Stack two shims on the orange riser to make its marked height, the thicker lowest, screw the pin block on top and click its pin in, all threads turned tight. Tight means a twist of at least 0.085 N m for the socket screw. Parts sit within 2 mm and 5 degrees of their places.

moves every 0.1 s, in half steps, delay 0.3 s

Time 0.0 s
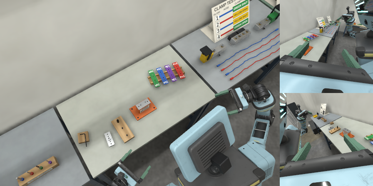C562 R604767371407530479480505598110e692817376 L497771301559518579578512439110e463833228

hold
R500496500 L500496500
R501484498e505480497 L501484498e501484498
R501468498e509464492 L501468498e501470498
R503454497502500501500e509450492 L501456498502500501500e501456496
R501446498e503446497 L501446498e498446493
R501446498e503446497 L500446497e499446494
R500450497e502448494 L500450497e501450496
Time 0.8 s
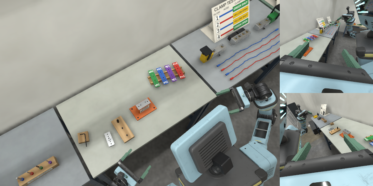C562 R604761370407530479480505598110e693813376 L497766301559518579578513439110e463829228

R500456497502500501500e505452491 L501456498e504458498
R500454500e505452491 L501456498502500501500e505456497
R500454500e505450491 L500454500e504454495
R500458500e506454489 L500458500e505458497
R500460500e505456488 L500460500e507460495
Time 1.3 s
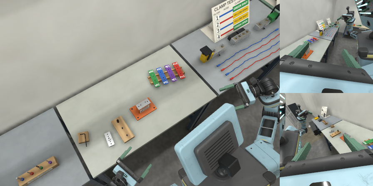C562 R604748370407530479479503598110e694799374 L497752300559518579578513439110e463815227

R500462500e506454487 L500460500e508458494
R499468502e508458484 L499466502e509462492
R498480506498500499500e509466479 L496480505498500499500e514474493
R496496507497500497500e507482485 L496496507497500497500e512486495
R498506506e502496494
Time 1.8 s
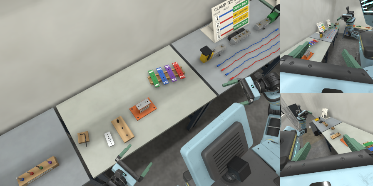C562 R604736370407529479479503598110e695786371 L497741300559518579578514439110e465803226

hold
hold
hold
hold
B505503505
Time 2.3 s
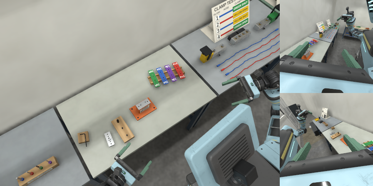C562 R603735371407530479479505598110e697782368 L497740301559518579578512438110e467800225

B515510516
B528518529
B539525539
B546530547
B549532551
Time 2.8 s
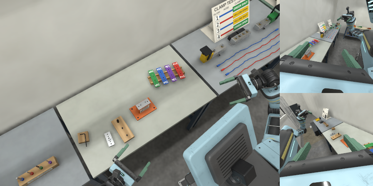C562 R598735373408530476477505597110e692782372 L493739299557518580580513441110e465799223

B549532551
R502498496 B545530547
B538526540
B528519530
B517511518
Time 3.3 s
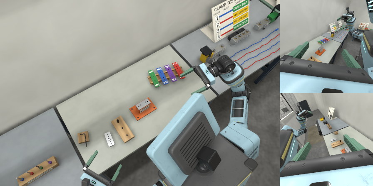C562 R554735384413530461461505592110e646782399 L462740294543518588588512455110e448799213

hold
hold
hold
hold
hold
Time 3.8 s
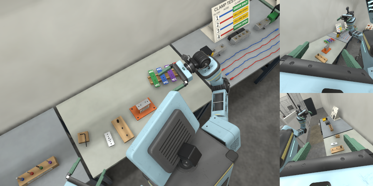C562 R528735386417530453452505588110e618782410 L445740288534518592592512463110e439799206

hold
hold
hold
R500500500 E494501
E474504
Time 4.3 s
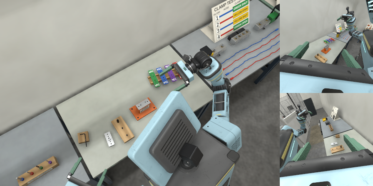C562 R529735385417530453453505588110e619782409 L446740288534518592592512463110e440799206

E443509
E415513
E403515
E413514
E442510
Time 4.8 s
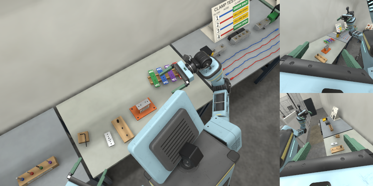C562 R529735385417530453453505588110e619782410 L446740288534518592592512463110e439799206

hold
hold
hold
hold
hold
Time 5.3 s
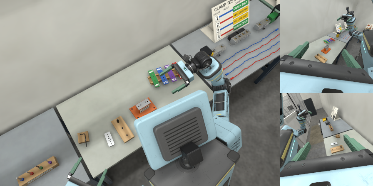C562 R529735385417530453453505588110e619782410 L446740288534518592592512463110e439799206

hold
R504516513501506498460
R508532529501512498460
R515548550501520498460
R519558568502528496461
R523566583503534495500
R525568591504538493500
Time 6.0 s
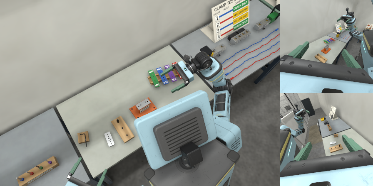C562 R529737387416531456455505589102e623783408 L446740288534518592592512463110e439799206

R528568595504540493500
R531566594502540492500
R530568596502540492500
R531570599502542492500
R532572600499542493500
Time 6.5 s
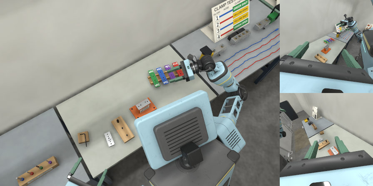C562 R536756411408536486487504599056e643785398 L446740288534518592592512463110e439799206

R533572598497542492500
R533572598497542492500
R534572596499542493500
R533572593499542493500e500520491
R533574593497540492500e496516495
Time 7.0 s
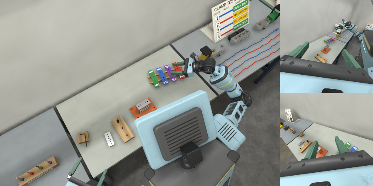C562 R544774436411542520524503597056e649793391 L446740288534518592592512463110e439799206

R534578591496540494500
R533578589496540494500
R532582586496540494500
R533580584496538495500
R531586581496536495500
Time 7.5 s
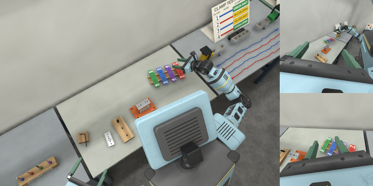C562 R554793462427547550557501582056e649797389 L446739288534518592592512463110e440799206

R528588577496536495500
R527594570495534497500
R524594564495530497500
R518588552495526497500
R512576538496520498500
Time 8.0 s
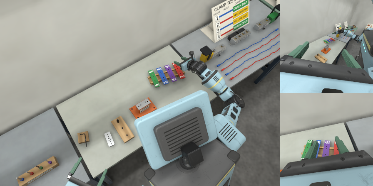C562 R563816484450553569581500558056e641804391 L446740288534518592592512463110e440799206

R506558523498512499500
R502540514500508500500
R501520507
hold
hold
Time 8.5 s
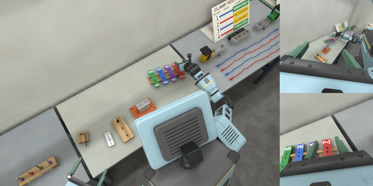C562 R568837497466556576591500541056e630814392 L446740288534518592592512463110e440799206

hold
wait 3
R502502487
R504504471500502500500
R507506459
R507508456501502498500
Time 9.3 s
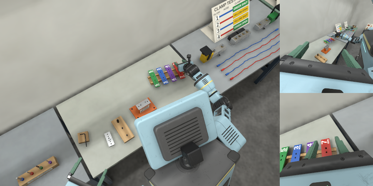C562 R568839498468556576592500539056e628815392 L446740288534518592592512463110e440799206

R506508462
R504508475
R502504487
hold
hold
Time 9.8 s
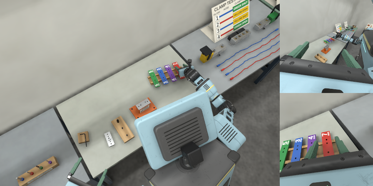C562 R569841489469556577593500538056e634818386 L446740288534518592592512463110e440799206

hold
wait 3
R495516504
R494530508
R495536506
R497530505
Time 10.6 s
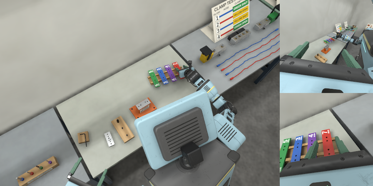C562 R570842486469556577593500538056e635818385 L446740288534518592592512463110e440799206

R496528503
R499522502
R500512500
hold
hold
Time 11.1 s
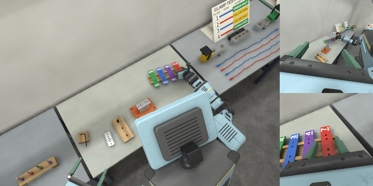C562 R568850488469556577593500538056e632821384 L446740288534518592592512463110e440799206

R500500500499500502460
R500500500499500502460
R502500501500500500460
R500500500500500500490
R500500500500500500490
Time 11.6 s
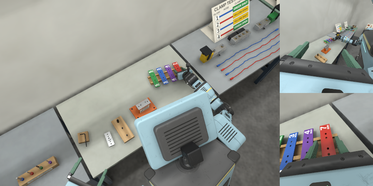C562 R568851488469556577593500538049e631822384 L446740288534518592592512463110e440799206

R500500500500500500490
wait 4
R497482496500498500500
R492460489500494500500
R480438478500486500500
R466430460500476500500
R450428443500464500500
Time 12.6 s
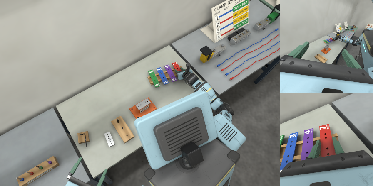C562 R568850488468556576592500538039e632821384 L446740288534518592592512463110e440799206

R438434428500454500500
R430442417500448500500
R428452412500444500500
R426460406499442502500
R426466404499442502500
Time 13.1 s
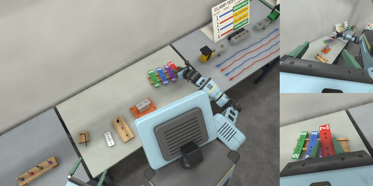C562 R558833475450556566580500561039e641811386 L446739288534518592592512463110e440799206

R425474401502442501500
R427478400502442501500
R428484398499442502500
R428488398499442502500
R428492398499440502500
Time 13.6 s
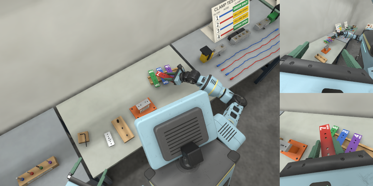C562 R539823450424556533539500592039e645801391 L446740288534518592592512463110e440799206

R432496400499440502500
R435502399499442502500
R438506401500444500500
R445510414500452500500
R455514430500460500500
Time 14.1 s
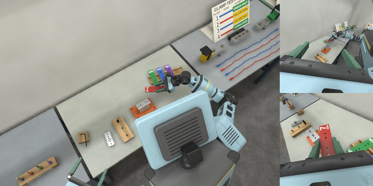C562 R520821423418556489487500599039e632807395 L446740288534518592592512463110e440799206

R469516451500470500500
R482512469500482500500
R492506485500492500500
hold
hold
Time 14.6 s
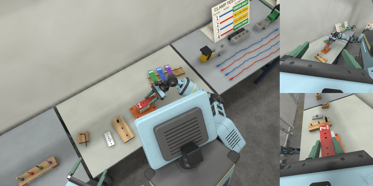C562 R507824402430556457448500585039e614813398 L446740288534518592592512463110e440799206

hold
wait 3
R485504508
R472510515500498500500
R469512513
R475512510500498500500
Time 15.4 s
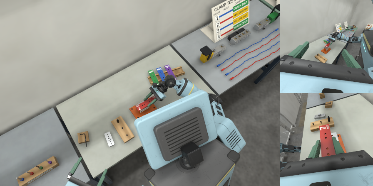C562 R506825400431556454445500583039e613814397 L446740288534518592592512463110e440799206

R486512506
R496514503
R500516500
R500514500
hold
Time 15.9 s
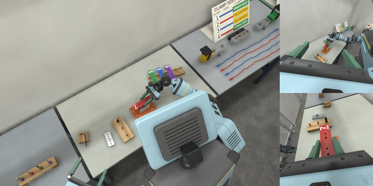C562 R499828403432556453443500582039e605815398 L446740288534518592592512463110e440799206

hold
hold
hold
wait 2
R502498501
hold
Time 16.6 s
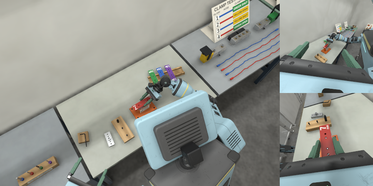C562 R499831404432556453443500582039e605816397 L446740288534518592592512463110e440799206

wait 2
R502506501
R502514501
R502518501
R502514501
hold
R502502501500500500517
hold
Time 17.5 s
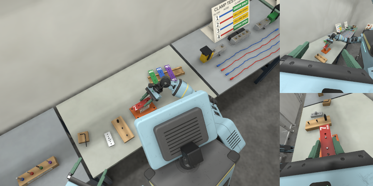C562 R499832403432556453443500582039e605816397 L446740288534518592592512463110e440799206

hold
hold
hold
hold
hold
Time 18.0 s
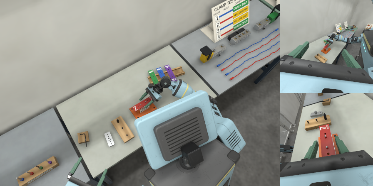C562 R500834404432556453443500582056e605817397 L446740288534518592592512463110e440799206

R501482503500502500500
R503464508500506500500
R512452529500520500500e523488507
R521452551500538500500e542488506
R529462571500552500500
R534472583500560500500
R538486589501564498500
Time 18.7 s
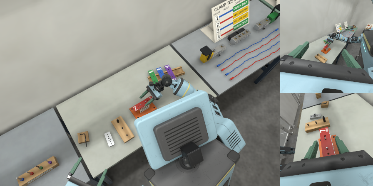C562 R500829405430556456447500585056e608815398 L446740288534518592592512463110e439799206

R539496587501564498500
R540502588500564500500
R542506589500564500500
R545514588500564500500e514512485
R548520587500564500500e503526481
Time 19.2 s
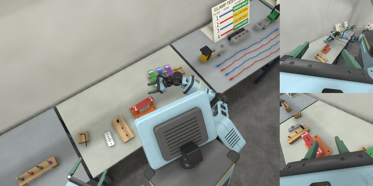C562 R510821428418557501501500600056e623810397 L446739288534518592592512463110e439799206

R549528585498566499500
R549532584499566497500
R550540582501564498500
R549546576501560498500
R537540555498546499500
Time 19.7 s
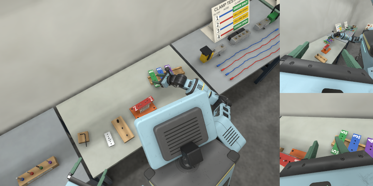C562 R522825451432557546557501582056e626814394 L446740288534518592592512463110e439799206

R520528531498528499500e478514495
R511522519501518498500e498486513
R507518517501516498500e513454531
R506514519502514501500e520426548
R511518519502514501500e519414550
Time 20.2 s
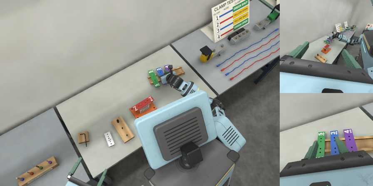C562 R532834468459557571587501549056e619821390 L446740288534518592592512463110e439799206

R513524518500514500500e510418546
R512520515500512500500e500428536
R508516506e499458520
R504504502
hold
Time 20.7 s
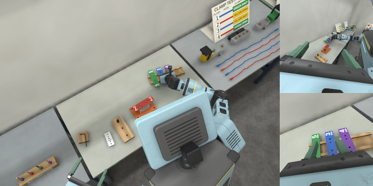C562 R535840473470557577593500537056e622803401 L446740288534518592592512463110e439799206

hold
R498500499
hold
hold
hold
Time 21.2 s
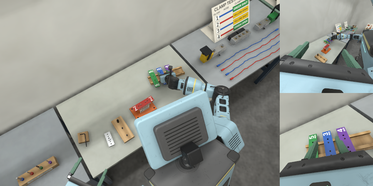C562 R536842474472557577594500535056e622798404 L446740288534518592592512463110e439799206

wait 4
R500518500498498499500e499496502
R501534503498496499500e498492504
R500536504498496499500e495480509
R496532503497496501500e489464517
R489524499499496502500e480450521
R490516497e475442523
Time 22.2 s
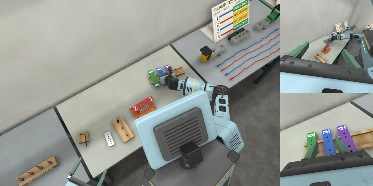C562 R536847474471558576593500536056e622797404 L446740288534518592592512463110e439799206

R501510503e473438522
R511508505499500497500e484456514
Re495480504
hold
hold
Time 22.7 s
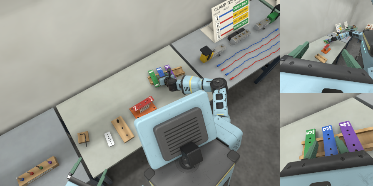C562 R536852474469559575593501538056e617784410 L446740288534518592592512463110e439799206

hold
R500500500500500500460
R500500500500500500460
R500500500500500500460
R500500500500500500465
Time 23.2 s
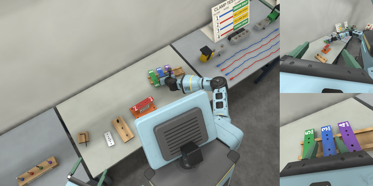C562 R537852475470560574593500538056e616782410 L446740288534518592592512463110e439799206

hold
hold
hold
hold
R501488498502500501540
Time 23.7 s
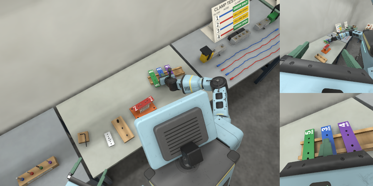C562 R537852475470559574593500538000e616782410 L446740288534518592592512463110e439799206

R501476498502500501540
R502466496502500501540
R505464496502500501537
R504470493
R504478493
R503490495
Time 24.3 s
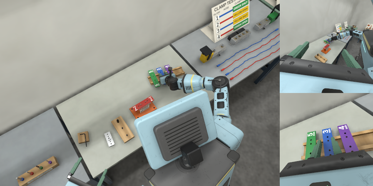C562 R537847474469558575593500538039e618780410 L446740288534518592592512463110e439799206

R499496497502500501500
hold
hold
hold
hold
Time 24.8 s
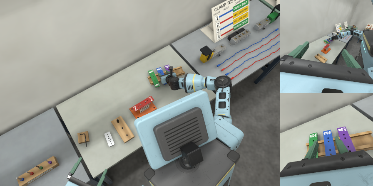C562 R537843472469558576593500538055e621779409 L446740288534518592592512463110e439799206

hold
R502516505498502499500
R503532508496502498500
R501540507496500498500e483508503
R501534507498500499500
R500528504498500499500
R500524500
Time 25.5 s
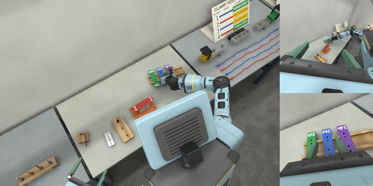C562 R538848474470559575593500537055e619780410 L446740288534518592592512463110e439799206

R502512501
R500504500
hold
R500500500500500500460
R500500500500500500460
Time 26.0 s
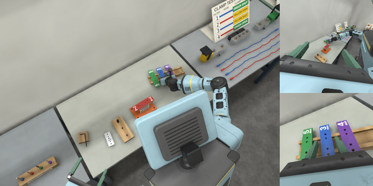C562 R538853474470560574593500537055e617782410 L446740288534518592592512463110e439799206

R500500500500500500460
R500500500500500500490
R500500500500500500490
R500500500500500500490
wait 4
R500482496500498500500
R497460489500494500500
R489440477502486501500
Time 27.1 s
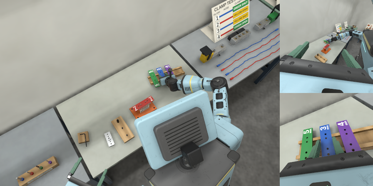C562 R538853474470560574593500537039e616782410 L446740288534518592592512463110e439799206

R482430461500474500500
R475428443500460500500
R468432426500450500500
R464444417500444500500e545466487
R465456415500444500500e535468489
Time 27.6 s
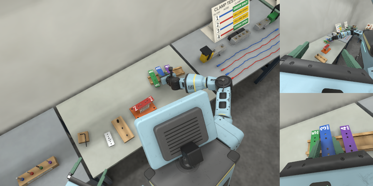C562 R536842469462559571588500547039e623777409 L446740288534518592592512463110e439799206

R466466413500444500500
R467470411500444500500
R468482417500446500500
R472488423500450500500
R475490429500456500500e489468503
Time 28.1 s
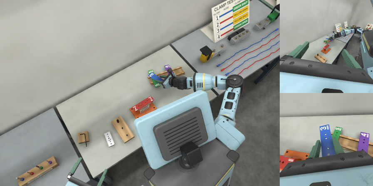C562 R527827447433559545556500583039e634769405 L446740288534518592592512463110e439799206

R480492438500460500500e487472504
R482494444500464500500e487490504
R483500442498464499500e491512504
R480498434500460500500e494530504
R480500425499454502500e486534506
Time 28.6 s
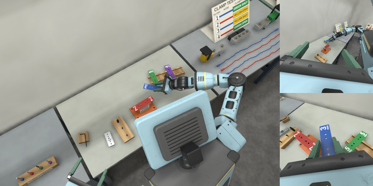C562 R520823428419558513516500599039e634763405 L446739288534518592592513463110e439799206

R479500418499450502500e478530509
R477504414499446502500e469522513
R481510418499450502500
R484512431499456502500
R488514449499468502500
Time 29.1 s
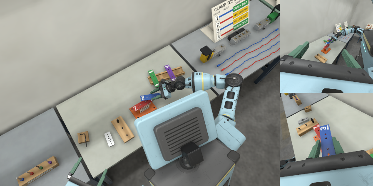C562 R514823410420558482478500597039e631769407 L446740288534518592592512463110e439799206

R491516464500478500500
R497512480500488500500
hold
hold
R500498500500500500500
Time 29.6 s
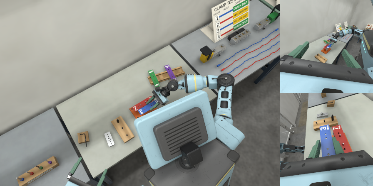C562 R510826393431557455445500584039e621774410 L446740288534518592592512463110e439799206

hold
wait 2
R488502514
R477502528
R468502537
R464504540501500498500
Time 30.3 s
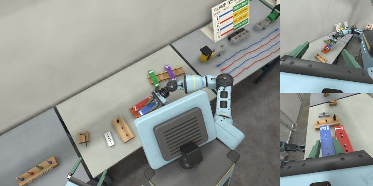C562 R510827392432557454444500583039e621774410 L446740288534518592592512463110e439799206

R466504536
R474506529
R486512515
R495514506
R499516502
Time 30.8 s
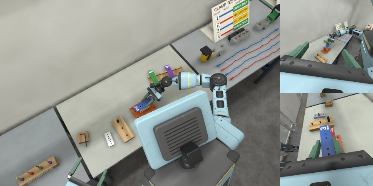C562 R502828402433557453443500582039e612776412 L446740288534518592592512463110e439799206

R500514500
hold
R500502500
hold
hold
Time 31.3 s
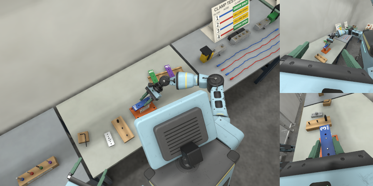C562 R500831404433558454443500583039e609778412 L446740288534518592592512463110e439799206

R500506500
R500510500
R500508500
R500502500500500500517
hold
hold
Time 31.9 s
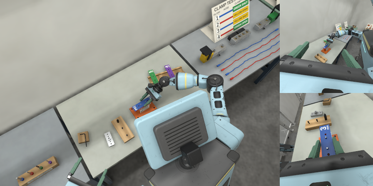C562 R500833404433558454443500582039e609779412 L446740288534518592592512463110e439799206

hold
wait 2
R497484496
R490470488500500500488
R473466470500502500500e485476503
R452476449500506500500e468474506
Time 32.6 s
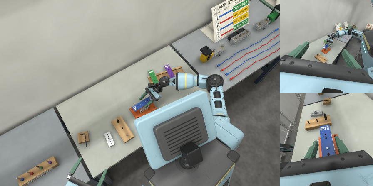C562 R500833404433558454443500582056e609779412 L446740288534518592592512463110e439799206

R436486432500506500500
R430496422500506500500
R425500422502508501500
R426508420500508500500
R426512420500508500500e404458487
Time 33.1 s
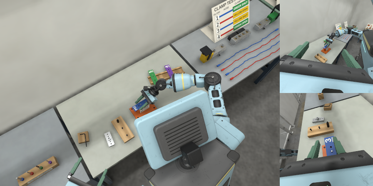C562 R491827393431558456446501584044e602774413 L446740288534518592592512463110e439799206

R426516420500508500500e393444477
R428518421502508501500
R430526422500508500500
R430528422500508500500
R433536423500506500500
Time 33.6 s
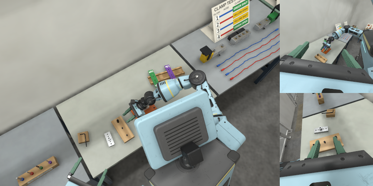C562 R471829372428557460452500588044e577765411 L446739288534518592592513463110e439799206

R440538433502506501500
R449540445500506500500
R465534462
R480528477500502500500
R492514489
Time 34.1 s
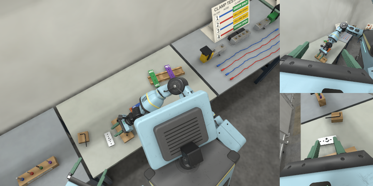C562 R452838352426558465458500591044e546754393 L446740288534518592592512463110e439799206

R497506496
hold
hold
hold
hold
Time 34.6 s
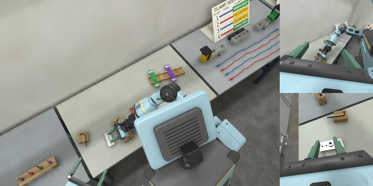C562 R447843347425557467459500591044e538757386 L446740288534518592592512463110e439799206

hold
R491514504500502500500
R480526508500504500500
R483532507
R489530503
R496528503
R500524500
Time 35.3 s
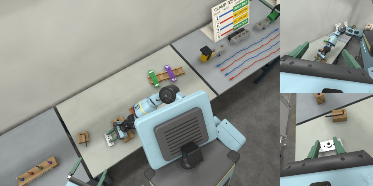C562 R444847348425558468461500592044e537761386 L446740288534518592592512463110e439799206

hold
R500504500
hold
R500502500501500498460
R500500500501500498460
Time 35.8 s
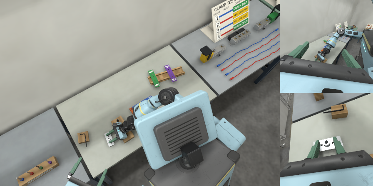C562 R444853348425557468461500592044e537768386 L446740288534518592592512463110e439799206

R500500500500500500463
hold
hold
hold
R503480504500502500500
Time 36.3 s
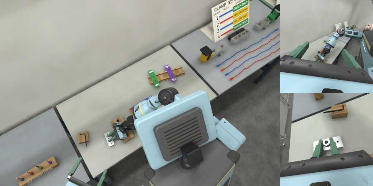C562 R444853348425558468461500592022e537768386 L446740288534518592592512463110e439799206

R508456506500506500500
R515426514499514502500
R528416523499522502500e512394490
R544414538499532502500e525396495
R557422551499540502500e535404498
R566430560499548502500e542416501
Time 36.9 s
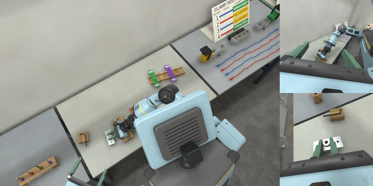C562 R446845350424558472466500594022e536756384 L446740288534518592592512463110e439799206

R572442566499552502500e548436511
R578454571499556502500e553458525
R581462575499558502500e556482540
R585472575500560500500e560502551
R585478575499560502500e559526557
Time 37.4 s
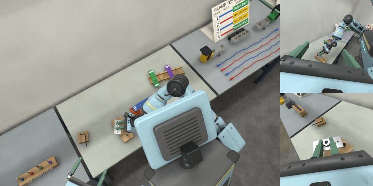C562 R462826364418558504505500600022e546731384 L446740288535518592592512463110e439799206

R587490576499560502500e557544560
R587498576499558502500e557560560
R582506569499554502500e550566552
R571514559499548502500e541566543
R552516542500536500500e523550525
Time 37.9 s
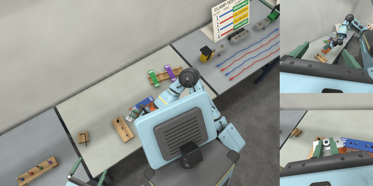C562 R486819384433558547557500582022e561733396 L446740288534518592592512463110e439800207

R534516526500522500500
R514508512501512503500
hold
R500498500500500500500
hold
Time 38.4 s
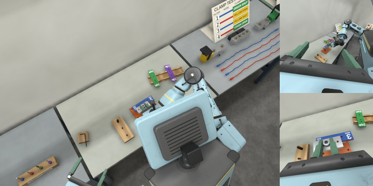C562 R502823397455558568583499556022e570747406 L446739288534518592592512463110e439799206

hold
R499498497502500501500
hold
R500498500
hold
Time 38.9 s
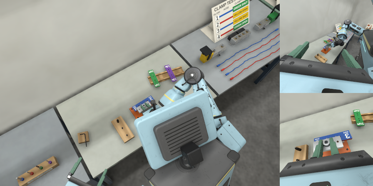C562 R503823397456558568584500555022e570747406 L446740288534518592592512463110e439799207

hold
R497496519500500500500e518510509
R496496538e535518515
R498498548501500498500e537514515
R498498544501500498500
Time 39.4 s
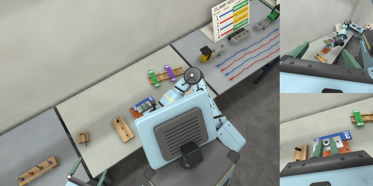C562 R503824397456558569584499555022e570748406 L446740288534518592592512463110e439799207

R498506526
R500512509e506522505
R500514500e505530507
R500512500e504526506
R502508501e501514503
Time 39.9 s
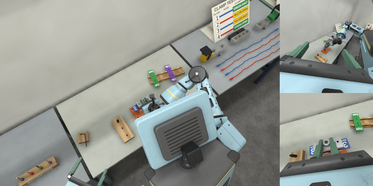C562 R502824407457559568584498554022e577750409 L446740288534518592592512463110e439799207

R502508501e502508501
hold
R501498503500502500500
hold
hold
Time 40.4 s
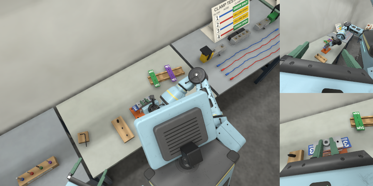C562 R502827407456559568584499555022e578756410 L446740288534518592592512463110e439799206

R501500503
R502502501
hold
R501502503501500498523
hold
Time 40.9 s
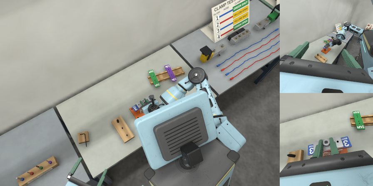C562 R502828407457559568584499554022e578756410 L446740288534518592592512463110e439799206

hold
hold
hold
hold
R501484498 L500500500
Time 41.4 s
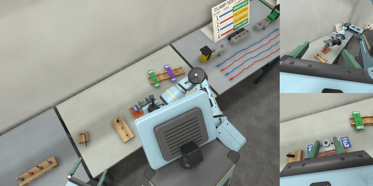C562 R502828407457559569584498554045e578756410 L446740288534518592592512463110e439799207

R499468497498502499500
R488464485491508495500
R473476468480516490481
R458490450470524485500
R448504435460530482500
R443516426455534484500
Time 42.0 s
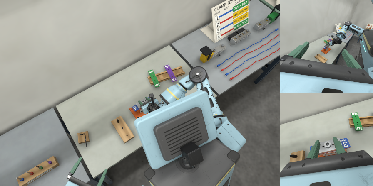C562 R501823406460561568585498552045e577753409 L446740288534518592592512463110e439799207

R443524422454534485500
R442532421452534489500
R441536423451534491500e434542462
R440544424451534495500e443548462
R442550428453532499500e453556465
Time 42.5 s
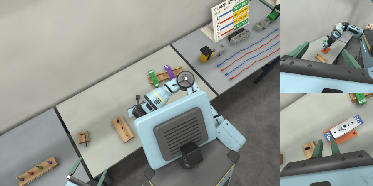C562 R488824389487586549596499526026e557755401 L446740288534518592592512463110e439799206

R452552440462526501500
R461552453470520501500
R473542470481514502500
R484530483489508503500
R494516495
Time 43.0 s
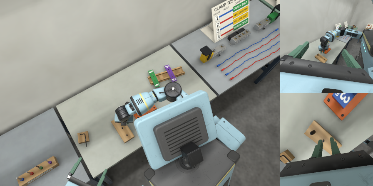C562 R472837370501599510600500497026e542769391 L446740288534518592592512463110e439799206

hold
R500500500500500500500
hold
R500500500
hold
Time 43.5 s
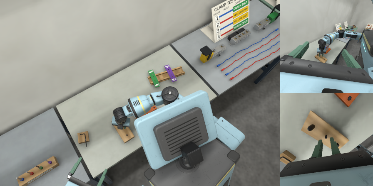C562 R468843365500600500599500489026e540775389 L446740288534518592592512463110e439799207

hold
R500514504
R499528506
R500532504
R499526502
R500514500
R500504500
hold
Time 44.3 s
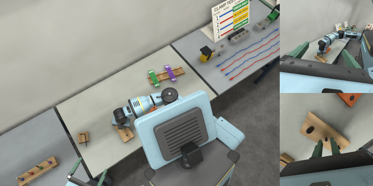C562 R468848366500600500599500489026e540778388 L446740288534518592592512463110e439799207

R500500500500500500474
hold
hold
hold
hold
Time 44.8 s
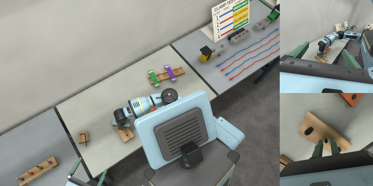C562 R468850366500600500599500489017e540779388 L446740288534518592592512463110e439799207

hold
R500484500
R500466500
R502456501500498500500e503470508
R506452505500496500500e505466512
R512438515500490500500
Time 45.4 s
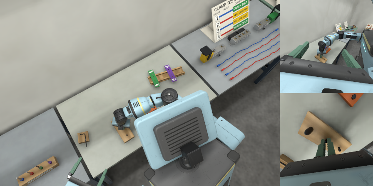C562 R468849366500600500599500489008e540778388 L446740288534518592592512463110e439799207

R520428526500482500500
R533426541500472500500
R543430553500464500500
R550440564500458500500
R557454569500452500500e564472542
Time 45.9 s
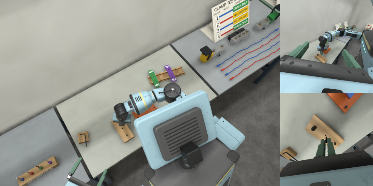C562 R470836368500600500600500495008e543769392 L446740288534518592592512463110e439799206

R560466576500448500500e569478540
R560474576500448500500e569488535
R555486568500452500500
R547498558502460501500
R535506542500470500500
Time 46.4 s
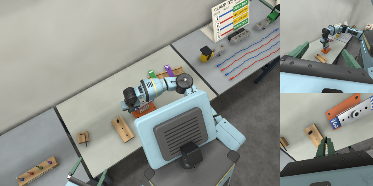C562 R483820384499600499594501533008e560762404 L446740288534518592592512463110e439799207

R523508530501480498500
R511506514
R503502504
hold
hold
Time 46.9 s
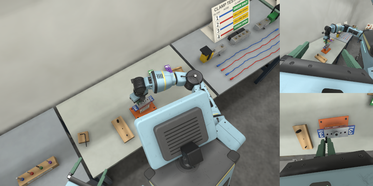C562 R496818399500600498575502566008e572763409 L446740288534518592592512463110e439799207

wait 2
R500500500499498502500
hold
R500500500500500500500
hold
R500502500
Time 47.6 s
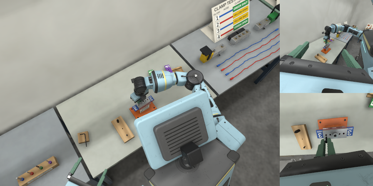C562 R496818400499600498574502567008e573763409 L446740288534518592592512463110e439799207

R497510501504500497500
R496518500505500496500
R496518500
R497514501501500498500
R500512500
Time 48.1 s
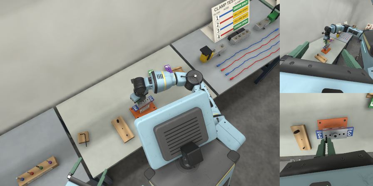C562 R496820400501600499574500567008e572763409 L446740288534518592592512463110e439799207

R500512500
hold
R500502500
hold
hold
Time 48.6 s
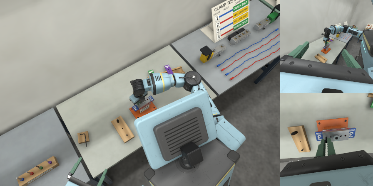C562 R496823400502600500574498567008e570765408 L446740288534518592592512463110e439799206

R500508500502470501500e500498500
R500516500502440501500e500502500
R500520500500428500500e500508500
R502520501500428500500e500510500
R502520501500430500500e500510500
R500518500500436500500
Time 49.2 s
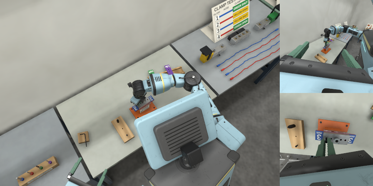C562 R496825400502600501552499585008e571765408 L446740288534518592592512463110e439799207

R500512500500462500500
R500504500503486499500
hold
hold
R500504500500550500500
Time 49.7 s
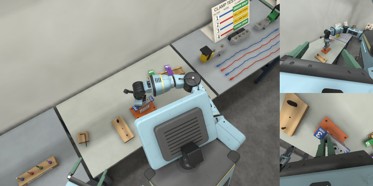C562 R496829400501600500504500600008e571767408 L446740288534518592592512463110e439799207

R500504500498598499500e497500501
R500504500498618499500
R501504503498620499500
R501504503500620500500e498498499
R501504503500622500500
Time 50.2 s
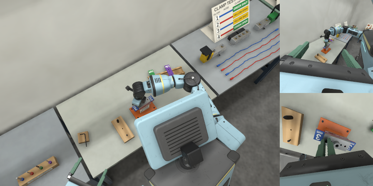C562 R496829400502600500547499588008e571767409 L446740288534518592592512463110e439799207

R501502503498622499500
R503502504498620499500e500498500
R503502504501620498500
R503502504501620498500
R505502503498622499500e502498501
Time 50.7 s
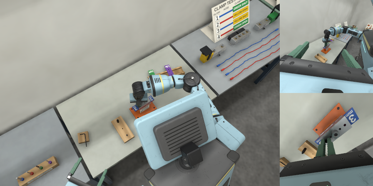C562 R495829400502600500600498498008e570768408 L446740288534518592592512463110e439799206

R505502503498622499500
R505502503499622497500
R505502503499622497500e500498500
R506502501499620497500
R506502501499620497500
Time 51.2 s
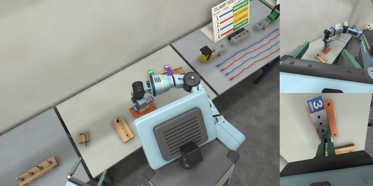C562 R495829400502600499543499410008e570767409 L446740288534518592592512463110e439799206

R506502501496620498500e502498501
R507502499496620498500
R505502498498620499500
R505500498498622499500e502496501
R505500498496620498500
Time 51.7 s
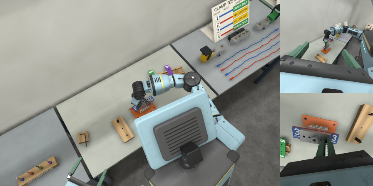C562 R495829400501600499439500421008e571767409 L446740288534518592592512463110e439799207

R504500497498620499500
R504500497498620499500e500496500
R504500497498622499500
R504500497498620499500
R501500498498612499500e498496499
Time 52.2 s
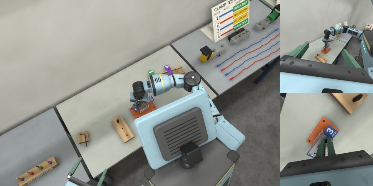C562 R495829400501600500402501519008e571767409 L446740288534518592592512463110e439799207

R501500498498580499500
R501500498498542499510
R501500498498516499509
hold
R500500500500500500500
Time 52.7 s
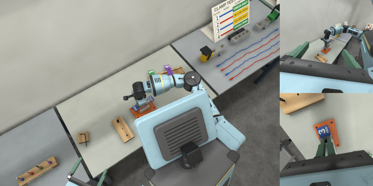C562 R496829400501600501454500589008e571765408 L446740288534518592592512463110e439799207

hold
R500500500
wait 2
R500500500500450500500
R500500500500402500500
R502500501500384500500e502498501
R502500501502382501500
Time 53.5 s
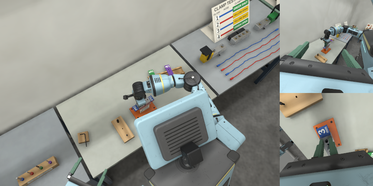C562 R496829400502600500454501589017e571766408 L446740288534518592592512463110e439799207

R500500500502380501500
R500500500500382500500e500500500
R500500500500382500500
R500500500500382500500
R502500501500382500500e498500499
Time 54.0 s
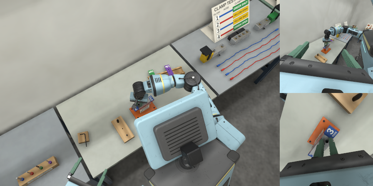C562 R496829400501600500400501500017e571766409 L446740288534518592592512463110e439799207

R502500501500380500500
R500500500502382501500
R500502500502382501500e494502499
R499500502502382501500
R499500502500382500500
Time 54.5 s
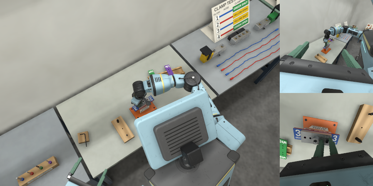C562 R496829400502600499456500410017e571766409 L446740288534518592592512463110e439799207

R500502500501382498500e496498498
R498500499502382501500
R498498499502382501500
R500502500500382500500e500500500
R500500500500382500500
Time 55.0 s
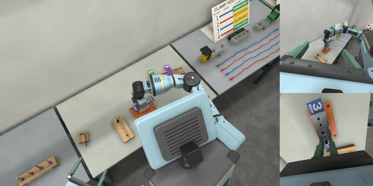C562 R496830400503600499551498414017e570767408 L446740288534518592592512463110e439799207

R500498500502382501500
R500500500502382501500e500500500
R500500500500382500500
R498500499500382500500
R498500499500382500500e500498500
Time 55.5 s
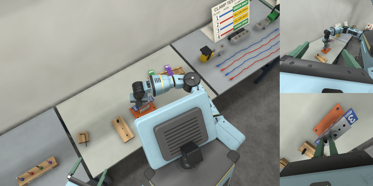C562 R496829400502600500598497518017e570768408 L446740288534518592592512463110e439799207

R500500500502382501500
R500500500502388501500
R501500498500422500500
R500500500500462500483
R502500501500486500500
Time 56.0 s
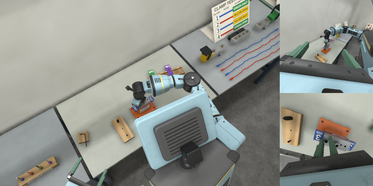C562 R496829400502600501528499596017e570767408 L446740288534518592592512463110e439799207

R500500500
hold
R500500500500510500500
R500500500500550500500e500492500
R500500500498594499500
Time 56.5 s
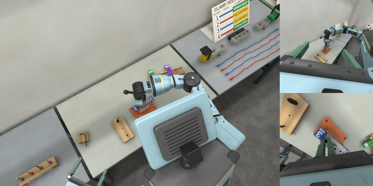C562 R496829400502600501501499600009e571768409 L446740288534518592592512463110e439799207

R500500500498614499500
R501500503500618500500e500498500
R501500503500618500500
R501500503500620500500
R501500503500620500500e500496500
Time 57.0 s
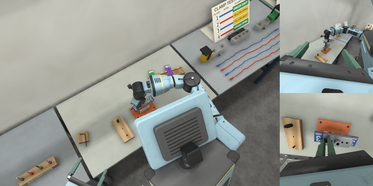C562 R496829400502600500564498577009e570768408 L446740288534518592592512463110e439799206

R503500504500620500500
R503500504500618500500
R503500504498618499500e502498501
R505500503498618499500
R505500503501618498500
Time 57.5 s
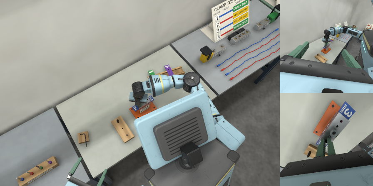C562 R495829400503600500597498477009e570767408 L446740288534518592592512463110e439799206

R505500503499618497500e504496500
R505500503498620499500
R506500501499620497500
R506500501499620497500e502496501
R506500501499618497500
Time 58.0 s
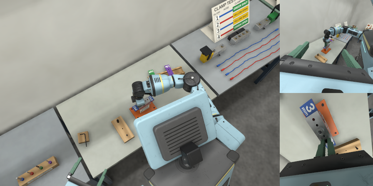C562 R495829400502600499523499403009e570767408 L446740288534518592592512463110e439799206

R507500499498616499500
R505500498498618499500e502498501
R505500498496620498500
R505500498496618498500e500496500
R505500498498618499500
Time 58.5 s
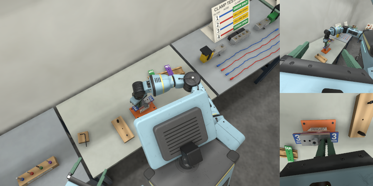C562 R495829400501600500423501436009e571767409 L446740288534518592592512463110e439799207

R504500497498618499500
R504500497498618499500e498496499
R503500499498618499500
R501500498498612499500
R501500498498576499500
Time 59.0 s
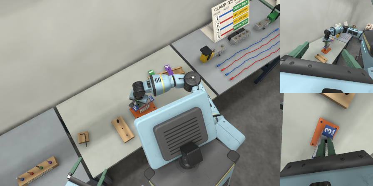C562 R496830400501600500409501541009e571767409 L446740288534518592592512463110e439799207

R501500498500536500510e500494500
R501500498500514500508
hold
hold
hold
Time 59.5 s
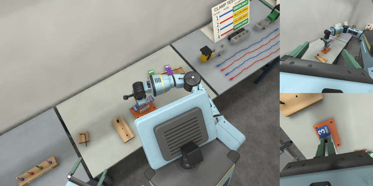C562 R496830400501600501457500590017e571766408 L446740288534518592592512463110e439799207

hold
R500500500500452500500
R500500500500402500500
R502500501500382500500e500500500
R502500501500382500500
R500500500502382501500
R500502500502382501500e500502500
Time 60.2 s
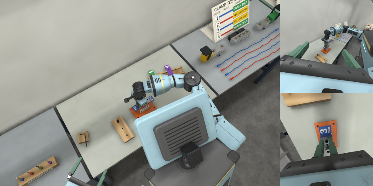C562 R496830400501600500437501577017e571766409 L446740288534518592592512463110e439799207

R502500501501382498500
R502500501501380498500
R500502500500380500500e502500501
R499500502500382500500
R500498500502382501500
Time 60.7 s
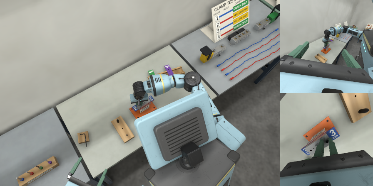C562 R496829400502600499405501467017e571766409 L446740288534518592592512463110e439799207

R500500500500382500500e500500500
R500500500500382500500
R500500500500382500500
R500500500502382501500e498498499
R499500502502382501500
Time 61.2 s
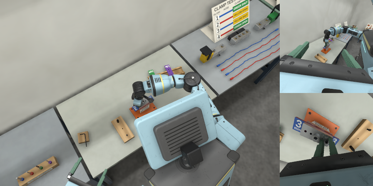C562 R496830400503600499488499401017e571767409 L446740288534518592592512463110e439799207

R498498499500382500500
R498502499500382500500e498500499
R498500499502380501500
R500500500502380501500
R500500500500382500500e500500500
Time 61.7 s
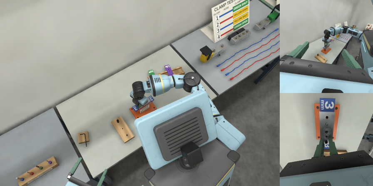C562 R496830400503600500583497444017e570768408 L446740288534518592592512463110e439799207

R500498500500382500500
R500500500502380501500
R500502500502382501500e502498501
R500500500500382500500
R500498500500388500500
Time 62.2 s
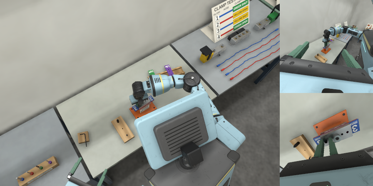C562 R496829400503600500587498550017e570767408 L446740288534518592592512463110e439799207

R500500500500424500500
R500500500500462500483
R500500500500486500500
R500500500500496500500
hold
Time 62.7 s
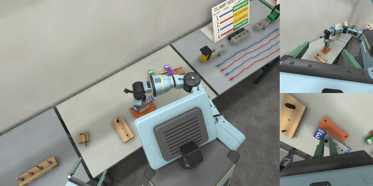C562 R496829400502600500507499600017e571768408 L446740288534518592592512463110e439799207

R500500500500508500500
R500500500500550500500e500494500
R500500500500594500500
R500500500500614500500
R501500503500618500500e498496499
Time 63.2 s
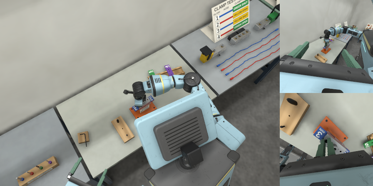C562 R496830400502600500501500600008e571768408 L446740288534518592592512463110e439799207

R501500503498620499500
R501500503498618499500
R501500503500618500500e500498500
R503500504500620500500
R503500504501620498500e500496500
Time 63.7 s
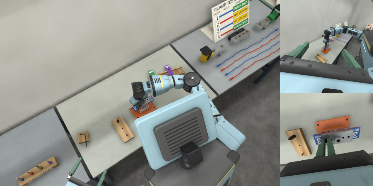C562 R496830400502600500586498552008e570767408 L446740288534518592592512463110e439799206

R504500505499618497500
R504500505498618499500e502496501
R505500503501618498500
R505500503501620498500
R505500503499618497500e502498501
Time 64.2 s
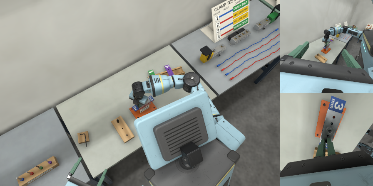C562 R495830400502600500584498446008e570768408 L446740288534518592592512463110e439799207

R506500501499618497500
R506500501498620499500
R506500501498620499500e504496502
R507500499498618499500
R505500498499618497500
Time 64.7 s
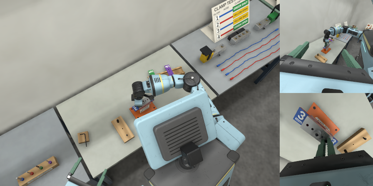C562 R495830400502600500490500400008e570767408 L446740288534518592592512463110e439799207

R505500498496618498500e500498500
R505500498496620498500
R505500498498620499500
R504500497498618499500e500496500
R504500497498618499500
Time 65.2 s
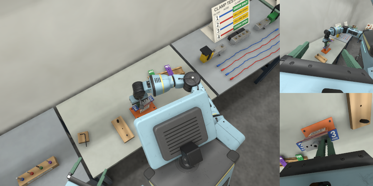C562 R495830400501600500407501464008e571767409 L446740288534518592592512463110e439799207

R504500497498618499500
R501500498498610499500e498496499
R501500498498578499500
R501500498500540500510
R501500498500514500509
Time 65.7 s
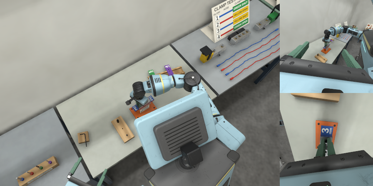C562 R496830400501600500427501568008e571767409 L446740288534518592592512463110e439799207

hold
hold
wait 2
R500500500500452500500
R500500500500402500500
R502500501500382500500e502500501
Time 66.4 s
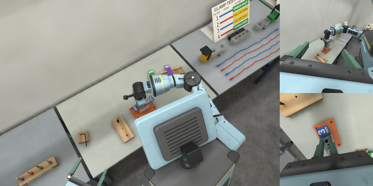C562 R496830400501600501457500590017e571766409 L446740288534518592592512463110e439799207

R502500501500382500500
R500500500500382500500
R500502500500382500500e498500499
R500502500502382501500
R500498500502380501500
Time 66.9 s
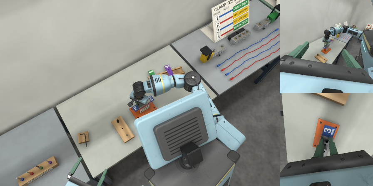C562 R496830400501600500405501533017e571766409 L446740288534518592592512463110e439799207

R502500501500382500500e498500499
R501500503500382500500
R500500500502380501500
R501502498502380501500e497500501
R500498500502382501500
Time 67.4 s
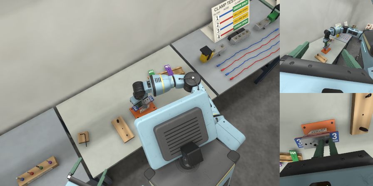C562 R496830400502600499428500430017e571767409 L446740288534518592592512463110e439799207

R499498502501382498500
R499500502501382498500e496500498
R498502499500382500500
R498500499502382501500
R500500500502382501500e500498500
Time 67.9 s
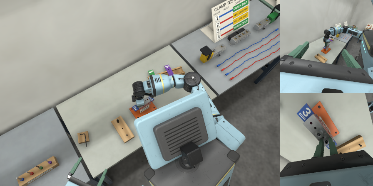C562 R496830400503600499531498405017e570767409 L446740288534518592592512463110e439799207

R500500500500382500500
R500500500500382500500
R500500500500382500500e500498500
R500498500500382500500
R498500499502382501500
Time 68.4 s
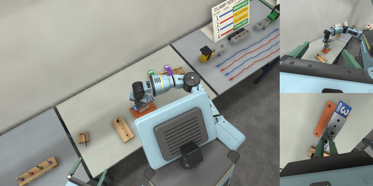C562 R496830400503600500599497486017e570767408 L446740288534518592592512463110e439799207

R499502497502382501500e502500501
R500500500500382500500
R500498500500388500500
R500500500500424500500
R500500500500462500483e502494501
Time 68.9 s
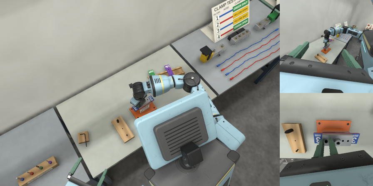C562 R496830400502600501557498582017e570768408 L446740288534518592592512463110e439799207

R502500501500486500500
R500500500
hold
hold
hold
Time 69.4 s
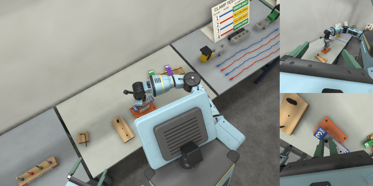C562 R496830400502600501501499600017e571767409 L446740288534518592592512463110e439799206

hold
hold
R500500500500508500500
R500500500500548500500
R500500500500592500500
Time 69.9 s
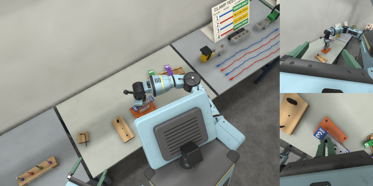C562 R496830400502600501501499600009e571767409 L446740288534518592592512463110e439799206

R500500500500614500500e498498499
R499500502498618499500
R501500503498618499500
R501500503500618500500e500496500
R501500503500620500500
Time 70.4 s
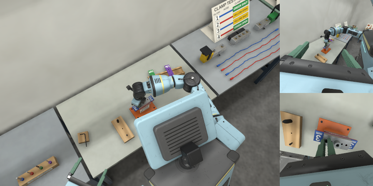C562 R496830400502600501555498583009e570768409 L446740288534518592592512463110e439799206

R503500504500618500500
R503500504500618500500e502498501
R503500504500618500500
R504500505501618498500
R505500503499618497500e504496500
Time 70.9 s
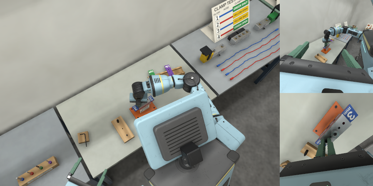C562 R495830400503600500599497488009e570768408 L446740288534518592592512463110e439799206

R505500503498618499500
R505500503499620497500
R506500501499620497500e502496501
R506500501499618497500
R506500501498618499500
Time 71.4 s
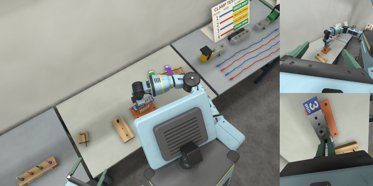C562 R495830400502600499544499410009e570767408 L446740288534518592592512463110e439799207

R507500499498618499500e504498502
R507500499498618499500
R505500498496618498500
R505500498496620498500e500496500
R505500498498618499500
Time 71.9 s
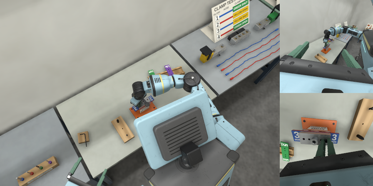C562 R495830400501600500431501428009e571767409 L446740288534518592592512463110e439799207

R504500497498618499500
R504500497498620499500e500498500
R504500497498620499500
R501500498498610499500
R501500498498576499500e498496499
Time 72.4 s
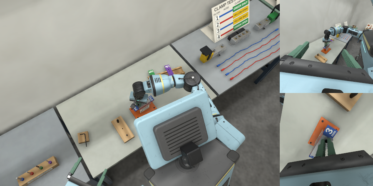C562 R496830400501600500404501529009e571767409 L446740288534518592592512463110e439799207

R501500498500538500510
R501500498500516500508
hold
hold
hold
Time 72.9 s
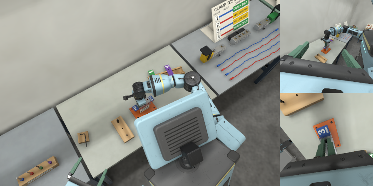C562 R496830400501600501455500589014e571766409 L446740288534518592592512463110e439799207

hold
R500500500500450500500
R500500500500400500500
R500500500500384500500e500500500
R502500501500384500500
R500500500502380501500
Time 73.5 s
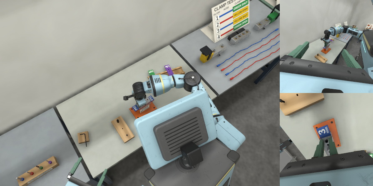C562 R496830400501600500445501583017e571766409 L446740288534518592592512463110e439799207

R500500500502380501500e500500500
R502500501501382498500
R502500501501382498500
R500502500500382500500e498500499
R500500500500382500500
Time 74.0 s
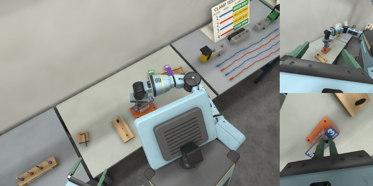C562 R496830400501600499401501488017e571767409 L446740288534518592592512463110e439799207

R499498502500382500500
R500502500500382500500e498500499
R500500500502380501500
R500498500502380501500
R500500500500382500500
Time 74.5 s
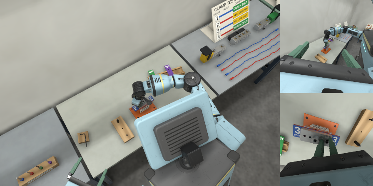C562 R496830400503600499466500406017e571767408 L446740288534518592592512463110e439799207

R497500501500382500500e498498499
R500500500500382500500
R500500500502382501500
R500500500502382501500e500498500
R500500500500382500500
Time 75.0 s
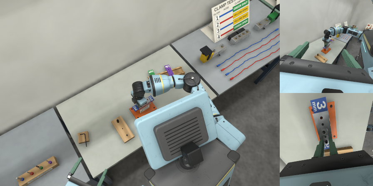C562 R496830400503600499569498428017e570768408 L446740288534518592592512463110e439799207

R498500499500380500500
R498500499500380500500e500498500
R500500500502382501500
R500500500502382501500
R501500498500382500500e502498501
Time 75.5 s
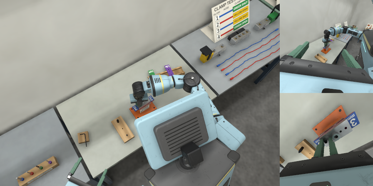C562 R496830400503600500595497530017e570768408 L446740288534518592592512463110e439799207

R500500500500390500500
R500500500500424500500
R500500500500462500483
R500500500500486500500
R500500500
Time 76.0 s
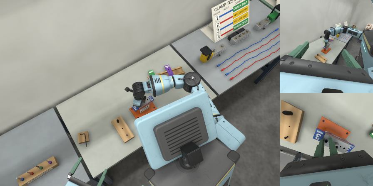C562 R496830400502600501518499598017e570768408 L446740288534518592592512463110e439799207

hold
R500500500500508500500
R500500500500548500500
R500500500500594500500e500496500
R500500500500616500500
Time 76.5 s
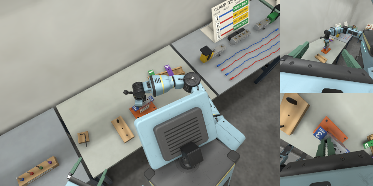C562 R496830400502600501501499600008e571768408 L446740288534518592592512463110e439799207

R499500502500618500500
R501500503500618500500e500498500
R501500503500618500500
R501500503500620500500e500496500
R503500504500620500500
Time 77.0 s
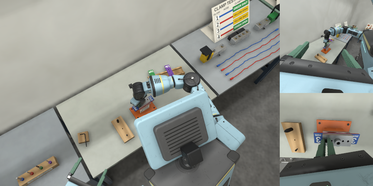C562 R496830400502600501564498577008e570768408 L446740288534518592592512463110e439799207

R503500504498618499500
R503500504498618499500e502498501
R504500505500618500500
R505500503501618498500
R505500503499620497500e504496500
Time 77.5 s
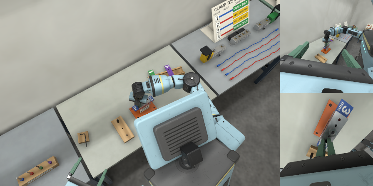C562 R495830400503600500594497467008e570768408 L446740288534518592592512463110e439799206

R505500503499618497500
R506500501499618497500
R506500501499618497500e504496502
R506500501498620499500
R507500499498618499500
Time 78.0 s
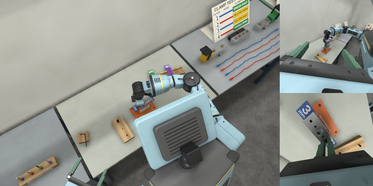C562 R495830400502600499513499401008e570767408 L446740288534518592592512463110e439799207

R507500499498618499500e500496500
R505500498496618498500
R505500498496618498500
R505500498498620499500e502498501
R504500497498618499500
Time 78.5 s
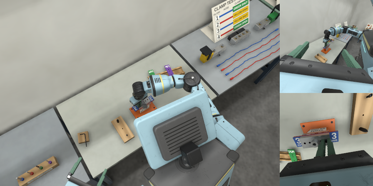C562 R495830400501600500417501445008e571767409 L446740288534518592592512463110e439799207

R504500497498618499500
R504500497498618499500e500496500
R501500498498610499500
R501500498498576499500
R501500498498538499510
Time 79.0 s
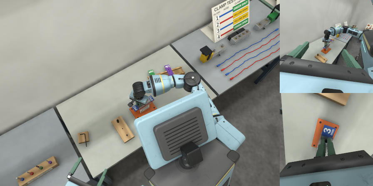C562 R496830400501600500413501550008e571767409 L446740288534518592592512463110e439799207

R501500498500514500509
R501500498500504500500
hold
hold
hold
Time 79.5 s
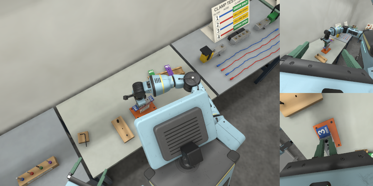C562 R496830400502600500456500590017e571767409 L446740288534518592592512463110e439799207

R500484500
R500468500500496500500
R498468495500484500500
R496482487500468500500e495484497
R491492478502446501500
R487498473502428501500
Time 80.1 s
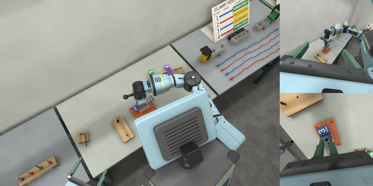C562 R496827400502600500456500590017e571765409 L446740288534518592592512463110e439799207

R487504469503418499500
R487504469503414499509
R488506467500414500500e483500494
R486506466500414500500e486498493
R487506469502414501500e484502492
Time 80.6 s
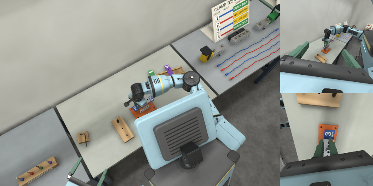C562 R493825394501600501416500555017e568764407 L446740288534518592592512463110e439799207

R485508468502414501500e482504491
R488510467502414501500
R488508467502412501500
R487508469502412501500
R485510468503412499500
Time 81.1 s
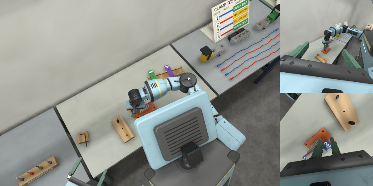C562 R490827385500600501403500477026e563765405 L446740288534518592592512463110e439799207

R486510466503414499500e477502488
R488510467502414501500e479500489
R488510467502414501500e481502488
R487512469502414501500e480506487
R487514469503414499500e478508486
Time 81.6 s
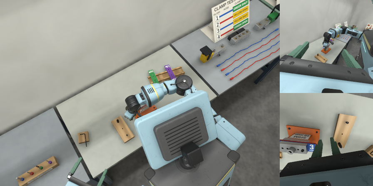C562 R486829377500600501450501413026e558767403 L446740288534518592592512463110e439799207

R488516467503412499500e478510486
R487512469502412501500e479506485
R487514469502414501500e479508485
R488516467502414501500e477508484
R488520467503412499500e478510482
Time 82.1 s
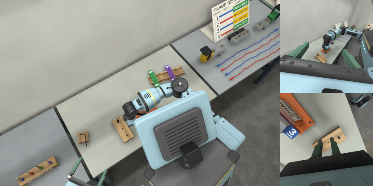C562 R482832368500600500529500404026e552768399 L446740288534518592592512463110e439799207

R487520469502414501500e478510482
R487522469502416501500e478512482
R489524472502424501500e480512483
R490520475502436501500
R493520483502454501500
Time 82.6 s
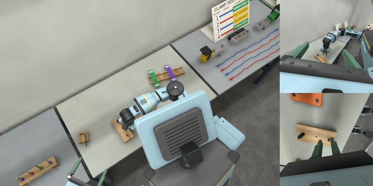C562 R479837359500600500590500456026e546771395 L446739288534518592592512463110e439799207

R495516488502470501500
R498508495500484500500
hold
R500500500
hold
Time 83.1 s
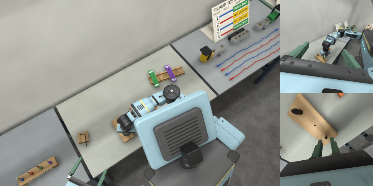C562 R476843354500600500600500507026e542774391 L446740288534518592592512463110e439799207

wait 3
R500516500
R500532500
R500536500
R499528502
R500516500
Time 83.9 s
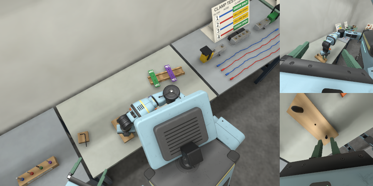C562 R476844353500600500600500509026e542775391 L446740288534518592592512463110e439799207

hold
R500500500
R500500500500500500474
hold
hold
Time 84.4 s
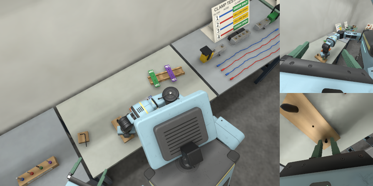C562 R476850353500600500600500509026e542778390 L446740288534518592592512463110e439799207

hold
hold
hold
R500484500
R500466500
R501454503
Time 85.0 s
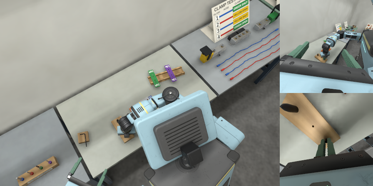C562 R476850353500600500600500509008e542778390 L446740288534518592592512463110e439799207

R505450507500498500500e506466510
R511438519500494500500
R519426530500492500500
R526424545500488500500
R534428558500484500500
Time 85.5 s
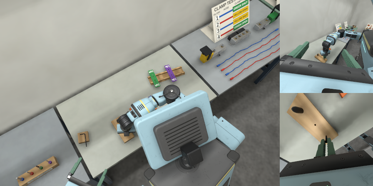C562 R477841354500600500600500510008e543773392 L446740288534518592592512463110e439799207

R541438570500482500500
R544448576500480500500e561470538
R548458583501478498500e565474535
R549466584501478498500e567484532
R550476586500478500500e569492528
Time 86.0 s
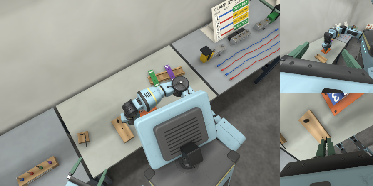C562 R483824365499600500598501520008e554763400 L446740288534518592592512463110e439799207

R553484590500478500500e570496526
R553494590501476498500e565502522
R551502589501476498500e561506517
R545508579500480500500e552506513
R538516566500484500500
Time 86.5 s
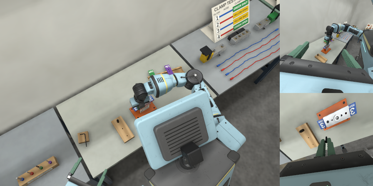C562 R498814390500600499591501542008e573759409 L446740288534518592592512463110e439799207

R527520548501488498500
R517516529503492499500
R507512513
R503504504
hold
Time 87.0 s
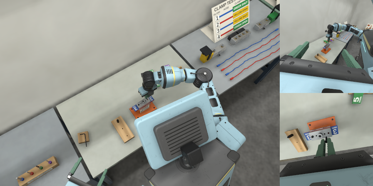C562 R510816409501600498582501557008e586762412 L446740288534518592592512463110e439799207

hold
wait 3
R498510499
R498520499501500498500
R498522499504500497500
R498516499
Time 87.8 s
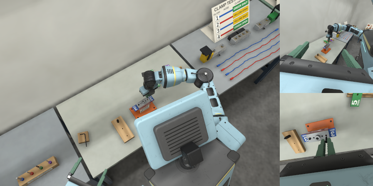C562 R511818410501600499581500558008e587762412 L446740288534518592592512463110e439799207

R500512500
R500512500
hold
hold
hold
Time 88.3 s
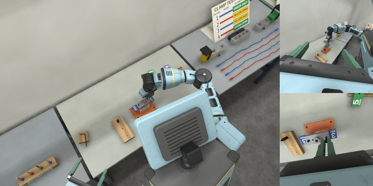C562 R510823410502600500581498558008e586764412 L446740288534518592592512463110e439799207

R500508500500468500500
R500516500500436500500
R500520500500426500500e500506500
R500518500500426500500e500502500
R500520500500428500500e500506500
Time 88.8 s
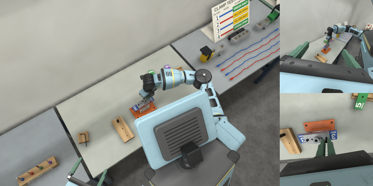C562 R510824410502600500571498571008e586765412 L446740288534518592592512463110e439799207

R500520500500434500500e502510501
R500510500500458500500
hold
hold
hold
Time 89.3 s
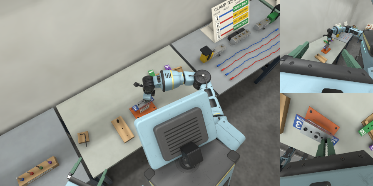C562 R510829410502600500518500598008e586767412 L446740288534518592592512463110e439799207

R501502503500548500500
R501502503500598500500
R501502503500618500500e500498500
R501502503500620500500
R501502503500622500500
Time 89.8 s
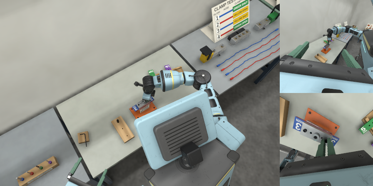C562 R510829410502600500534500594008e586768412 L446740288534518592592512463110e439799207

R501502503500620500500e500498500
R501502503500620500500
R501502503498620499500
R503502504498620499500e500498500
R503502504500620500500
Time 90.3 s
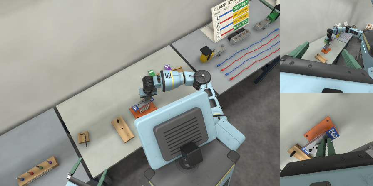C562 R510829410502600500599498511008e586768412 L446740288534518592592512463110e439799207

R503502504501618498500
R503502504498620499500e500498500
R503500504498620499500
R503500504498620499500
R503500504499620497500e500498500
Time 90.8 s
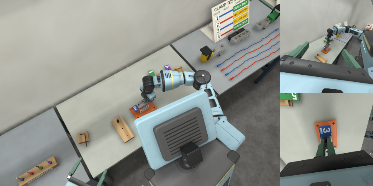C562 R510829410502600499555498417008e586768412 L446740288534518592592512463110e439799207

R503500504499620497500
R503500504500620500500
R504500502500620500500e502496501
R504500502498620499500
R504500502498620499500
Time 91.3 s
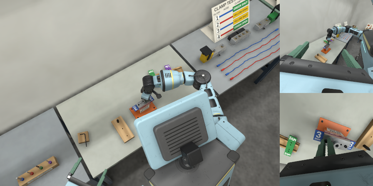C562 R510829410502600499450500413008e586767412 L446740288534518592592512463110e439799207

R504500502498622499500e500498500
R504500502500622500500
R502500501500620500500
R502500501498618499500e498496499
R502500501498620499500
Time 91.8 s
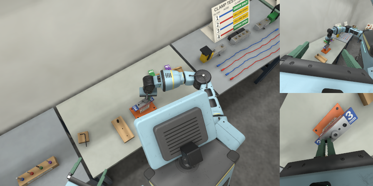C562 R510829410501600499400501494008e586767412 L446740288534518592592512463110e439799207

R502500501498614499500
R502500501500578500500
R501500503501538498510
R501500503501514498509
hold
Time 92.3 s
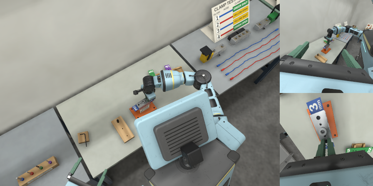C562 R510829410501600500456501590008e586767412 L446740288534518592592512463110e439799207

hold
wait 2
R500498500500450500500e500494500
R500498500500400500500
R501500498500382500500
R501502498500382500500e502500501
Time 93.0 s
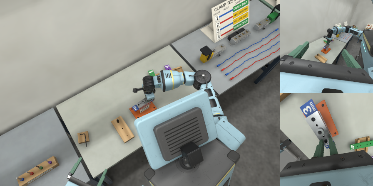C562 R511829410502600500465500594017e586767412 L446740288534518592592512463110e439799207

R500500500500382500500
R500500500500382500500
R500500500500382500500e500498500
R499500502500382500500
R499500502500380500500
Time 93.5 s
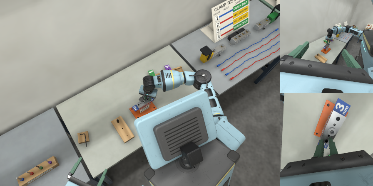C562 R511829410502600500402502519017e586767412 L446740288534518592592512463110e439799207

R500502500500382500500e500500500
R500500500502382501500
R500498500502380501500
R500500500500382500500e498498499
R500500500500382500500
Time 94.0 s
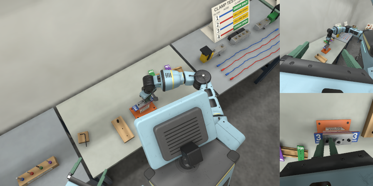C562 R511829410502600499439500421017e586767412 L446740288534518592592512463110e439799207

R500500500502382501500
R500502500502382501500e496500500
R500500500502382501500
R500500500500380500500
R500500500501382498500e498498499
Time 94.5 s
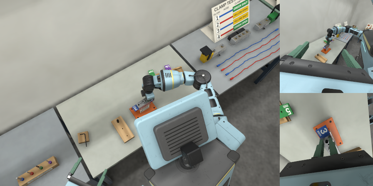C562 R511829410502600499544498410017e586768412 L446740288534518592592512463110e439799207

R500500500502382501500
R500500500502380501500
R500502500500382500500e500498500
R500498500500382500500
R500498500502382501500
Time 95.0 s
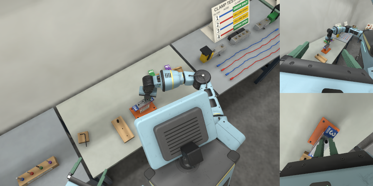C562 R510829410502600500600498499017e586767412 L446739288534518592592512463110e439799207

R500500500502380501500
R500500500500388500500e500498500
R500500500500422500500
R500500500500462500483
R500500500500486500500
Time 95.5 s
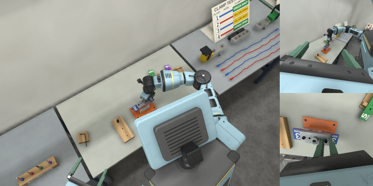C562 R510829410502600500555499583017e586768412 L446740288534518592592512463110e439799207

R500500500
hold
R501500503500510500500
R501500503500550500500
R501500503500594500500e500496500
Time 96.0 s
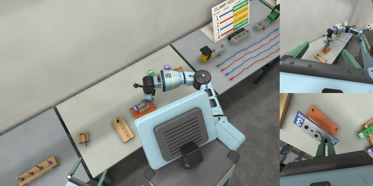C562 R510829410502600500509500600009e586768412 L446740288534518592592512463110e439799207

R501500503500616500500
R501500503500620500500
R501500503500620500500e497498501
R500500504498620499500
R500500504498622499500
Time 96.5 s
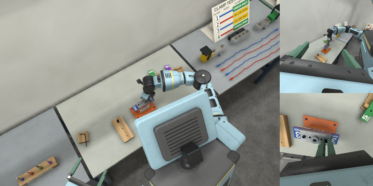C562 R510829410502600500561499579009e586767412 L446740288534518592592512463110e439799207

R502500505501622498500e498496499
R503500504501620498500
R503500504501620498500
R503500504501620498500e500498500
R503500504498620499500
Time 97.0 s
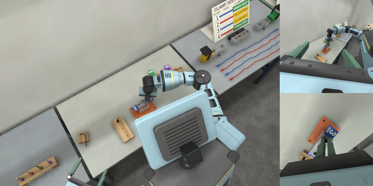C562 R510829410502600499598498481009e586768412 L446740288534518592592512463110e439799207

R503500504498622499500e500496500
R503500504498622499500
R503500504499620497500
R503500504499620497500e500498500
R504500502500620500500
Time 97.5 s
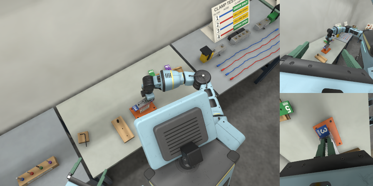C562 R510829410502600499526499404009e586767412 L446740288534518592592512463110e439799207

R504500502500620500500
R504500502498620499500e502496501
R504500502498620499500
R504500502498622499500
R504500502498620499500e500498500
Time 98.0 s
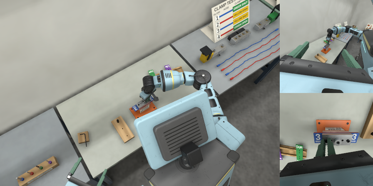C562 R510829410502600499426501433009e586768412 L446740288534518592592512463110e439799207

R502500501500620500500
R502500501501620498500
R502500501498620499500e498498499
R502500501498614499500
R502500501500578500500
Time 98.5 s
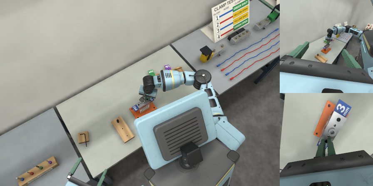C562 R510829410501600499407501537009e586767412 L446740288534518592592512463110e439799207

R502500501500538500510
R501500503500514500508
hold
hold
R499500497
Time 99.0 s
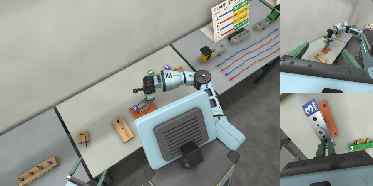C562 R511830410501600500463501593013e586767412 L446740288534518592592512463110e439799207

hold
hold
hold
R500500500500452500500
R500500500501402498500e500496500
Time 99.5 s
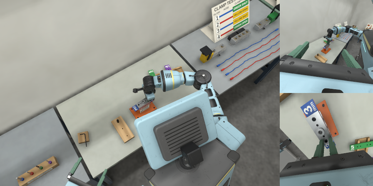C562 R511830410501600500464501593017e586767412 L446740288534518592592512463110e439799207

R500500500501384498500
R500500500500382500500
R500500500500380500500e502498501
R501500503500382500500
R500500500500382500500
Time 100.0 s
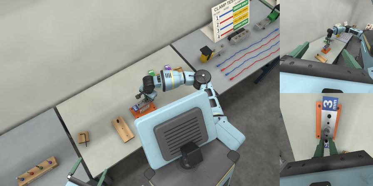C562 R511829410502600500413502550017e586767412 L446740288534518592592512463110e439799207

R500500500500382500500e500500500
R500500500500380500500
R500500500502382501500
R500500500502382501500e500498500
R500500500500384500500
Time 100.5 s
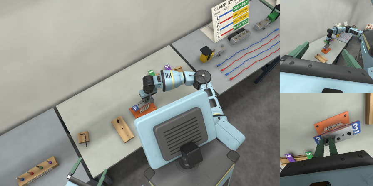C562 R511829410502600499416501445017e586767412 L446740288534518592592512463110e439799207

R500500500500382500500
R500502500500380500500e498498499
R499500502500382500500
R499498502502382501500
R500502500502382501500e500500500
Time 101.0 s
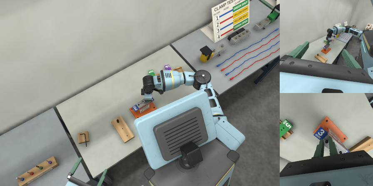C562 R511830410502600499512499401017e586768412 L446740288534518592592512463110e439799207

R500500500502382501500
R500498500500382500500
R501500498500382500500e498498499
R500500500502382501500
R500500500502382501500
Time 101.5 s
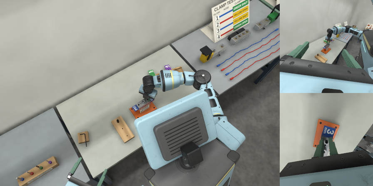C562 R511830410502600499594498466017e586767412 L446740288534518592592512463110e439799207

R500502500500382500500
R500500500500382500500e499496502
R500500500502382501500
R501500498502388501500
R500498500500424500500
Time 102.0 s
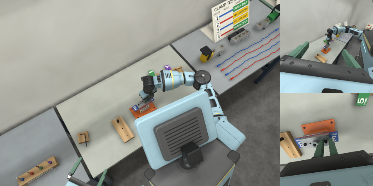C562 R511830410502600500580499560017e586768412 L446740288534518592592512463110e440800207

R500500500500462500483
R500500500500486500500
hold
hold
R501500503500508500500
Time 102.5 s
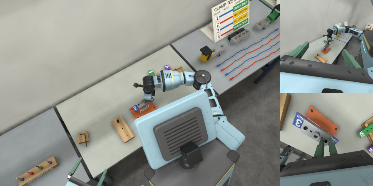C562 R510830410502600500511500599010e586768412 L446740288534518592592512463110e439799207

R501500503500550500500e498492499
R501500503500594500500
R501500503500616500500
R501500503500620500500e498498499
R501500503500620500500
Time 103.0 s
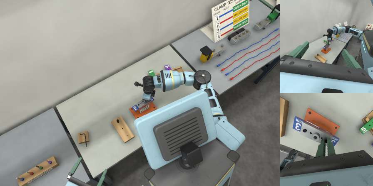C562 R510830410502600500534500594008e586768412 L446739288534518592592512463110e439799207

R501500503498620499500
R501500503498622499500e497498501
R503500504500622500500
R503500504501620498500
R503500504499620497500e498498499
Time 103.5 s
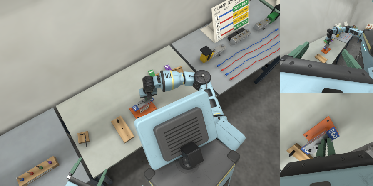C562 R510830410502600499599498513008e586768412 L446740288534518592592512463110e439799207

R503500504498622499500
R503500504500622500500
R503500504501620498500e500496500
R503500504499620497500
R503500504498620499500
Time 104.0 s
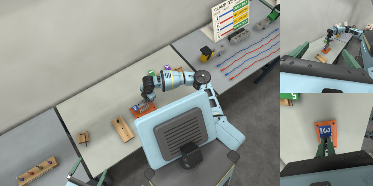C562 R510830410502600499555498417008e586768412 L446740288534518592592512463110e439799207

R503500504500622500500e502498501
R504500502500622500500
R504500502498620499500
R504500502498620499500e500496500
R504500502498620499500
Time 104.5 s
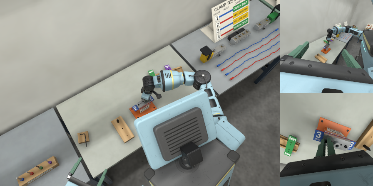C562 R510830410502600499451500413008e586768412 L446740288534518592592512463110e439799207

R504500502498622499500
R504500502498620499500e500498500
R502500501500622500500
R502500501500620500500
R502500501500620500500e500498500
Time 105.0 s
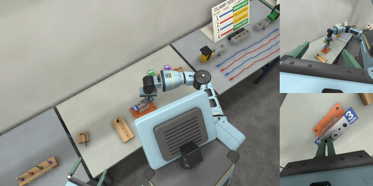C562 R510830410501600499400502506008e586768412 L446740288534518592592512463110e439799207

R502500501498612499500
R502500501498578499500
R502500501500540500510
R501500503501516498509
hold
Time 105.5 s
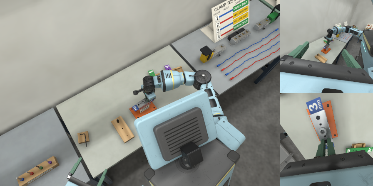C562 R510830410501600500449501586008e586767412 L446740288534518592592512463110e439799207

hold
hold
R500500500
hold
hold
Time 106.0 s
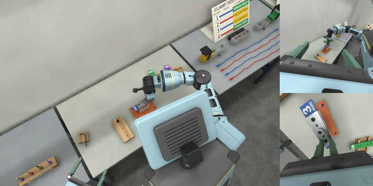C562 R511830410502600500466501594017e586768412 L446740288534518592592512463110e439799207

R500500500500450500500e502494501
R500500500500400500500
R500500500500382500500
R500500500500382500500e503500499
R500500500500382500500
R500500500500382500500
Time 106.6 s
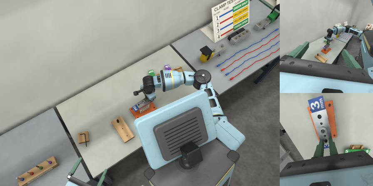C562 R511830410502600500435501576017e586767412 L446740288534518592592512463110e439800207

R500502500500382500500e500500500
R500498500500382500500
R500498500500382500500
R500502500500382500500e500498500
R500500500502382501500
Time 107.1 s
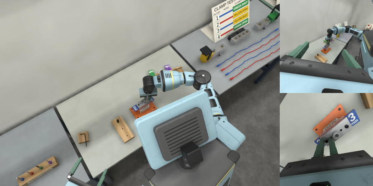C562 R511830410502600499403502476017e586768412 L446740288534518592592512463110e439800207

R500500500502382501500
R500500500500382500500e496500500
R500500500500382500500
R500500500500382500500
R500500500500382500500e498498499
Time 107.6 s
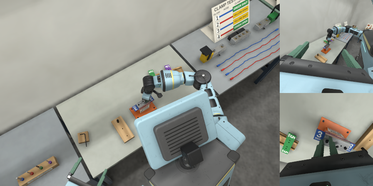C562 R511830410502600499478500402017e586768412 L446740288534518592592512463110e439799207

R500500500502382501500
R500500500502380501500
R500502500500382500500e497498501
R499500502500380500500
R500498500502380501500
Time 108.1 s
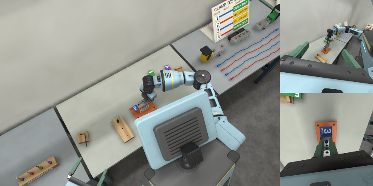C562 R511830410502600499578498437017e586767412 L446739288534518592592512463110e439799207

R500498500502382501500e500498500
R500500500502382501500
R498500499500382500500
R501502498500382500500e500498500
R500500500500388500500
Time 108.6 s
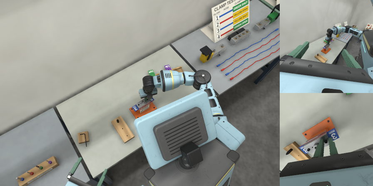C562 R511830410502600500591498542017e586768412 L446740288534518592592512463110e439799207

R500498500502424501500
R500500500500462500483
R500500500500486500500
hold
hold
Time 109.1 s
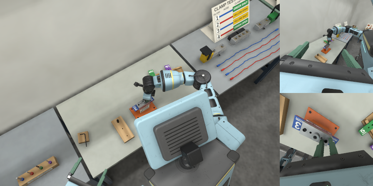C562 R511830410502600500516500599017e586768412 L446740288534518592592512463110e439799207

R501500503500508500500
R501500503500550500500
R501500503500594500500e500496500
R501502503500614500500
R501502503500620500500
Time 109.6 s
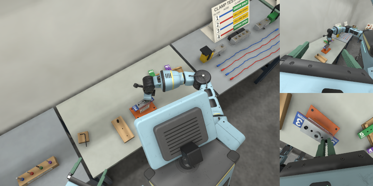C562 R511830410502600500511500599009e586768412 L446740288534518592592512463110e439799207

R501500503500620500500e498498499
R500500504500620500500
R500500504498622499500
R502500505500622500500e500498500
R502502505501622498500
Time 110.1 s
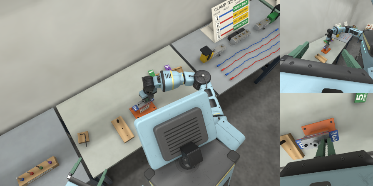C562 R510830410502600500589498545009e586768412 L446740288534518592592512463110e439799207

R503502504501620498500
R503502504500620500500e497498501
R503500504500620500500
R503500504498620499500
R503500504498622499500e500498500
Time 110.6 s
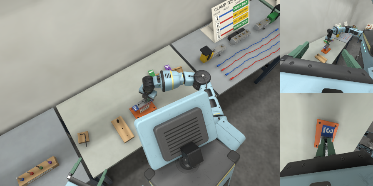C562 R510830410502600499580498440009e585768412 L446740288534518592592512463110e439799207

R503502504498622499500
R503502504499620497500
R504500502499620497500e502498501
R504500502500620500500
R504500502500620500500e500496500
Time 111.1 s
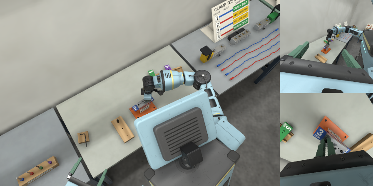C562 R510830410502600499482499402009e586768412 L446740288534518592592512463110e439799207

R504500502498622499500
R504500502498620499500
R502500501500620500500e502498501
R502500501500620500500
R502500501498620499500
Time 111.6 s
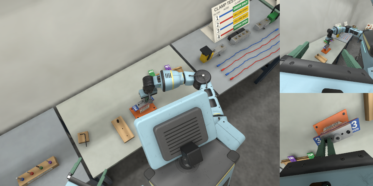C562 R510830410502600499408501462009e586767412 L446739288534518592592512463110e439799207

R502500501498620499500e500496500
R502500501500612500500
R502500501500578500500
R502500501500538500510
R501500503501514498508
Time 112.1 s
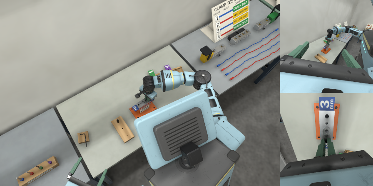C562 R510830410501600499433501574009e586767412 L446740288534518592592512463110e439799207

hold
R498500499
hold
hold
hold
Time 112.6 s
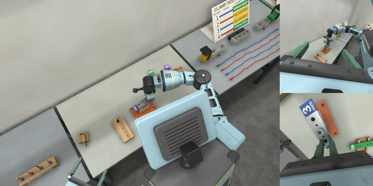C562 R511830410502600500465501594017e586767412 L446740288534518592592512463110e439799207

R500500500500450500500
R500500500500402500500e503498499
R500500500500384500500
R500500500500382500500
R501502498500380500500e502500501
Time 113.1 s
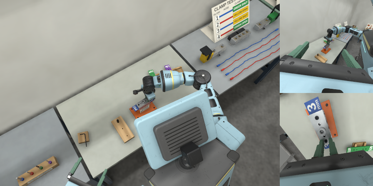C562 R511830410502600500443501582017e586768412 L446740288534518592592512463110e439799207

R502500501500382500500
R502500501500382500500
R500500500500382500500e500498500
R499500502500380500500
R499500502500382500500
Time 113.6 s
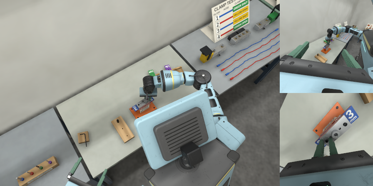C562 R511830410502600499401502486017e586768412 L446740288534518592592512463110e439800207

R500500500500382500500e500498500
R500500500502382501500
R498500499502382501500
R500500500500382500500e498498499
R500500500500382500500
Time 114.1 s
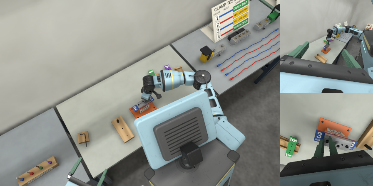C562 R511830410502600499468500405017e586768412 L446740288534518592592512463110e439799207

R500500500502382501500
R500502500502382501500e497498501
R500500500500382500500
R500498500500380500500
R500498500502382501500
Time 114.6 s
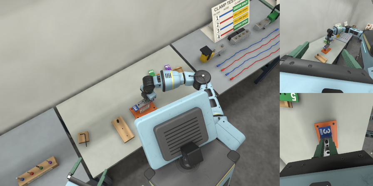C562 R511830410502600499570498429017e586768412 L446740288534518592592512463110e439799207

R500500500502382501500e500496500
R500502500501382498500
R498500499500380500500
R501500498500380500500e504498500
R502500501502382501500
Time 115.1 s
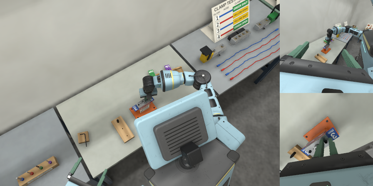C562 R511830410502600500595498531017e586768412 L446740288534518592592512463110e439799207

R500500500502390501500
R500502500500424500500
R500498500500460500483
R500500500500486500500
hold
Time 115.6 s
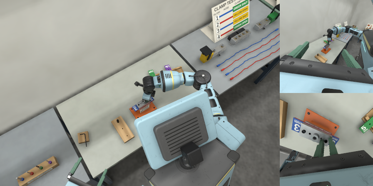C562 R511830410502600500520499598017e586768412 L446740288534518592592512463110e439799207

R501500503500500500500
R501500503500508500500
R501500503500550500500e500494500
R501500503500594500500
R501500503500616500500
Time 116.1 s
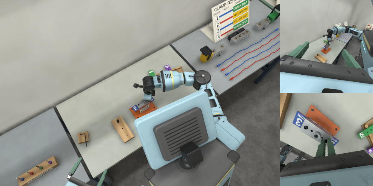C562 R511830410502600500510500600009e586768412 L446740288534518592592512463110e439799207

R501500503500620500500e498496499
R501500503500620500500
R500500504498620499500
R500500504498622499500e497498501
R502500505500622500500
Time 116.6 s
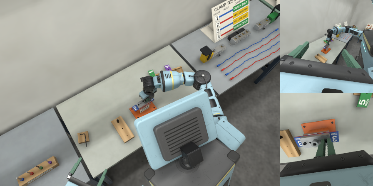C562 R510830410502600500584498555009e586768412 L446739288534518592592512463110e439799207

R502500505501620498500
R502500505501620498500e500498500
R503500504501620498500
R503500504501622498500
R503500504500622500500e502496501
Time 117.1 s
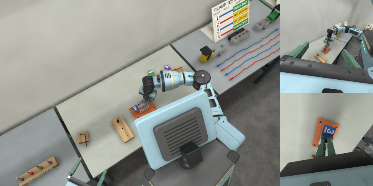C562 R510830410502600499586497450009e585768412 L446740288534518592592512463110e439799207

R503500504500622500500
R504500505498620499500
R503500504498620499500e503498499
R504500502498620499500
R504500502499620497500
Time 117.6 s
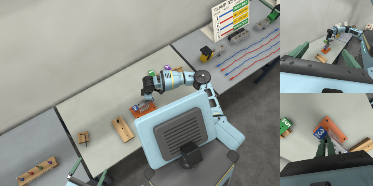C562 R510830410502600499493499400009e586768412 L446740288534518592592512463110e439800207

R504500502499620497500e500498500
R504500502498620499500
R504500502500620500500
R504500502500622500500e502496501
R502500501500622500500
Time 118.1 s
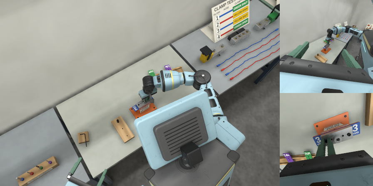C562 R510830410502600499408501461009e586768412 L446740288534518592592512463110e439799207

R502500501498620499500
R502500501498620499500e500498500
R502500501500614500500
R502500501500578500500
R502500501500538500510
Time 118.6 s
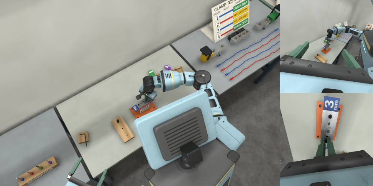C562 R510830410502600499425502566009e586768412 L446740288534518592592512463110e439799207

R501504503500514500509
R501508503
hold
R500508500
hold
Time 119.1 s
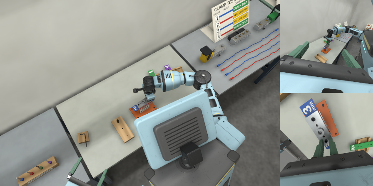C562 R511830410501600500465501594018e586768412 L446740288534518592592512463110e439799207

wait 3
R500506500500450500500e498496499
R500506500502400501500
R501506503502380501500
R501506503501380498500e500500500
R503506504503380499500
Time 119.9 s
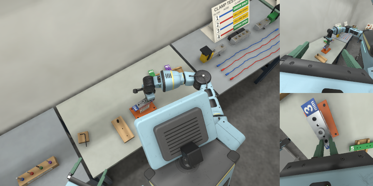C562 R511830410502600499453501588018e586768412 L446740288534518592592512463110e439800207

R502504505502380501500
R502504505500380500500e502500501
R500504504500380500500
R499502502502382501500
R497502501502382501500e500498500
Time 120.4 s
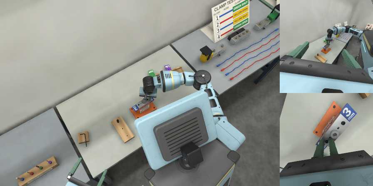C562 R511830410502600499400502498017e586768412 L446740288534518592592512463110e439800207

R497502501500380500500
R499502502500380500500
R499500502500382500500e498498499
R498500499500382500500
R496500498500380500500
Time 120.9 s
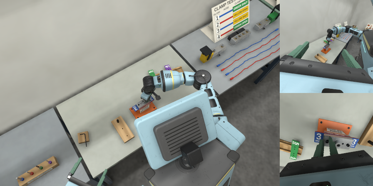C562 R511830410502600500448501415017e586768412 L446740288534518592592512463110e439800207

R498500499500380500500e500498500
R500498500502380501500
R500498500502382501500
R500500500500382500500e500498500
R500500500500382500500
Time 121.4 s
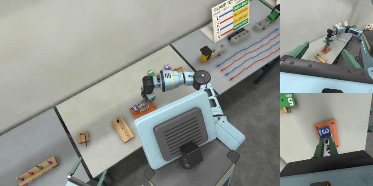C562 R511830410503600499553498415017e585768412 L446740288534518592592512463110e439799207

R500498500500380500500
R500500500500382500500e500498500
R500498500500382500500
R500498500502380501500
R500500500502382501500e504500500
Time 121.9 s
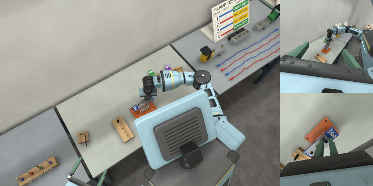C562 R511830410503600500599497510017e586768412 L446740288534518592592512463110e439799207

R500500500500388500500
R500500500500424500500
R500502500500462500483
R500500500500486500500
hold
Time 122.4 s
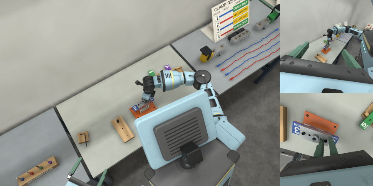C562 R511829410502600500527499596017e586767412 L446739288534518592592512463110e439799207

hold
R501500503500508500500
R501500503500550500500e500494500
R501500503500594500500
R501500503500616500500
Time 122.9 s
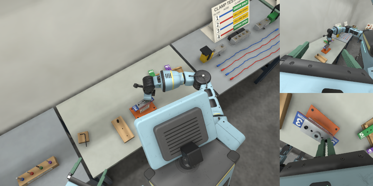C562 R510830410502600500509500600008e586768412 L446740288534518592592512463110e439799207

R501500503500622500500e498498499
R501500503500622500500
R500500504500620500500
R500500504500620500500e499498502
R502500505500620500500
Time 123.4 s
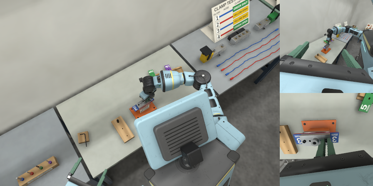C562 R510830410502600500577498563008e586768412 L446740288534518592592512463110e439799207

R502500505500620500500
R503500504499620497500e498496499
R503500504499622497500
R503500504501622498500
R503500504500620500500e502496501
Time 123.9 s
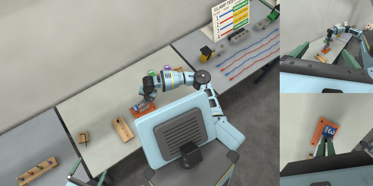C562 R510830410502600499592498460008e586768412 L446740288534518592592512463110e439799207

R503500504500620500500
R503500504500622500500
R503500504498624499500e498498499
R501500503498624499500
R500500504500622500500
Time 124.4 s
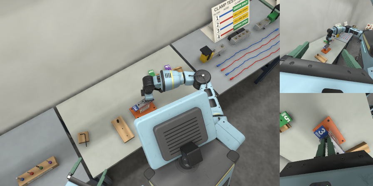C562 R510830410502600499505499400009e586767412 L446740288534518592592512463110e439800207

R500500504500620500500e502498501
R503500504500622500500
R503500504500624500500
R504500502498622499500e500498500
R502500501498622499500
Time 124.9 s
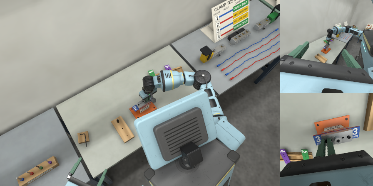C562 R510830410502600499413501450008e586767412 L446740288534518592592512463110e439800207

R502500501500622500500
R502500501500622500500e500496500
R500500500500614500500
R498500499500578500500
R498500499499540502510
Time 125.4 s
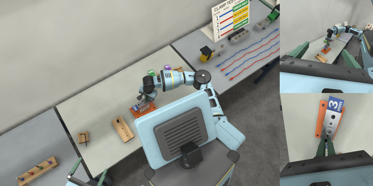C562 R511830410502600500418502557009e586767412 L446740288534518592592512463110e439799207

R499500502499514502509
hold
R500500500
hold
hold
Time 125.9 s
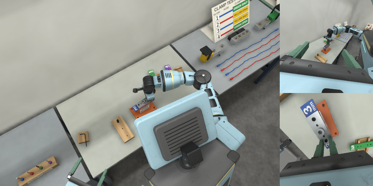C562 R511830410502600499465501594017e586767412 L446740288534518592592512463110e439799207

R500494500502454501500
R500488500502408501500e500492500
R500482500500390500500e500488500
R500478500500388500500e500488500
R499478497500388500500e500492500
R499480497502390501500e498492499
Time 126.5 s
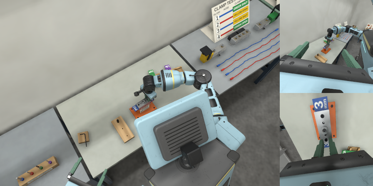C562 R511828410501600500429501570017e586767412 L446740288534518592592512463110e439799207

R494490495502388501500e492496498
R488496492500388500500e486500497
R483502489501390498500e481504497
R480500487500390500500e479502496
R479500485500388500500e478502495
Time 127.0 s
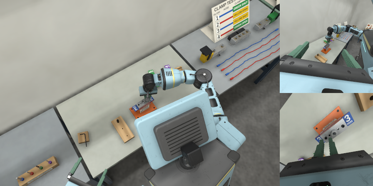C562 R510823409501600499404501473017e586764412 L446739288534518592592512463110e439799207

R478498482502388501500e476500494
R476500481502390501500e474502494
R473500482500390500500e472502493
R475502483500388500500e472502493
R477502484502388501500e474502494
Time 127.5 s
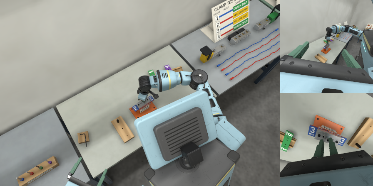C562 R504823405502600499474500403017e580765411 L446740288534518592592512463110e439799207

R479498485502390501500e479502494
R480498486500390500500e483502494
R485500490500388500500e485500495
R490502493500388500500e493502496
R495502497501388503500e496502498
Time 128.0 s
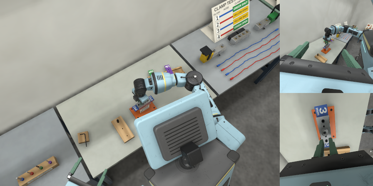C562 R498824401503600500563498422017e573765409 L446740288534518592592512463110e439800207

R498504499501390503500
R502510501500390500500
R502516501500388500500
R498516499502390501500e500504500
R498518499502388501500e500502500
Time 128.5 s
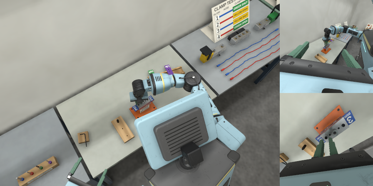C562 R496824400502600500597498526017e571766408 L446740288534518592592512463110e439799207

R500516500500388500500e502506501
R502516501500394500500e502508501
R500510500500428500500e502504501
R500506500499464502483
R500502500500486500500
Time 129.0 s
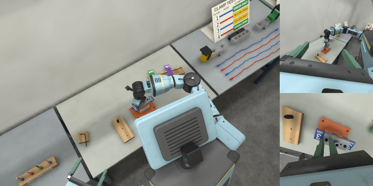C562 R496828400503600500536499593017e570768408 L446740288534518592592512463110e439800207

hold
hold
R499498497500510500500
R499498497500550500500
R499498497500594500500
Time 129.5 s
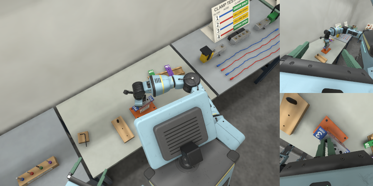C562 R496830400502600500501500600009e571769409 L446740288534518592592512463110e439799207

R500498500500614500500e500496500
R500498500500616500500
R500498500500620500500
R500498500500618500500e500498500
R502498501498618499500
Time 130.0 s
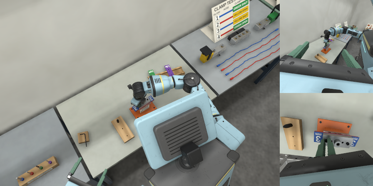C562 R496830400502600500564498576009e570769409 L446740288534518592592512463110e439799207

R501498503498620499500
R504498502500618500500e500498500
R504498502501618498500
R504498502499618497500
R505498503499618497500e502498501
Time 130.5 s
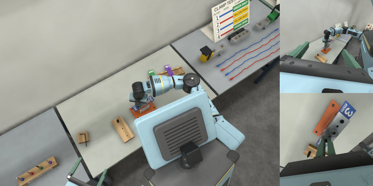C562 R495830399502600499597498476009e570770408 L446740288534518592592512463110e439799207

R506498501498620499500
R506498501498620499500e502496501
R506498501497620496500
R505498498497618496500
R503498499499620497500e502498501
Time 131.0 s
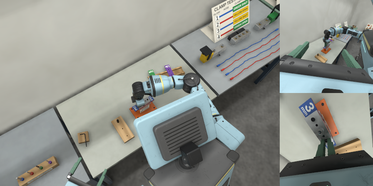C562 R495830400501600500522499403009e571770409 L446740288534518592592512463110e439800207

R503498499500620500500
R503498499500620500500
R502498501498620499500e502498501
R501498503498620499500
R503498504501618498500
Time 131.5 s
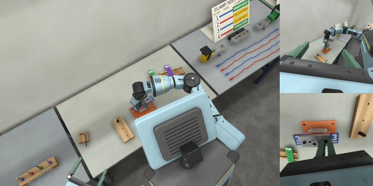C562 R496830400502600499423501436009e571770409 L446740288534518592592512463110e439800207

R503500504501620498500e500496500
R504500502498620499500
R504500500498620499500
R504500500499612497500e500498500
R505500498499578497500
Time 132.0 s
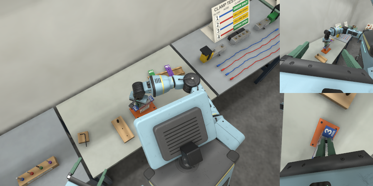C562 R495830400501600500409501540009e571770409 L446740288534518592592512463110e439799207

R504500497501540498500
hold
R504500497498504499500
hold
hold
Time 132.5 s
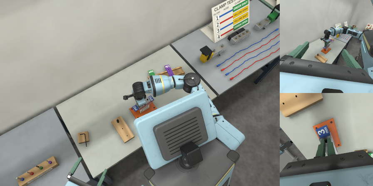C562 R496830400501600501457500590008e571770409 L446740288534518592592512463110e439799207

R502500496498500499510
R502500496498500499509
hold
hold
hold
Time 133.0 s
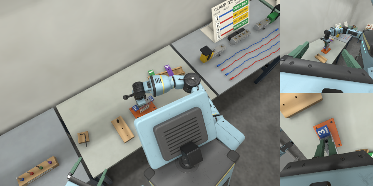C562 R496830400501600500458501591018e571770409 L446740288534518592592512463110e439799207

hold
hold
R500482500 L503518511498498499460
R502464501 L504538527496498500460
R502450501 L506556546493496501460
R504442500499502502500 L508568563493494501460
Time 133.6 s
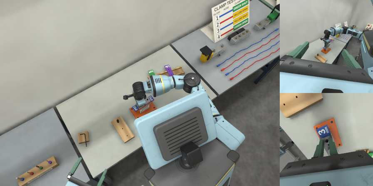C562 R496830400502600499458501591017e571770409 L446740288534518592592512463110e439800207

R511424501497502505500 L511576575491492500460
R517408502496504507500e530458506 L512580582488490501473
R525400504495506511500e541454507 L513582585487490500500
R532400503495508515500 L511582584487490500500
R542406506493512519500 L510582586488490501500
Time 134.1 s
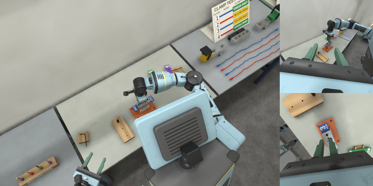C562 R496818400500600499458501591017e573764409 L448753300531523592593511466056e442805208

R547408508491514522500e584460507 L512580587488490501500e484514550
R553422511491514527500e605432497 L514574579489490499500e489528562
R557430511490516529500e622422486 L512572573489490499500
R568440512490518533500e636440475 L513574572489492499500e498520535
R579446516491520540500e655468465 L512580578489492499500e508542572
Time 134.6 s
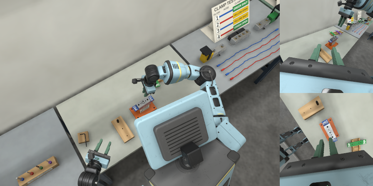C562 R505792401486599495466500594017e589753412 L451776323523534591596508473036e439805214

R583464518493522541500e657496456 L511580575489492499500
R578490519494520538500e636530457 L511578566487492498500
R570488518497518537500e623542453 L507560557491492500500
R568510517497518532500e608578456 L507568553492494498500
R565524517497516532500e592618460 L507570553492494498500
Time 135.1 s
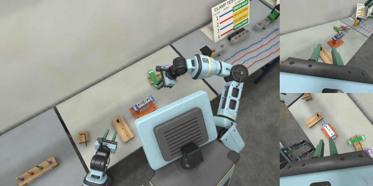C562 R525776404452587492485500599017e627741404 L455800345516544588598503480036e440816232

R559532517498514530500 L508568551493494501500
R544532511500512522500 L505560543495494502500
R529532506500510513500e532558467 L503556533494496499500
R521528504500508509500e531534466 L502550528
R521532506501506507500e528532467 L503552529496496498500
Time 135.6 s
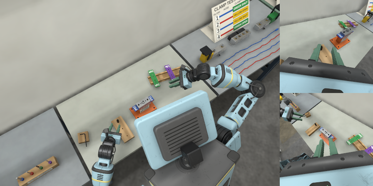C562 R542779408425566500500500600017e654766392 L457817360511551585599502486036e446824245

R519530507503504508500e525526468 L507560530496496500500
R513530505502502505500e516516477 L507572530496496500500
R506516501e512504486 L502556523498498499500
L501546512496498498500
L499516506
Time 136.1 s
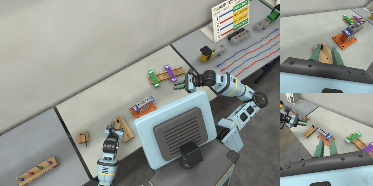C562 R548787409419559506507500600017e662778383 L459833369509555583599500489036e452829251

hold
hold
hold
hold
hold
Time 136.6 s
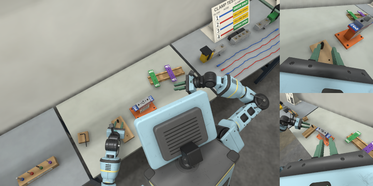C562 R549789409418557506507499600017e664779381 L459842372508556582600500490036e455832253

hold
L488500496
L479502492
L478502491
L483502494
L490502497
hold
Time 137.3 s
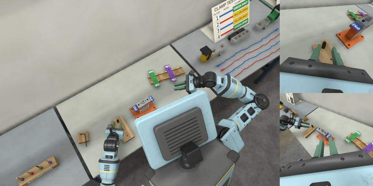C562 R549789409418558506507500600017e664779381 L457842371508556582600500490036e454831252

hold
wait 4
L501514507
L501528516
L503530521
L503522524
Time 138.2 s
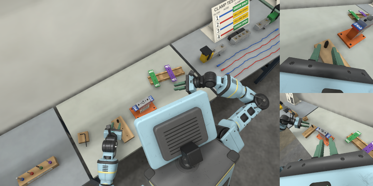C562 R549789409418558506507500600017e664779381 L455843371508556582600500490036e453831251

L502514526
L502510526
L502506523
L503506521
hold
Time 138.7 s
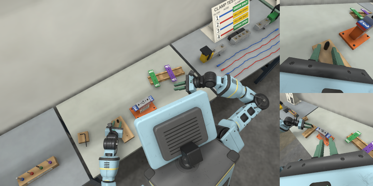C562 R549789409418558506507500600017e664779381 L456849376508556582600500490036e456832255

hold
L498500499
L500500500500500500464
hold
hold
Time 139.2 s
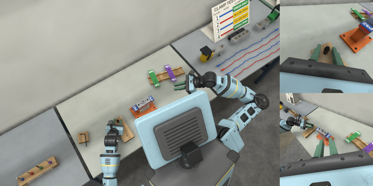C562 R549789409418558506507500600017e664779381 L456850380508556582600500490036e457832259

hold
hold
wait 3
L498484499
L500464500
L505448503
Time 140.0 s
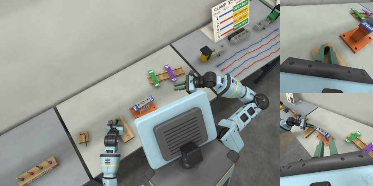C562 R549789409418558506507500600017e664779381 L456850380508556582600500490014e457832259

L512440506500502500500
L528426512500506500500
L543416517500508500500
L560418524501510498500
L572428530501512498500
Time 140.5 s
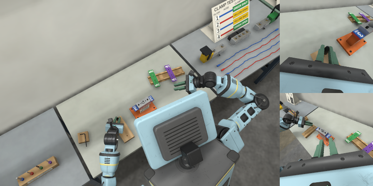C562 R549789409418558506507500600017e664779381 L457840381509556582599500490014e455830261

L583438536500512500500
L588450538500514500500
L593462538501514498500
L596472540501516498500
L600482542503516499500
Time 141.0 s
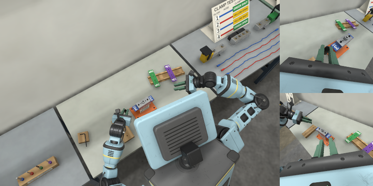C562 R549789409418558506507500600017e664779381 L474820388517556581598499480014e455824275

L600492542503516499500
L589504536501514498500
L574512531501512498500
L553518523501508498500
L534518513
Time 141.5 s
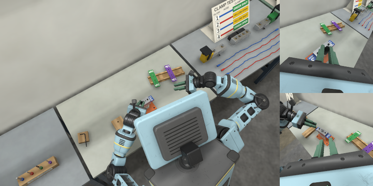C562 R549789409419558506507500600017e664779381 L501814399529555579594499466014e465820291

L513512505500502500500
L504504502
hold
hold
hold
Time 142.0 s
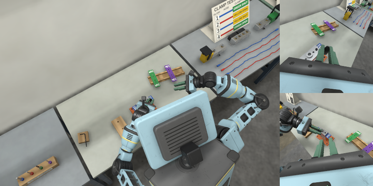C562 R549789409418558506507500600017e664779381 L513818405534554577592498460014e471820297

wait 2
L480502503
L460504509499500502500
L448504514
L448506514499500502500
L461510511501500503500
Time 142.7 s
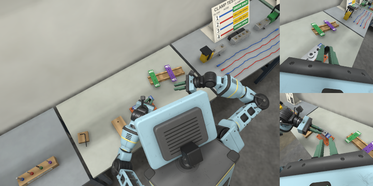C562 R549789409418558506507500600017e664779381 L511818405534554576592498460014e471820297

L478512507501500503500
L490516502
L498514499
L500510500
hold
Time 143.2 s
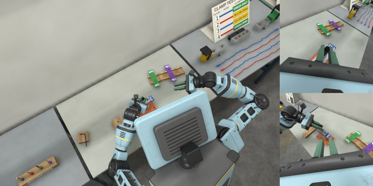C562 R549789409418558506507500600017e664779381 L501820408534555576592500460014e467818296

L500506500
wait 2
L500512500
L500518500
L500522500
L500522500
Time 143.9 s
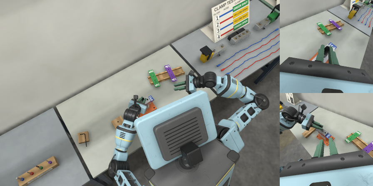C562 R549789409418558506507500600017e664779381 L501821408534555577592500460014e467818295

L500526500
L500530500
L500528500
hold
hold
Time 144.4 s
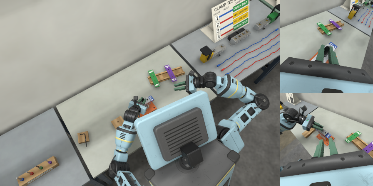C562 R549789409418558506507500600017e664778381 L501823408534554577592500460014e467819294

L500518500
L500510500
L500504500
L500500500
L500498500
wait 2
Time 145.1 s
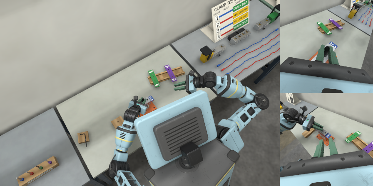C562 R549789409418558506507500600017e664779381 L501823408534555577592500460014e467819295

hold
L500500500500500500524
hold
hold
hold
L499502497
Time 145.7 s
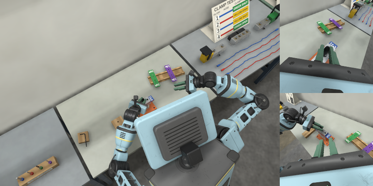C562 R549789409418557506507499600017e664779381 L501823408534555576592500460024e467819295

L493496483
L486486466
L480478452
L477470443
L474458437
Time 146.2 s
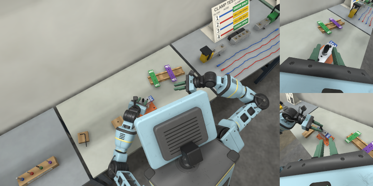C562 R549789409418558506507500600017e664779381 L500822406533555576592500460038e466819294

L470450431
L472450432e467496463
L476454441e473494468
L482466457
L488476471
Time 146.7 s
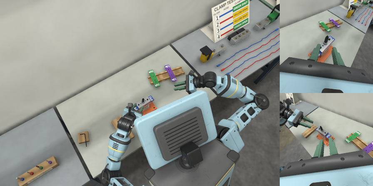C562 R549789409418557506507500600017e664779381 L492812389533555577592500460038e457820284

L494490486
hold
hold
hold
hold
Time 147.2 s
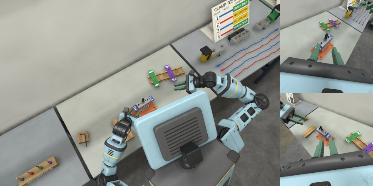C562 R549789409418558506507500600017e664778381 L489805380533555576592500460038e452819278

hold
hold
hold
hold
hold
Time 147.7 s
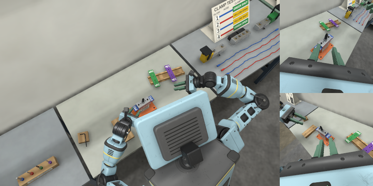C562 R549789409418558506507500600017e664778381 L489805380534555576592500460038e452818278

hold
hold
hold
hold
hold
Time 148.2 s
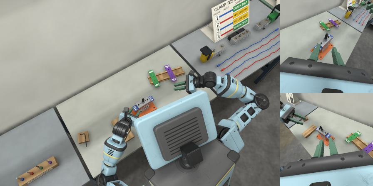C562 R549789409418558506507500600017e664778381 L489805380534555576592500460038e452818278

done
